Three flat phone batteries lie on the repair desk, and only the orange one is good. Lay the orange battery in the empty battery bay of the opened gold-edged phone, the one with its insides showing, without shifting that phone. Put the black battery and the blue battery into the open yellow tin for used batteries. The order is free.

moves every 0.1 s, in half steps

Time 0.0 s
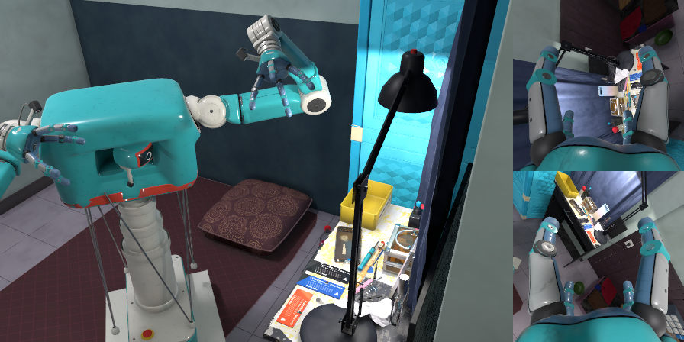C530 R388620480593536494495498400126t500427623i572500623m500572623r428500623e309667471 L509602512517548414404529497126t500573623i573500623m500427623r427500623e536635586

R500502502 L500502502
Li502500499r498500499
Li508500496r492500496
Li514500492r486500492
Li519500488r481500488
Li516500489r484500489
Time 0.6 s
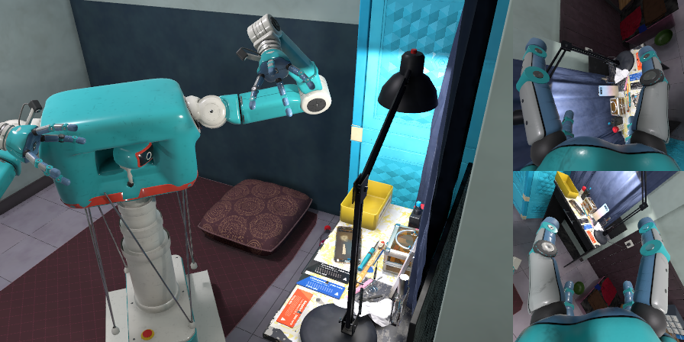C530 R388620480593536494495498400126t500427623i572500623m500572623r428500623e309666471 L509602512517548414404529497126t500573623i584500617m500427623r416500617e536635586

Li511500492r489500492
Li506500495r494500495
hold
Lt500499500i502500499m500501500r498500499
L499510496t500491500m500509500
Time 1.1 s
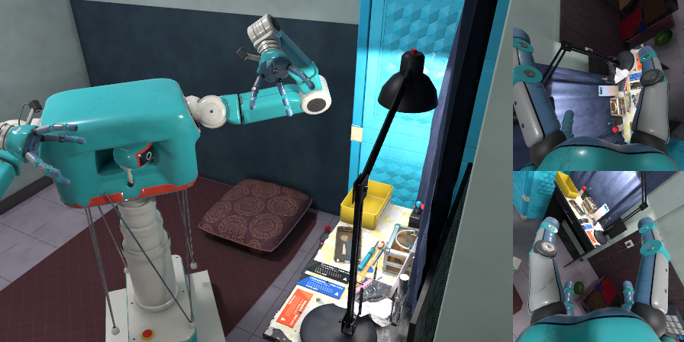C530 R388620480593536494495498400126t500427623i572500623m500572623r428500623e309666471 L509602512517548414404529497126t500572623i596500608m500427623r404500608e536635586

L499522490504502497500t500488500m500512500
L499542476509502495500t500489500m500511500
L501562460513504490500t500492500m500511500
L501580447516506488500t500494500m500511500
L500592441518506487500t500495500m500511500
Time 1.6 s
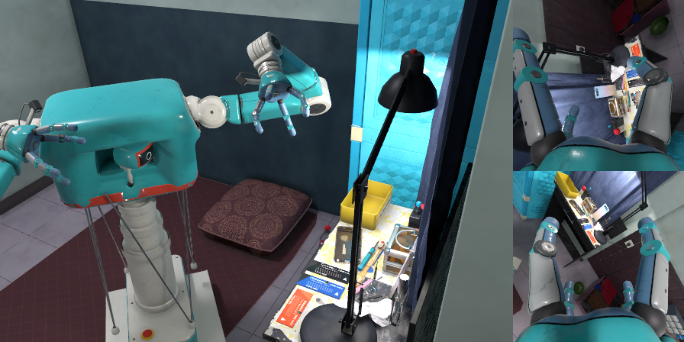C530 R388620480593536494495498400126t500427623i572500623m500572623r428500623e309666471 L509617502518556419407536504097t500557624i596500608m500446624r404500608e536636586

L500596437520506487500t500495500m500511500
L499596436520508487500t500494500m500511500e497472492
L499596436520508487500t500493500m500511500e502490467
L500594437520506487500t500492500m500512500e503518435
L497592436520506487500t500492500m500512500e505544419
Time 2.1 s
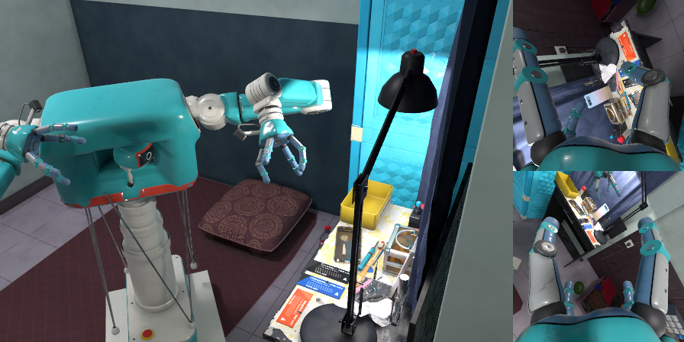C530 R388620480593536494494498400126t500427623i572500623m500572623r428500623e309666471 L510642485521568430413545517072t500547624i596500608m500461624r404500608e536634579

L497594436520508487500t500492500m500512500
L498596438520508487500t500492500m500506500
R498504502 L500596437520506487500t500488500m500506500
L500594437521506493500t500487500m500504500
L500594441526504500500t500495499m500503499
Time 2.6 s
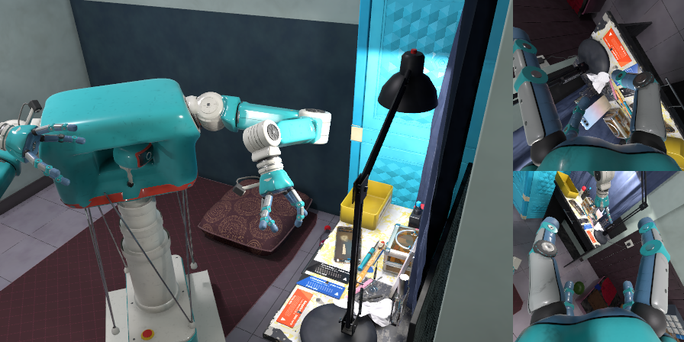C530 R388620480593536494494498400126t500427623i572500623m500572623r428500623e309666471 L510667468524580444418547532046t500531624i596500608m500472624r404500608e533647558

L501594445529502506500t500490496i499500501m500517494r501500501
L501592449532502512500t500496500i500500499m500501500r500500499
L500588454532502514500t500490498i499500501m500511496r501500501
L500580458528500514500t500484494i497500503m500519490r503500503
L501564466522500513500t500501501i502500498m500494502r498500498
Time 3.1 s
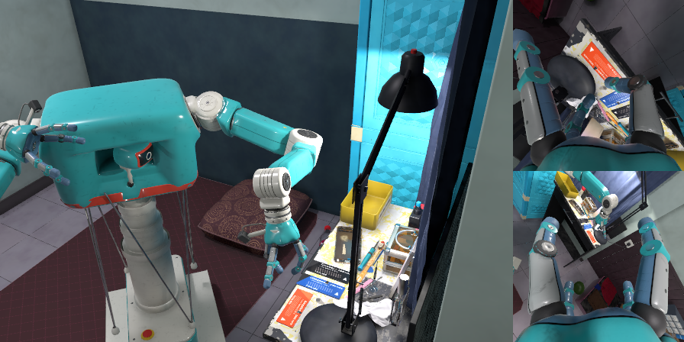C530 R388620480593536494494498400126t500427623i572500623m500572623r428500623e309666471 L510688456515593467415529543023t500521621i594500610m500484619r406500610e524655540

L501544478515500508500i502500498m500489504r498500498
L500522488508500503500
hold
hold
Lt500501500
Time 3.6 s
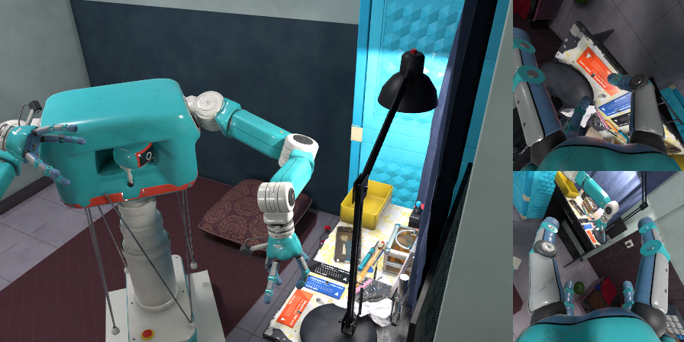C530 R388620480593536494495498400126t500427623i572500623m500572623r428500623e309667471 L510695453511596475414522546039t500526623i596500609m500474623r404500609e520657535

hold
hold
hold
hold
hold
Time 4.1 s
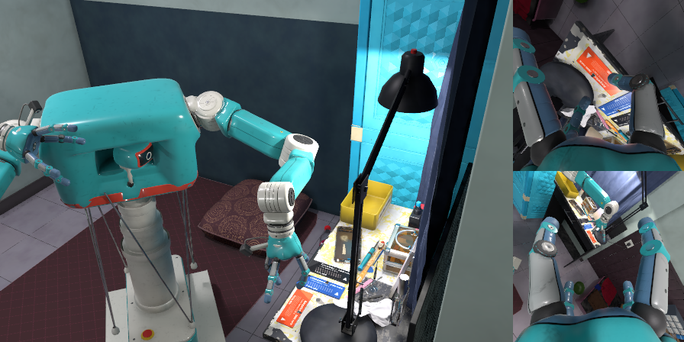C530 R388620480593536494495498400126t500427623i572500623m500572623r428500623e309667471 L510695453511596475414522545040t500527623i596500609m500474623r404500609e520657535

L498502502
hold
hold
hold
L504508499506500503500
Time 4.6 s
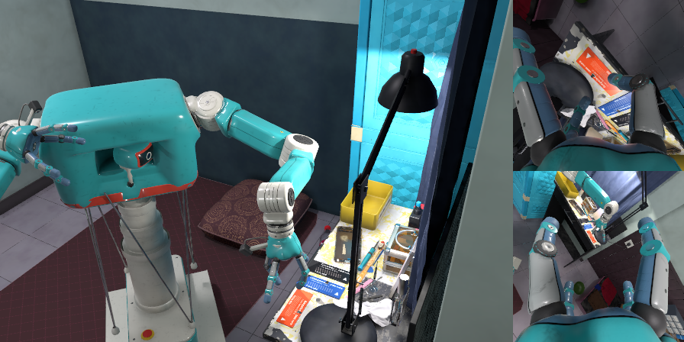C530 R388620480593536494495498400126t500427623i572500623m500572623r428500623e309667471 L510695453511596475414521546040t500527623i596500609m500474623r404500609e520657535

L508516497513500506500
L513528494521500509500
L517536494528500510500
L517538492526502511500
L513534494521502509500
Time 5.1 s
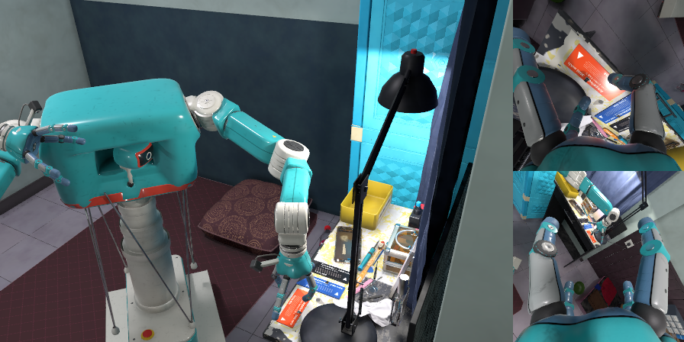C530 R388620480593536494494498400126t500427623i572500623m500572623r428500623e309667471 L514702451502600494413505548040t500527623i596500609m500474623r404500609e513657526

L508530499513500504500
L502526500
L500526502
L498524502500500500500
L498518502
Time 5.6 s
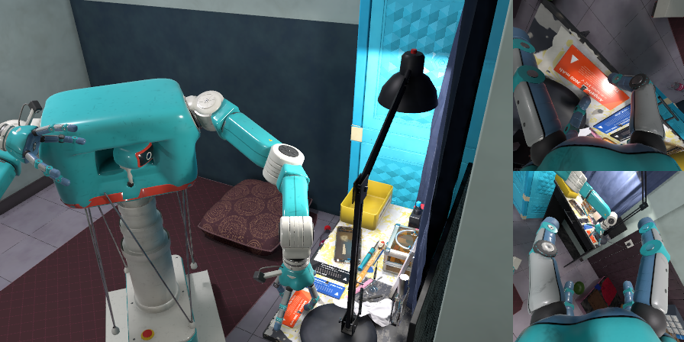C530 R388620480593536494495498400126t500427623i572500623m500572623r428500623e309667471 L515710451500600500413500549040t500527623i596500609m500474623r404500609e509658523

L500512500
hold
hold
hold
Lt500495500m500504500
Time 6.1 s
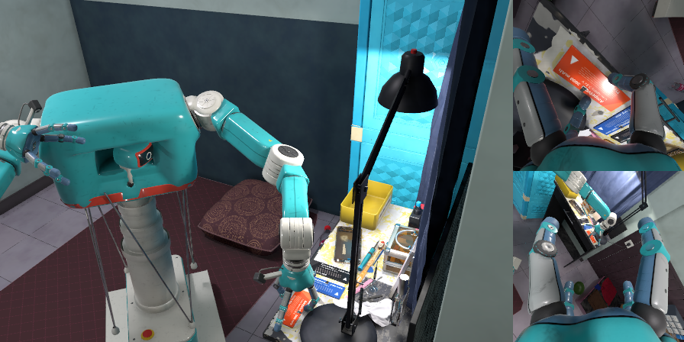C530 R388620480593536494495498400126t500427623i572500623m500572623r428500623e309666471 L515710451500600500413500549039t500527623i596500609m500474623r404500609e509659523

hold
Lm500502500
Lt500497498m500505498
Lt500495498i497500503m500509497r503500503
L500504502i495500504r505500504
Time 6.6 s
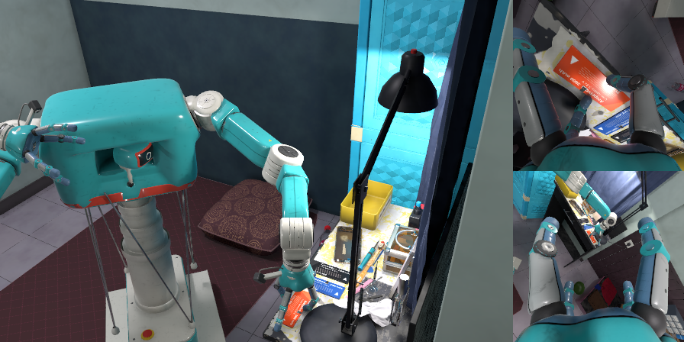C530 R388620480593536494495498400126t500427623i572500623m500572623r428500623e309666471 L515710451500600500413500549032t500523622i595500609m500478622r405500609e509659523

Lt500494498i495500504m500509497r505500504
Lt500495498m500508497
Li495500504m500510496r505500504
Lt500494498i495500504m500511496r505500504
Lt500493497i494500504m500512495r506500504
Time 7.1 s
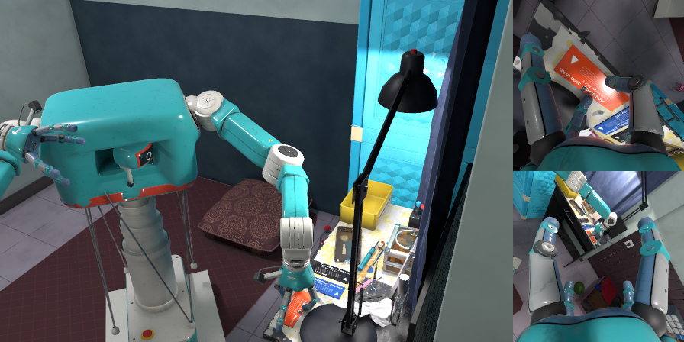C530 R388620480593536494495498400126t500427623i572500623m500572623r428500623e309667471 L515710451500600500413500549030t500522622i588500615m500478622r412500615e509658523

Lt500492497i496500502m500514495r504500502
L500502502t500491496i497500502m500515493r503500502
L500496502t500490496i496500502m500516493r504500502
L500486502t500489495i494500503m500517492r506500503
L498472500
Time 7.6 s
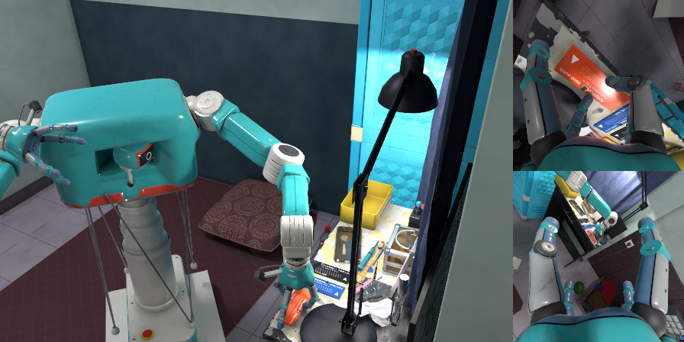C530 R388620480593536494495498400126t500427623i572500623m500572623r428500623e309667471 L515708451500600500413500549030t500522622i581500619m500479622r419500619e509658523

L498460500t500488495i495500503m500518492r505500503
L500460502
L500468502i496500502r504500502
L500480502
hold
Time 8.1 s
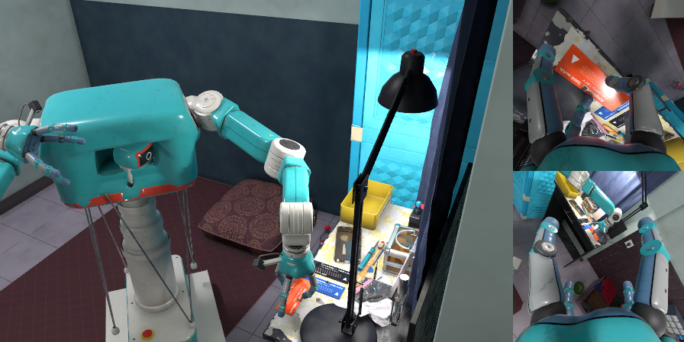C530 R388620480593536494495498400126t500427623i572500623m500572623r428500623e309667471 L515700451500600500413500549030t500522622i576500622m500479623r424500622e510654523

hold
hold
L508502515500498500500
L520502532500494500500e526510527
L538502555500492500500e543516551
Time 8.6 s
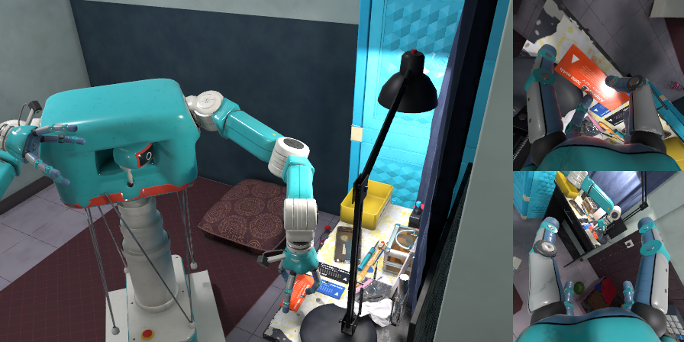C530 R388620480593536494495498400126t500427623i572500623m500572623r428500623e309667471 L518700456500600500411500546030t500522622i575500622m500479623r425500622e513655526

L550502574500488500500
L558502585500486500500
L561502591500486502500
L563502592500486502500
L563502590500484500500
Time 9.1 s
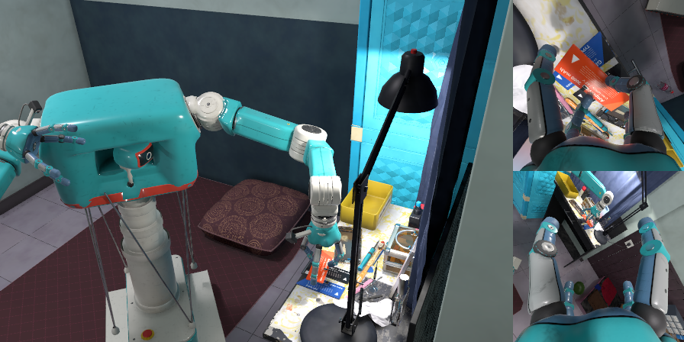C530 R388620480593536494495498400126t500427623i572500623m500572623r428500623e309667471 L534700479500600500406500534030t500522622i575500622m500479623r425500622e528656548

L563502590500484500500
L563504590500486500500
L558508585500488502500
L551516576502490502500
L538528559
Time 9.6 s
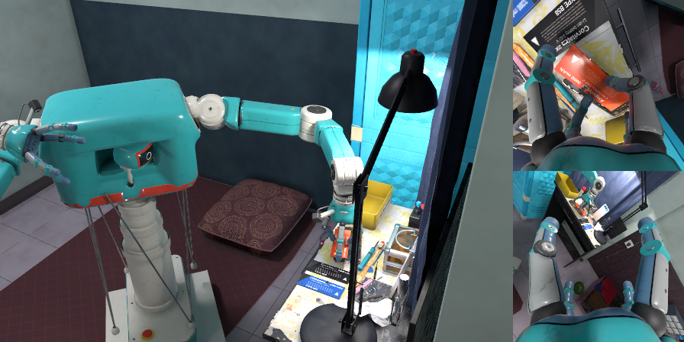C530 R388620480593536494495498400126t500427623i572500623m500572623r428500623e309666471 L550702501500600500403500523030t500522622i575500622m500479623r425500622e535651570

L528532543
L515528524
L508520511
hold
hold
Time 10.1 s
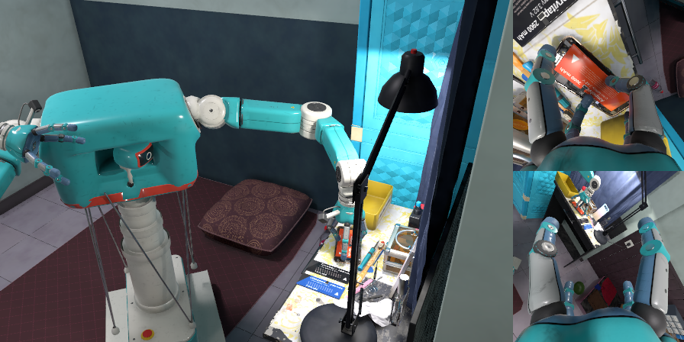C530 R388620480593536494495498400126t500427623i572500623m500572623r428500623e309666471 L553706505500600500403500524030t500522622i575500622m500479623r425500622e536651575

hold
hold
hold
hold
hold
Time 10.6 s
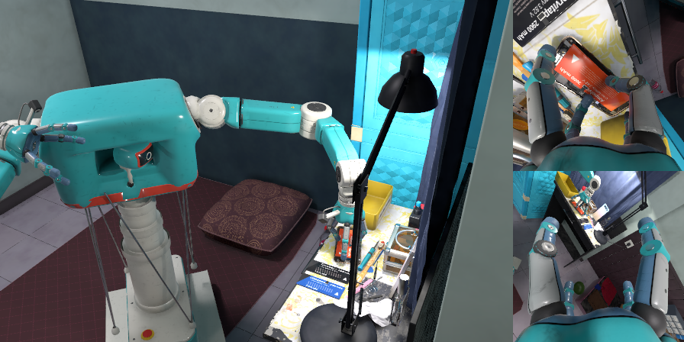C530 R388620480593536494495498400126t500427623i572500623m500572623r428500623e309666471 L553706505500600501403500524030t500522622i575500622m500479623r425500622e536651575

L498508500
hold
hold
hold
L500504502498498500500
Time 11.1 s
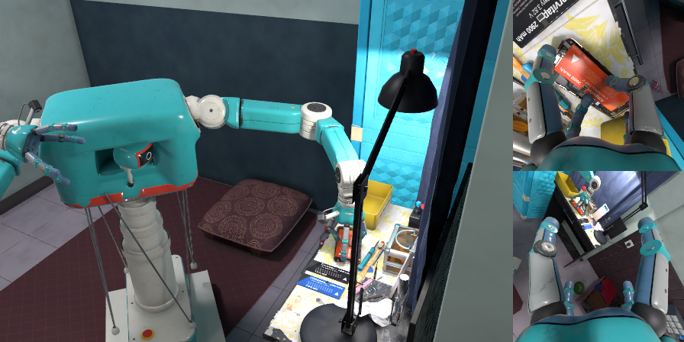C530 R388620480593536494495498400126t500427623i572500623m500572623r428500623e309666471 L552707505500600501403500524030t500522622i575500622m500479623r425500622e536651575

L499506504
L497508506500496500500
L497510506500494500500
L499508506
L499506504500498500500
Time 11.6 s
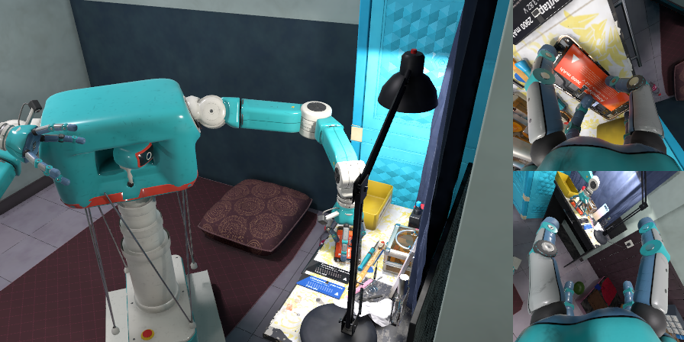C530 R388620480593536494495498400126t500427623i572500623m500572623r428500623e309666471 L552708506500600500402500520030t500522622i575500622m500479623r425500622e536651576

hold
hold
hold
hold
hold
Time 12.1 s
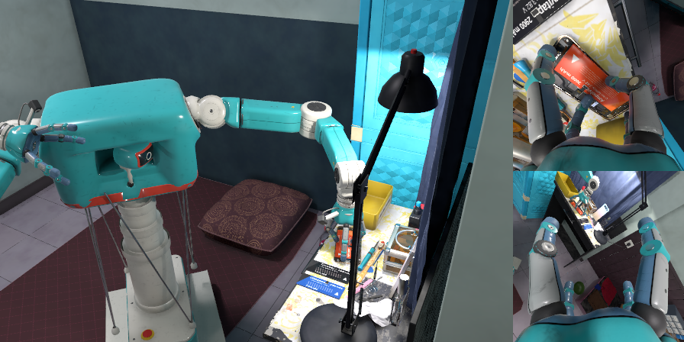C530 R388620480593536494495498400126t500427623i572500623m500572623r428500623e309666471 L552708506500600500402500520030t500522622i575500622m500479623r425500622e536651576

Lt500503500m500497500
Lt500505500m500496500
Lt500506500
Lt500503500m500497500
Lt500499500m500500501
Lt500498501
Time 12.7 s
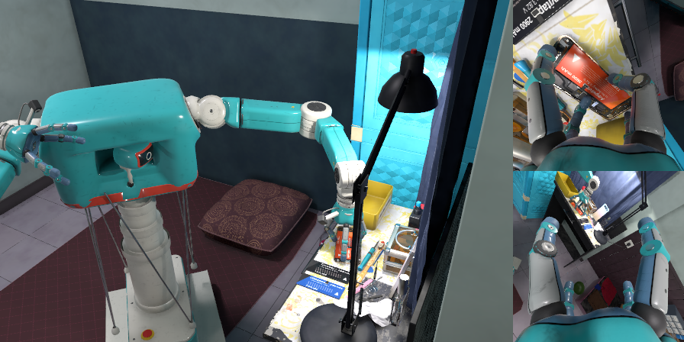C530 R388620480593536494495498400126t500427623i572500623m500572623r428500623e309666471 L552708506500600500402500520037t500526622i575500622m500475623r425500622e536651576

hold
Lm500501500
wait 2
L500502502
L500496502
L500480502
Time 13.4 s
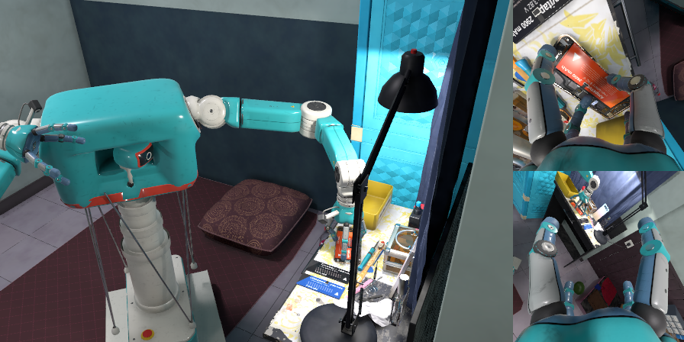C530 R388620480593536494495498400126t500427623i572500623m500572623r428500623e309666471 L552707506500600500402500520035t500525623i575500622m500476623r425500622e536651576

L498464500498498498500
L495454495495492497500
L491454491492484497500
L484468484485472494500
L477486477479460491500e500496518
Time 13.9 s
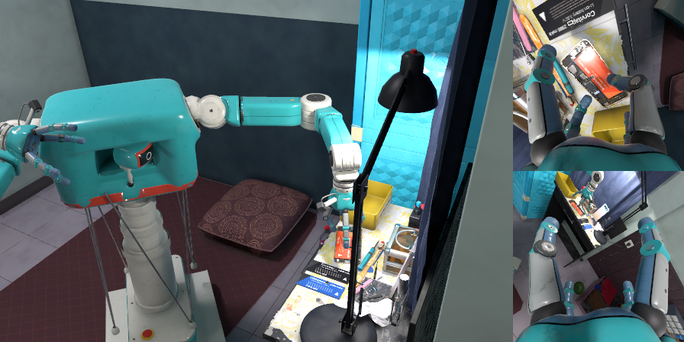C530 R388620480593536494495498400126t500427623i572500623m500572623r428500623e309666471 L549695503505600492400505504035t500525623i575500622m500476623r425500622e536645578

L474498471476454489500
L472502470474452489500
L469500468472452490500
L470500470472452488500
L472502470474452487500
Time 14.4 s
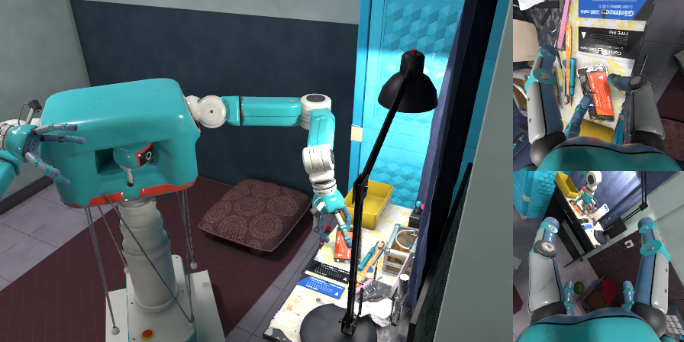C530 R388620480593536494495498400126t500427623i572500623m500572623r428500623e309666471 L542694494524594474410511458035t500525623i575500622m500476623r425500622e536646580

L471502468474452489500
L471502468472452490500
L471502468472452490500
L472502470474452489500
L474500471476456489500
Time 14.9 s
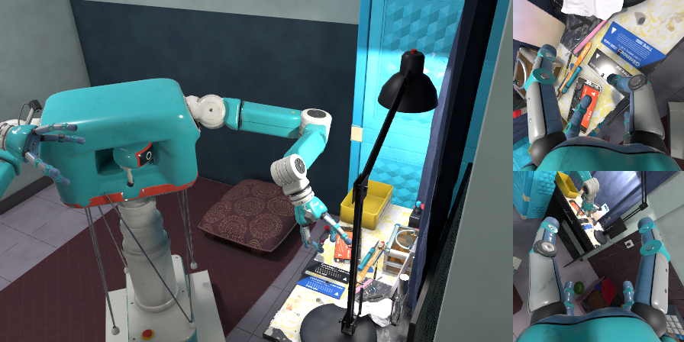C530 R388620480593536494495498400126t500427623i572500623m500572623r428500623e309666471 L535694485546583467437504422035t500525623i575500622m500476623r425500622e535655571

L481502478483466492500
L488504485489478495500
L495504495494490497500
hold
hold
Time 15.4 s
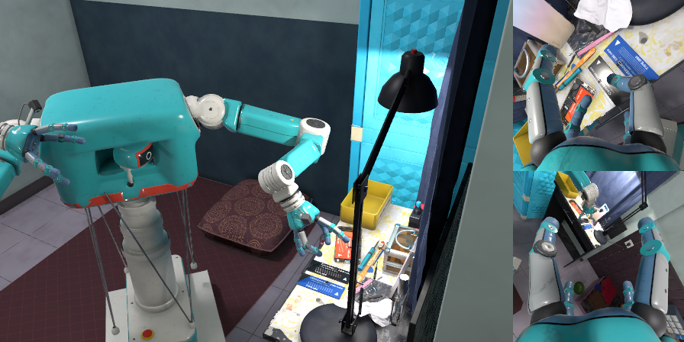C530 R388620480593536494495498400126t500427623i572500623m500572623r428500623e309666471 L533693482553578468449499414035t500525623i575500622m500476623r425500622e533660565

hold
hold
L500514500500498500500t500502500i521500486m500497500r479500486
L502524500
L506540499502496500500i515500490r485500490
L508550499502494500500i508500494r492500494
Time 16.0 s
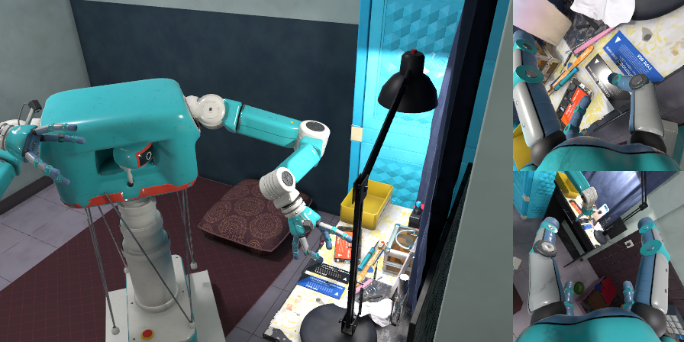C530 R388620480593536494495498400126t500427623i572500623m500572623r428500623e309666471 L534697482554579470451500413040t500527623i593500611m500474623r407500611e532662565

L506548499
L504542499500498500500i502500499r498500499
L502532500i501500499r499500499
L500528500
L498526502
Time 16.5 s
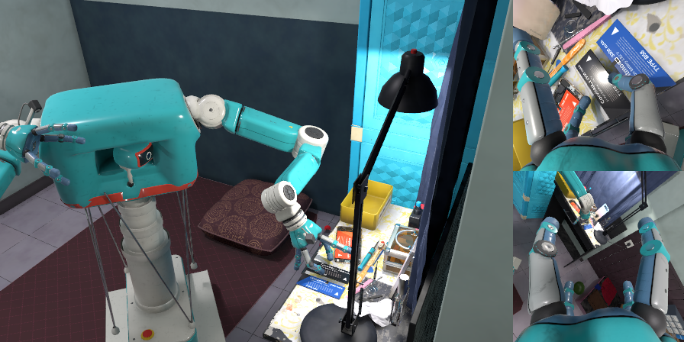C530 R388620480593536494495498400126t500427623i572500623m500572623r428500623e309666471 L535708481554579471452501412040t500527623i594500610m500473623r406500610e531666564

L498524502i501500499r499500499
L500518502i502500498r498500498
L500514500i502500498r498500498
hold
hold
Li502500498r498500498
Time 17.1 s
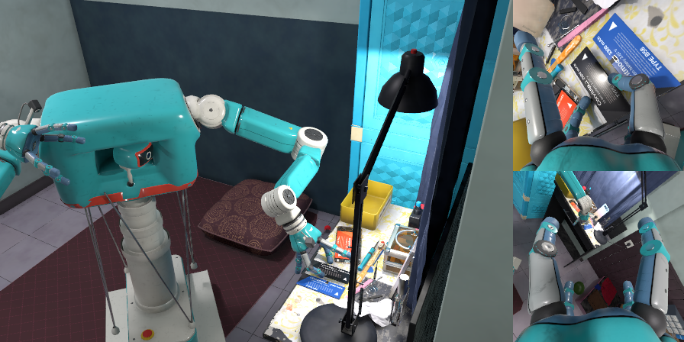C530 R388620480593536494495498400126t500427623i572500623m500572623r428500623e309666471 L535710481555579471452501412040t500527623i592500612m500473623r408500612e531668565

hold
Li502500498r498500498
Li505500496r495500496
Lt500495500m500504500
Lm500505500
Lt500499500
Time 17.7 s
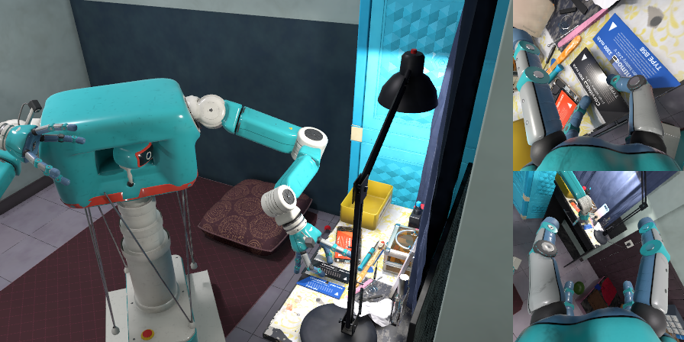C530 R388620480593536494495498400126t500427623i572500623m500572623r428500623e309666471 L535710481555578471452501412036t500524624i595500609m500475624r405500609e531668565

L498506502t500502500m500506500
Lt500496498m500505498
Lt500492497i499500501m500509496r501500501
L500506500498500502500t500491497i497500502m500509496r503500502
Lt500493498i496500503m500509496r504500503
Lt500492498i496500503m500510496r504500503
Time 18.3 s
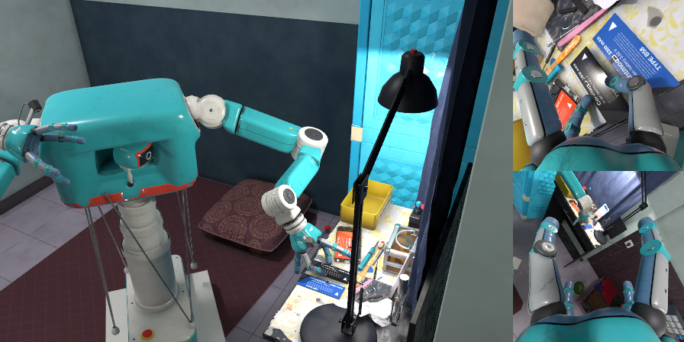C530 R388620480593536494495498400126t500427623i572500623m500572623r428500623e309666471 L535710481554579471452500412030t500521622i592500612m500478622r408500612e531668565

Lt500491497i495500504m500512495r505500504
Lt500491496i495500504m500513494r505500504
L500506502t500490496i494500504m500515494r506500504
L500504502t500489495i494500504m500516493r506500504
L500500502t500488494i495500503m500517492r505500503
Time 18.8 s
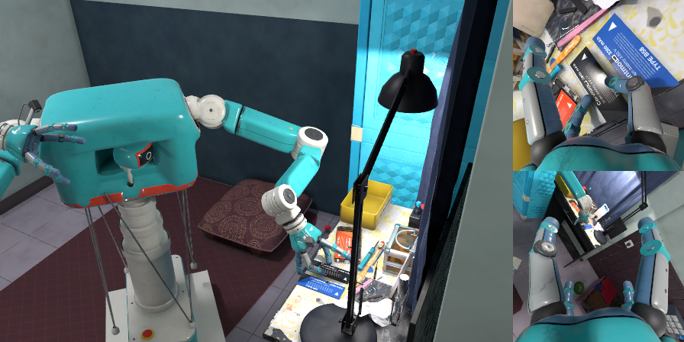C530 R388620480593536494495498400126t500427623i572500623m500572623r428500623e309666471 L535710481554579470452500412030t500521623i586500617m500478623r414500617e531667565

L500488502t500487494i494500503m500518491r506500503
L500474500t500491496i495500503m500513495r505500503
L500456500t500495498i495500503m500508497r505500503
L500444502i496500502r504500502
L500436502
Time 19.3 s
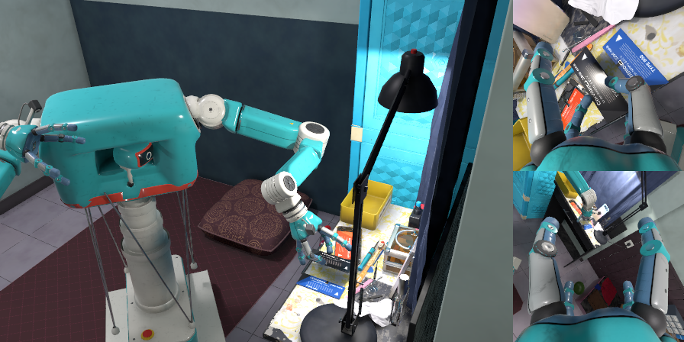C530 R388620480593536494495498400126t500427623i572500623m500572623r428500623e309666471 L535699482554579470452500412030t500521623i578500621m500478623r422500621e532663565

L500440502i499500500r501500500
L500454500
L500472502
L500488502
hold
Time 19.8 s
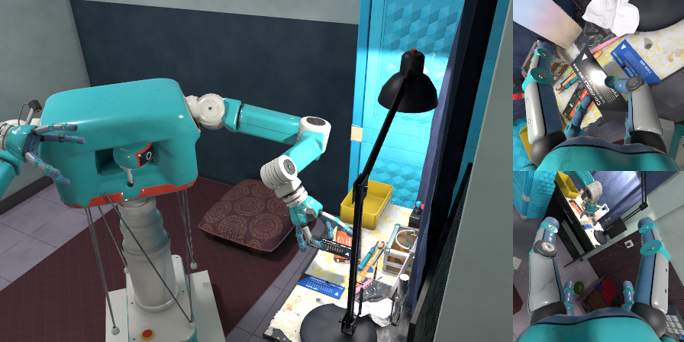C530 R388620480593536494495498400126t500427623i572500623m500572623r428500623e309666471 L535689482554579471452500412030t500521623i578500621m500478623r422500621e533658564

hold
hold
L506500511500494500500
L515496524501486504500
L529490547501474508500e508490527
L541484567499462510500e509484539
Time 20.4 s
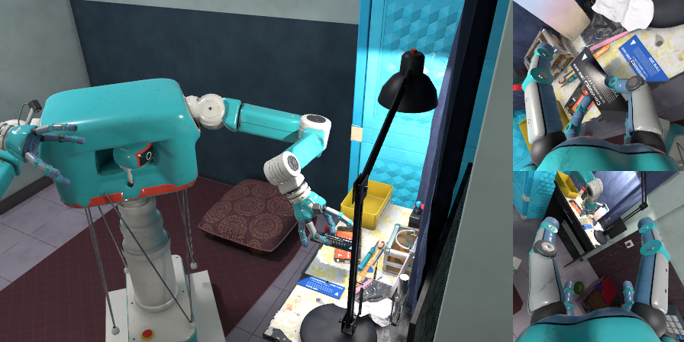C530 R388620480593536494495498400126t500427623i572500623m500572623r428500623e309666471 L539687487554581477462499407030t500521623i578500621m500478623r422500621e534656566

L551480580500454514500e510472547
L556478587500450516500e512446555
L559482589500450514500e508438561
L559486591500450514500t500494498i499500500m500509497r501500500e504442560
L559496591500452514500t500495498m500508497
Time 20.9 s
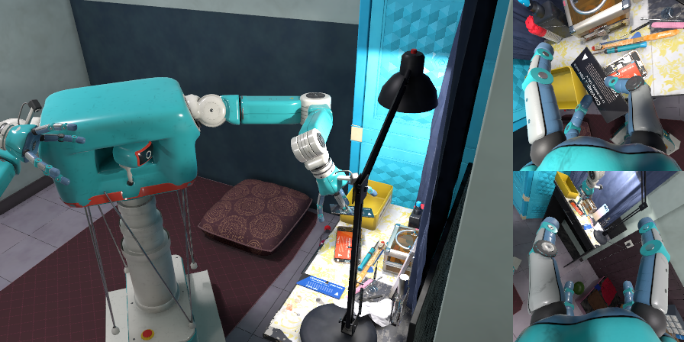C530 R388620480593536494495498400126t500427623i572500623m500572623r428500623e309666471 L552681508550587497502495400030t500521623i578500621m500478623r422500621e536643582

L557506589500454514500
L559508589500456512500t500494497m500509496
L557516591500458512500t500495498i500500501m500508497r500500501e484434549
L552518586502462512500e476410532
L544516575502468512500e466386503
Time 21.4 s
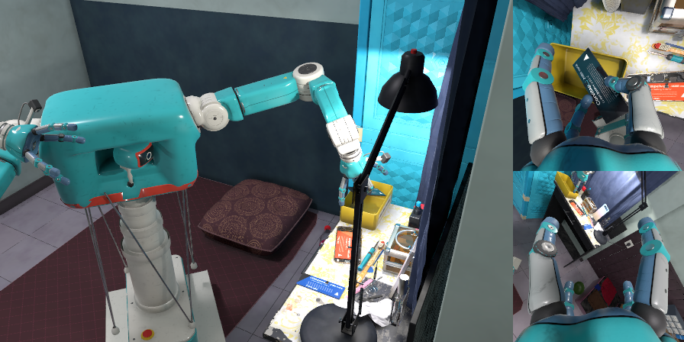C530 R388620480593536494495498400126t500427623i572500623m500572623r428500623e309666471 L568683534534593516545498411030t500521623i577500621m500478623r423500621e533625595

L531512552499476508500t500494497e472414488
L522506531499484504500t500492497m500510496
L510506517500492502500t500494497m500508496
L503506508t500495498m500508497
Li501500499r500500499
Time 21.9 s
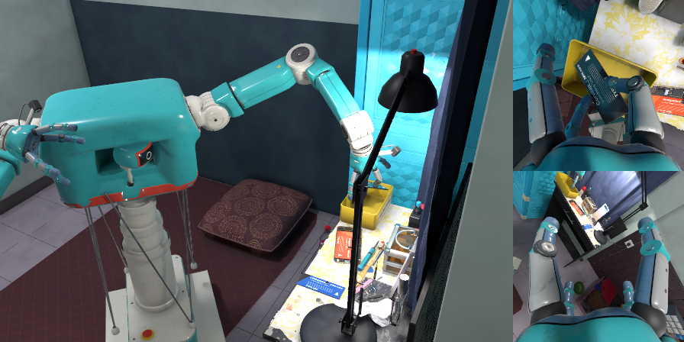C530 R388620480593536494495498400126t500427623i572500623m500572623r428500623e309666471 L574684542528594519557500418030t500521623i577500622m500478623r423500622e529613594

Lr499500499
Lr499500499
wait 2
L499508504
L497516506500498500500
L497528505500496500500
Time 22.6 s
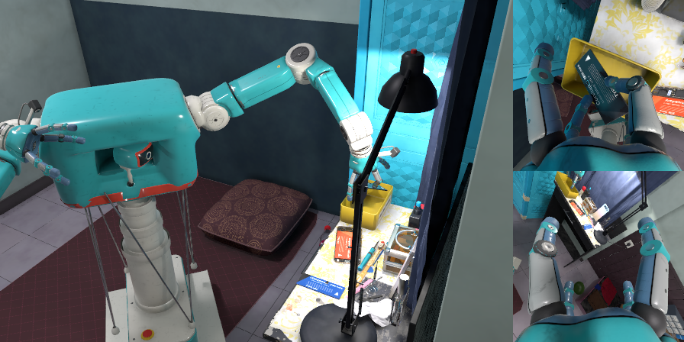C530 R388620480593536494495498400126t500427623i572500623m500572623r428500623e309666471 L573686542528594520557500418030t500521623i578500621m500478623r423500621e529613594

L499542504
L501552504
L498554500
L498548500
L500536500
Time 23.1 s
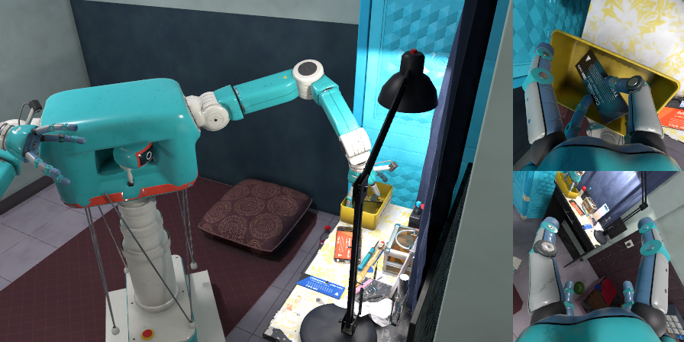C530 R388620480593536494495498400126t500427623i572500623m500572623r428500623e309666471 L573698543528594520558501419030t500521623i578500621m500478623r422500621e533626596

L498524500
L498518502
L500510502
hold
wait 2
Lt500506500m500496500
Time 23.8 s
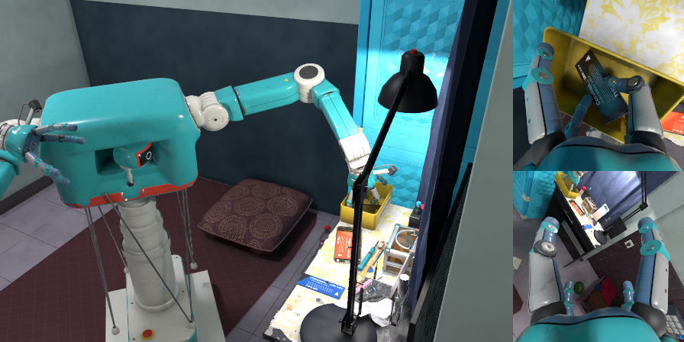C530 R388620480593536494495498400126t500427623i572500623m500572623r428500623e309666471 L573700543528594520558501419030t500521623i578500621m500478623r422500621e534630597

hold
Lt500506499m500497499
Lt500502500m500496500
Lt500499500m500498500
Lt500498501m500499501
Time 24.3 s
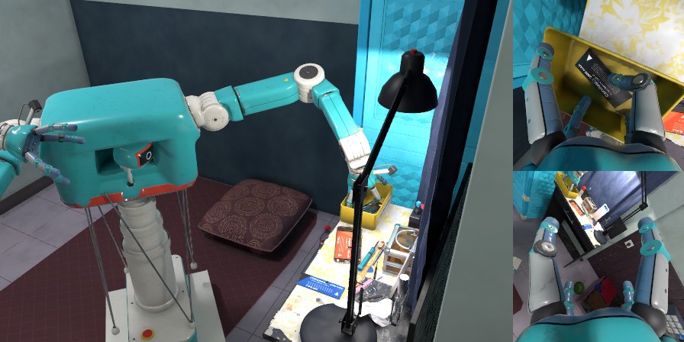C530 R388620480593536494495498400126t500427623i572500623m500572623r428500623e309666471 L573700543528594520558500419039t500526622i578500621m500474622r422500621e534630597

hold
hold
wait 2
L500494500
L500480500
L498460502
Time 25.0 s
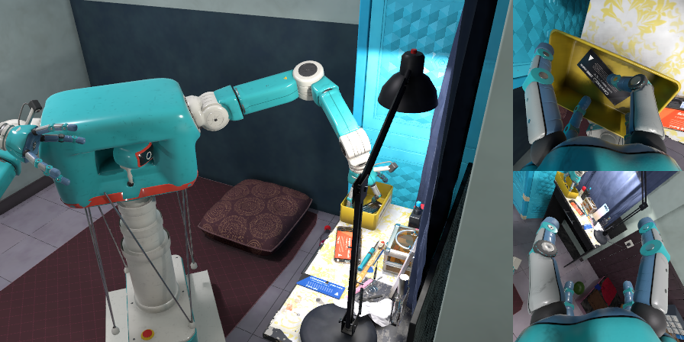C530 R388620480593536494495498400126t500427623i572500623m500572623r428500623e309666471 L573696542528594520558500419038t500525623i578500621m500474623r422500621e533627596

L496446499500502498500
L488442484499508496500
L477450467499516496500
L467470452499522496500
L462486443499526492500
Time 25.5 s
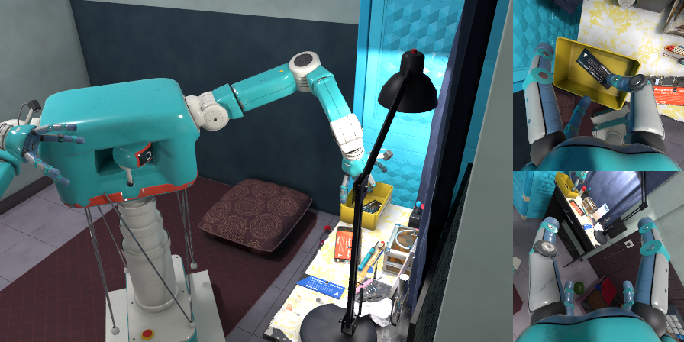C530 R388620480593536494495498400126t500427623i572500623m500572623r428500623e309666471 L567683534533593516547498412038t500525623i578500621m500474623r422500621e531620595

L457494435501530490500
L445490421500536488500
L438494412500540488500
L438500412500540488500
L440506411500540488500
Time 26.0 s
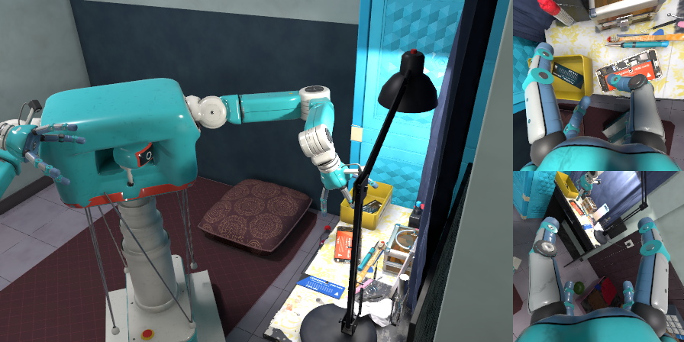C530 R388620480593536494494498400126t500427623i572500623m500572623r428500623e309666471 L555681515545589505518496402038t500525623i578500621m500474623r422500621e536641584

L440516413500540488500
L438524414498542488500
L440530415498540488500
L440534417498540488500
L440534417500540488500
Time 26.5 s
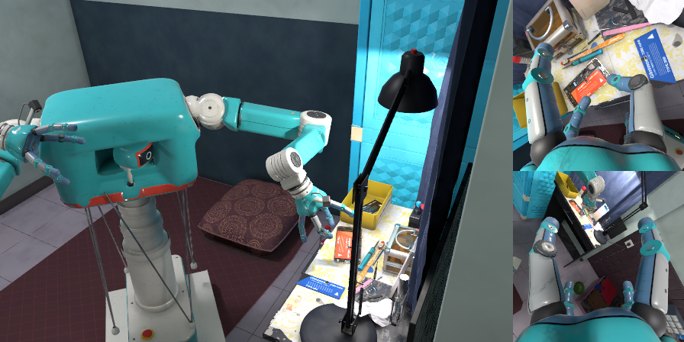C530 R388620480593536494494498400126t500427623i572500623m500572623r428500623e309666471 L539686491554583486480496402038t500525623i578500621m500474623r422500621e534653566

L443532419500538488500
L447532424499536490500
L455528437499530492500
L468520456499522494500
L480512474499512496500
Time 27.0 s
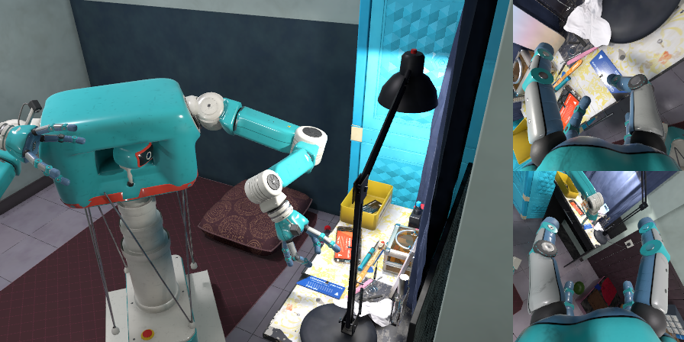C530 R388620480593536494494498400126t500427623i572500623m500572623r428500623e309666471 L526693472554579471452500412038t500525623i578500621m500474623r422500621e529660552

L493508491498506498500
hold
L501504504500500500500
hold
hold
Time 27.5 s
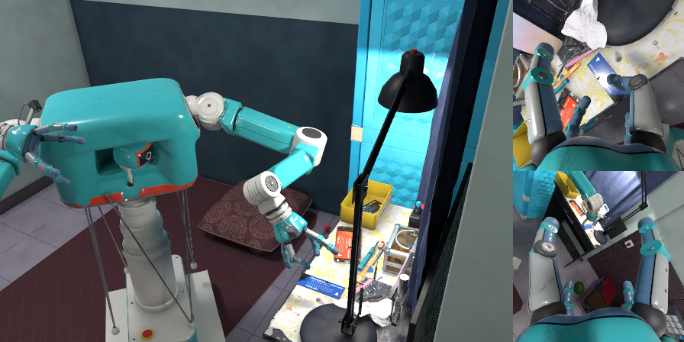C530 R388620480593536494495498400126t500427623i572500623m500572623r428500623e309666471 L525693471554578469450500413038t500525623i578500621m500474623r422500621e528660551

L502512500t500502500i516500490m500499500r484500490
L506522497500498500500i515500491r485500491
L510538497i514500491
L513550494500498500500i508500493r491500493
L511550494500496500500
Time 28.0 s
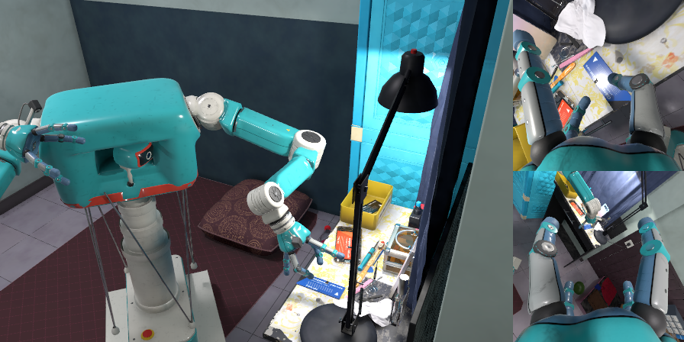C530 R388620480593536494495498400126t500427623i572500623m500572623r428500623e309666471 L528701470555578470452500412040t500527623i594500611m500473623r406500611e528663551

L508542497
L504532499i502500498
L500528502i502500498
L498526502i502500498
L498524500
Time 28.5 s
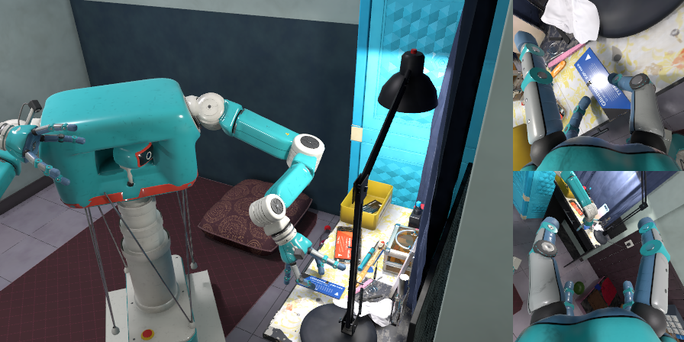C530 R388620480593536494495498400126t500427623i572500623m500572623r428500623e309666471 L528709469555578471453501412041t500527623i592500612m500473623r404500608e526667551

L500520500i502500498
L500514502i502500498
L500508502i502500498
hold
hold
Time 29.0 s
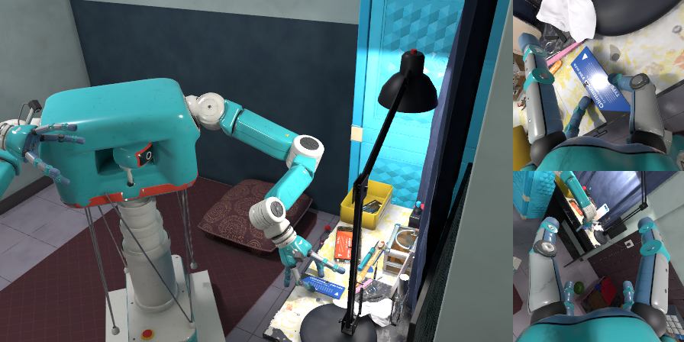C530 R388620480593536494495498400126t500427623i572500623m500572623r428500623e309666471 L528710469555578470452500412040t500527623i590500614m500473623r404500608e526668551

Li506500495m500504500
hold
hold
Lm500505500
Lm500505500
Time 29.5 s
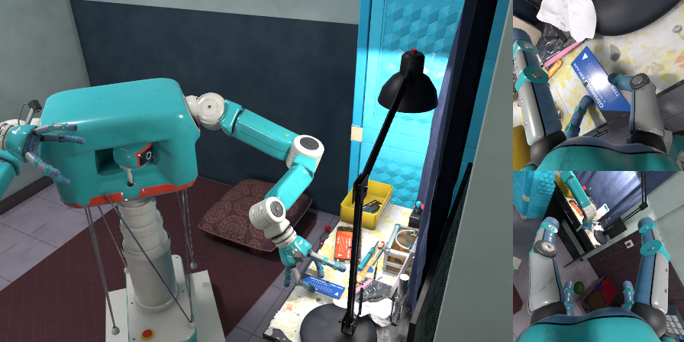C530 R388620480593536494495498400126t500427623i572500623m500572623r428500623e309666471 L528710469555578471452501412038t500527623i596500609m500476623r404500608e526668551

Lm500505500
Lm500505500
Lm500506500
Lt500497499m500505498
Lt500493498i498500501m500510496r502500502
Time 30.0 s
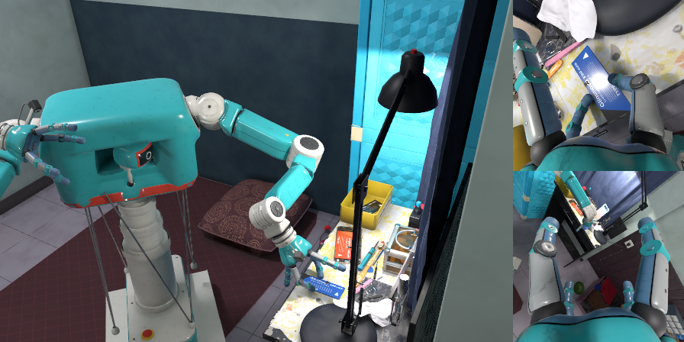C530 R388620480593536494495498400126t500427623i572500623m500572623r428500623e309666471 L528710469555578471453501412033t500526623i596500609m500480623r404500608e526668551

Lt500491498i497500503m500511495r504500503
Lt500493498i496500504m500510496r505500504
Lt500492497i495500504m500512495r505500504
L500506502t500492497i495500504m500513494r505500504
Lt500491496m500514493r505500504
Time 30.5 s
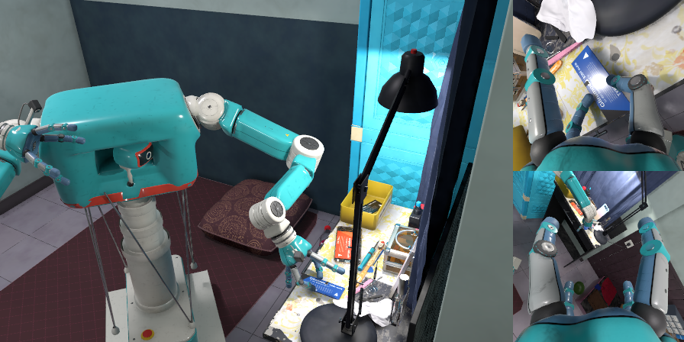C530 R388620480593536494495498400126t500427623i572500623m500572623r428500623e309666471 L528710469555578470452500412030t500524623i588500615m500481623r410500614e526668551

Lt500490496i499500501m500516493r506500504
Lt500489495i499500500m500517491r505500503
Lt500488495i499500500m500518491r505500503
L500504502t500487494i499500501m500519490r505500503
L500502502i495500503r506500503
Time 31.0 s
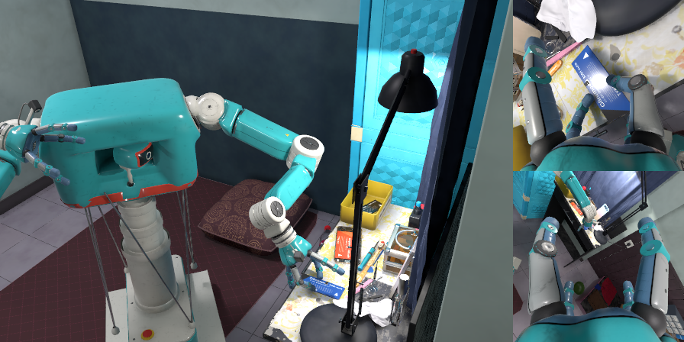C530 R388620480593536494495498400126t500427623i572500623m500572623r428500623e309666471 L528710469555578471452500412030t500524623i586500616m500481623r417500619e526668552

L500494500
L500480500t500491497i496500502m500513494r504500502
L500464502t500495498i497500502m500508496r504500502
L500450502i497500501r503500501
L498440502m500508497r501500500
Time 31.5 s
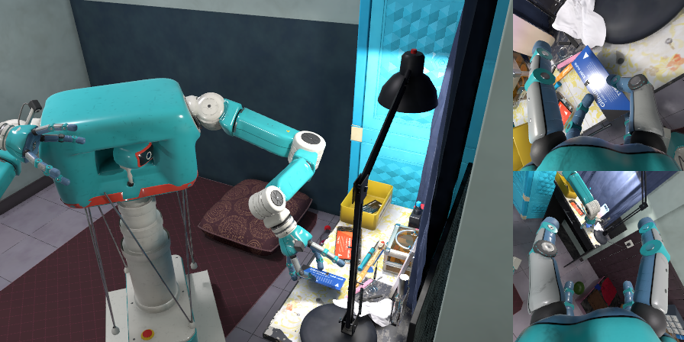C530 R388620480593536494495498400126t500427623i572500623m500572623r428500623e309666471 L528701469555578471452500412030t500524623i580500620m500481622r424500621e527664551

L500436500i499500500
L500446500i498500501
L500462502
L500480502
hold
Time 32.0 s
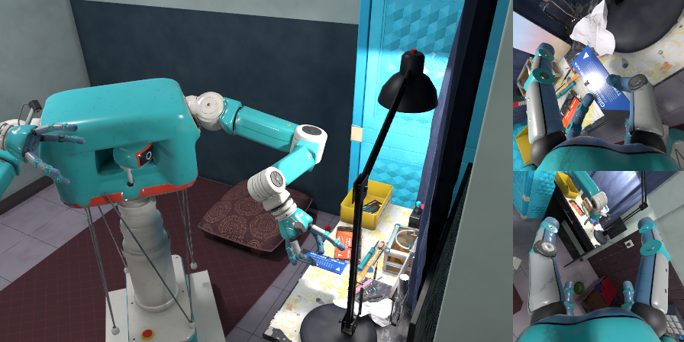C530 R388620480593536494495498400126t500427623i572500623m500572623r428500623e309666471 L528689469555578470452500412030t500524623i577500621m500481623r423500621e528658550

hold
hold
L506502513498494502500
L516498528499488504500
L529492551499478510500e515494534
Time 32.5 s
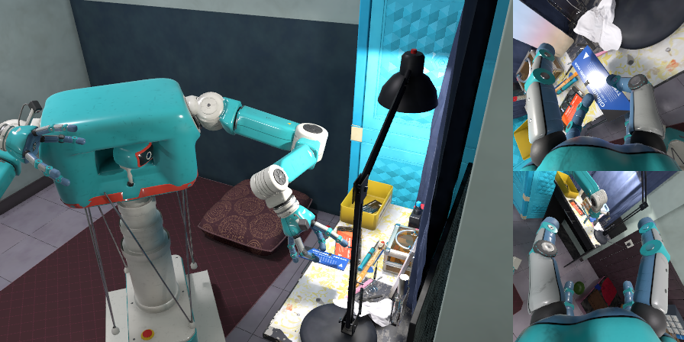C530 R388620480593536494495498400126t500427623i572500623m500572623r428500623e309667471 L531689473555579473458499409030t500524623i577500621m500481623r423500621e529657552

L542482571500466514500e518488546
L552482588500458516500e522476560
L557480593500456516500e526450571
L557480595500456518500e520446572
L559482595498454518500t500494498m500509496e514452575
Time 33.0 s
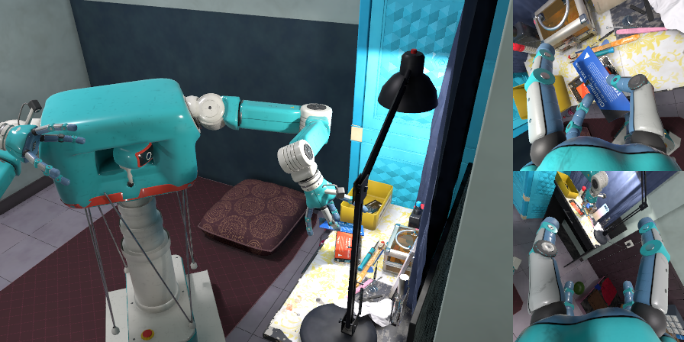C530 R388620480593536494495498400126t500427623i572500623m500572623r428500623e309666471 L543683495549587491492494400030t500524623i577500621m500481623r423500621e535649568

L560490597498456516500t500495498m500508496e509452578
L558500597500458516500e504448576
L557502595500462516500
L557510595500464516500
L557512595500464514500
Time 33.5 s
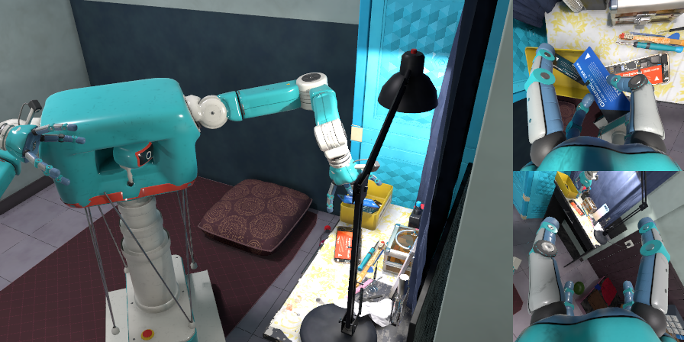C530 R388620480593536494495498400126t500427623i572500623m500572623r428500623e309666471 L560682523534594508533495406030t500525623i577500621m500481622r423500621e535633589

L555512593500464514500
L550510588500466514500t500494498m500509497
L545508577499470510500t500492497m500511495
L534506556499478508500t500491496i499500500m500512494r501500501
L521506535501486506500t500492497m500511495e492488503
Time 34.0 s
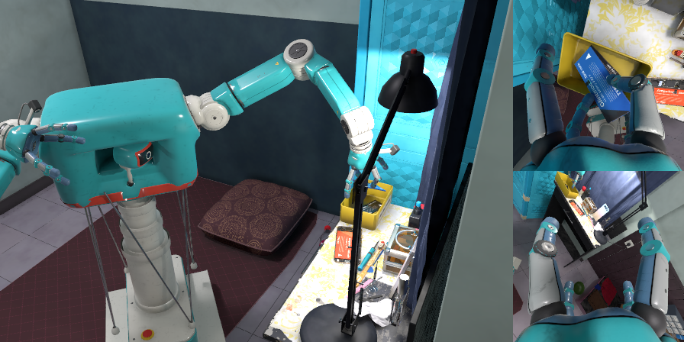C530 R388620480593536494495498400126t500427623i572500623m500572623r428500623e309666471 L572683542522597514557499418030t500525623i576500622m500481623r423500621e528610595

L511506519t500494498m500507497e499502504
Li501500500e498500502
Lr499500500
hold
hold
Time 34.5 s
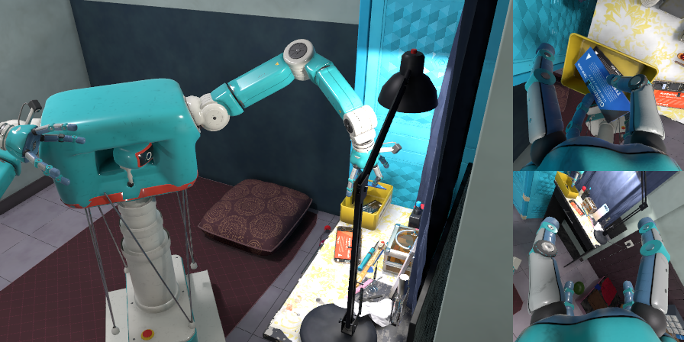C530 R388620480593536494495498400126t500427623i572500623m500572623r428500623e309666471 L573683543521597515558500419030t500525623i577500621m500481623r423500621e527610595

L498510502501500496500
L498514502505500491500
L496526503507500491500
L496540503507500491500i500500499r499500499
L498554502
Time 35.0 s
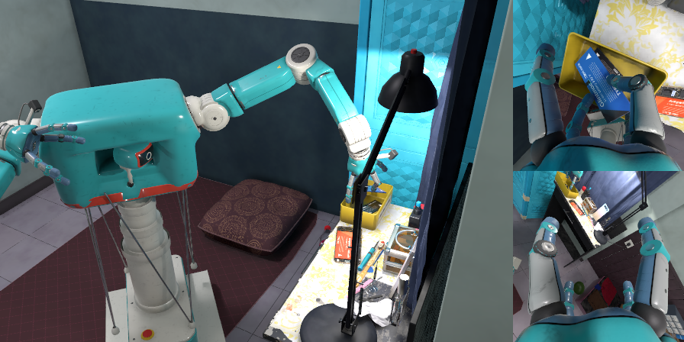C530 R388620480593536494495498400126t500427623i572500623m500572623r428500623e309666471 L572689544528594520558500419030t500524623i577500621m500481623r423500621e529614595

L498558502
L500552500
L500544500
L500530500
L498518502
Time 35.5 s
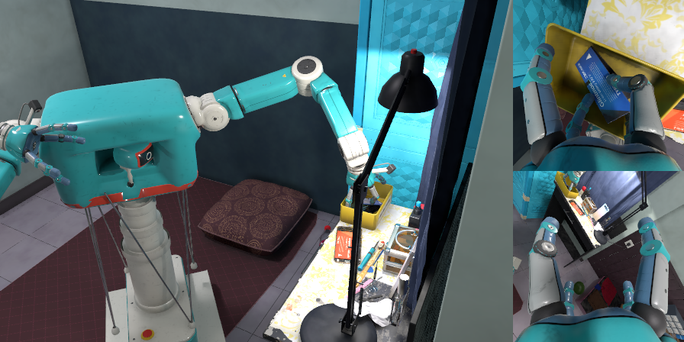C530 R388620480593536494495498400126t500427623i572500623m500572623r428500623e309666471 L573699544528594520558500419030t500524623i577500621m500481623r422500621e532623595

hold
hold
hold
hold
Lt500506500m500496500r501500500
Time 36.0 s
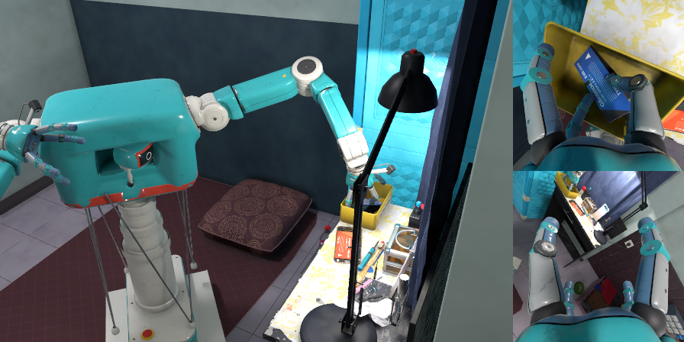C530 R388620480593536494495498400126t500427623i572500623m500572623r428500623e309666471 L572700544528594520558500419030t500525623i577500621m500481623r422500621e532624595

Lt500507500
Lt500507499m500497499
L500506500t500502500m500496500
Lt500499500m500498500
Lt500497501m500499501
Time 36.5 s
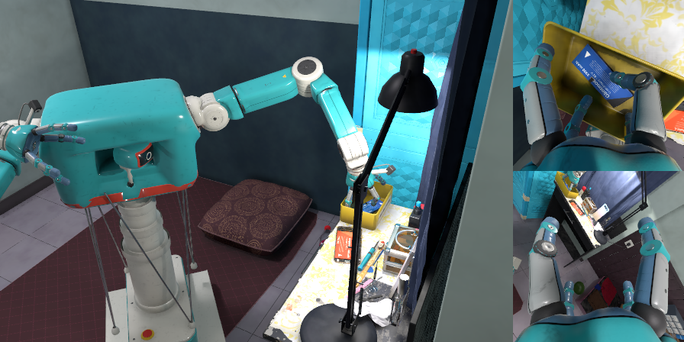C530 R388620480593536494495498400126t500427623i572500623m500572623r428500623e309666471 L572700543528594520558500419039t500530623i577500621m500477622r423500621e532624595

hold
Lm500500501
hold
hold
hold
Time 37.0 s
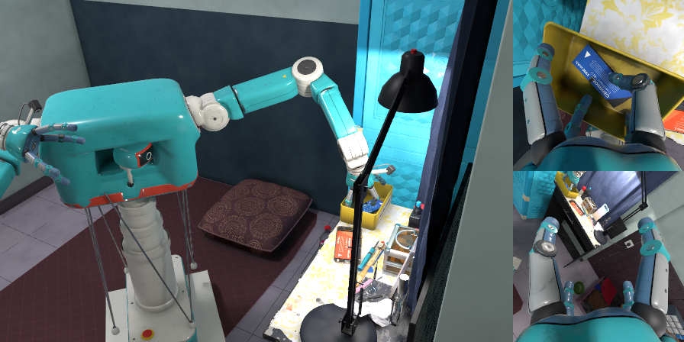C530 R388620480593536494495498400126t500427623i572500623m500572623r428500623e309666471 L572700543528594520558500419038t500528623i577500621m500477623r423500621e532624595

L500504502
hold
Le501508506
Le503516508
Le503520510
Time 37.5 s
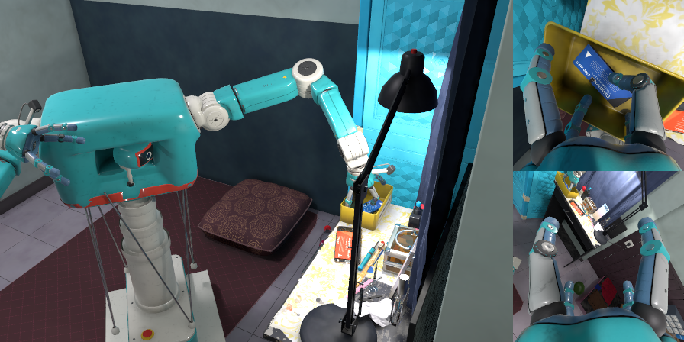C530 R388620480593536494495498400126t500427623i572500623m500572623r428500623e309666471 L572700543528594520558500419038t500528623i577500621m500477623r423500621e533625596

Le504526512
L500504502e504530512
L501496504e501514508
L500486502e497492506
L500466502e496484503
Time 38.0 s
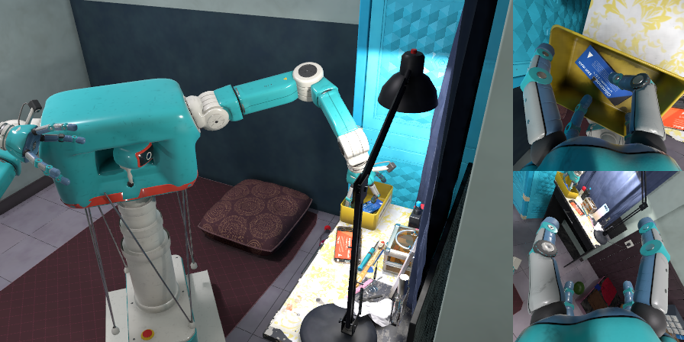C530 R388620480593536494495498400126t500427623i572500623m500572623r428500623e309666471 L572697544528594520558500418038t500528623i577500621m500477623r423500621e533629599

L500450502e496492513
L493440505497500496500e498520529
L483438508493500493500
L469444512486502490500
L456450516482504484500
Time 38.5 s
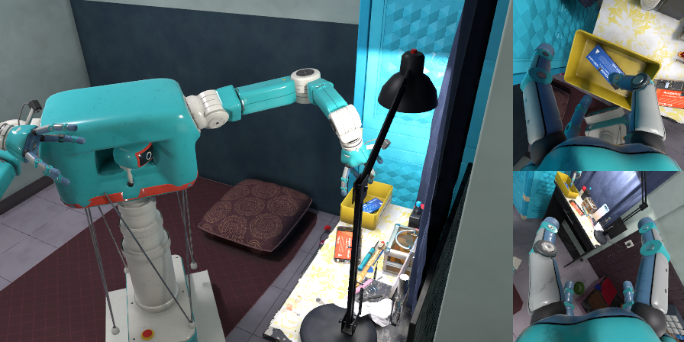C530 R388620480593536494495498400126t500427623i572500623m500572623r428500623e309666471 L567681545533594512556491418038t500528623i577500621m500477623r423500621e532636608

L444458522479504481500
L441462524477506479500
L439464526475506479500e472532564
L437466527475504479500e468510565
L439468524477504479500e469512555
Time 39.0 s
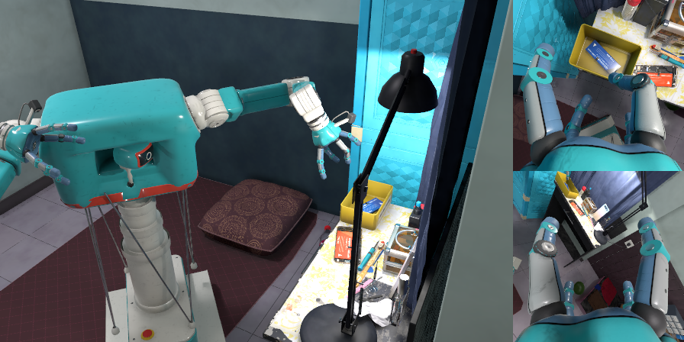C530 R388620480593536494495498400126t500427623i572500623m500572623r428500623e309666471 L552670551551585489547462421038t500528623i577500621m500477623r423500621e525647625

L446472519479504483500e474518544
L461482513484504488500e478506533
L475490509489502491500e483498524
L489498506
L496504503
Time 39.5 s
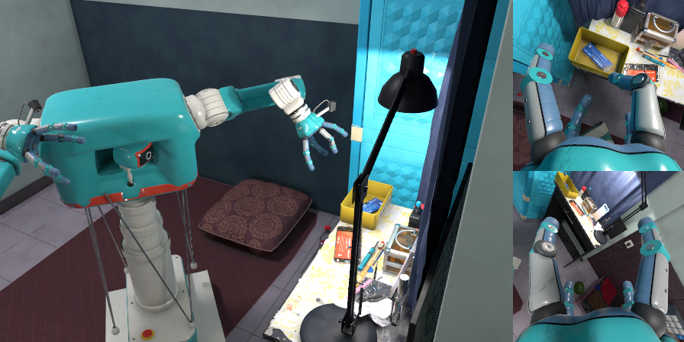C530 R388620480593536494495498400126t500427623i572500623m500572623r428500623e309666471 L544665554558578479542449425038t500528623i577500621m500477623r423500621e520649633

hold
hold
hold
hold
hold
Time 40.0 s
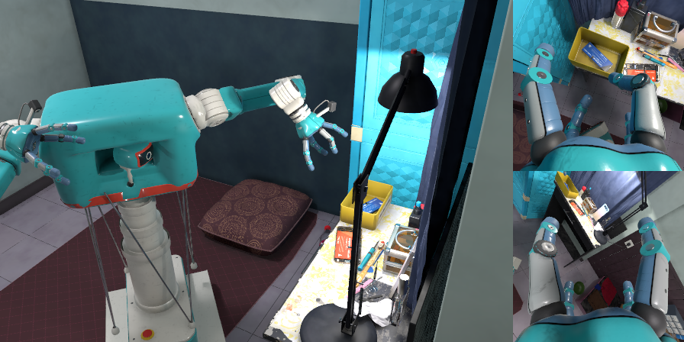C530 R388620480593536494495498400126t500427623i572500623m500572623r428500623e309666471 L544665554558579479542449425038t500528623i577500621m500477623r423500621e520649633

hold
hold
hold
hold
hold
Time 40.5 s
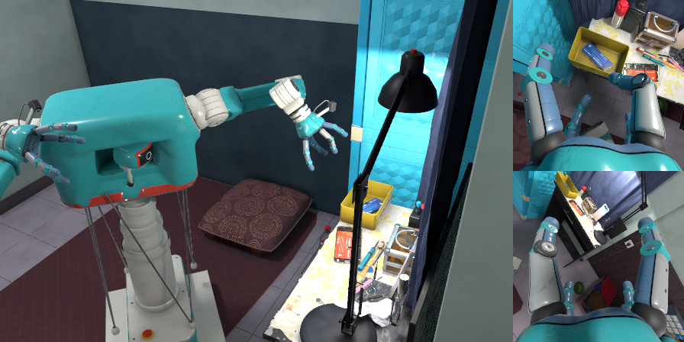C530 R388620480593536494495498400126t500427623i572500623m500572623r428500623e309666471 L544665554558579479542449425038t500528623i577500621m500477623r423500621e520649633

done
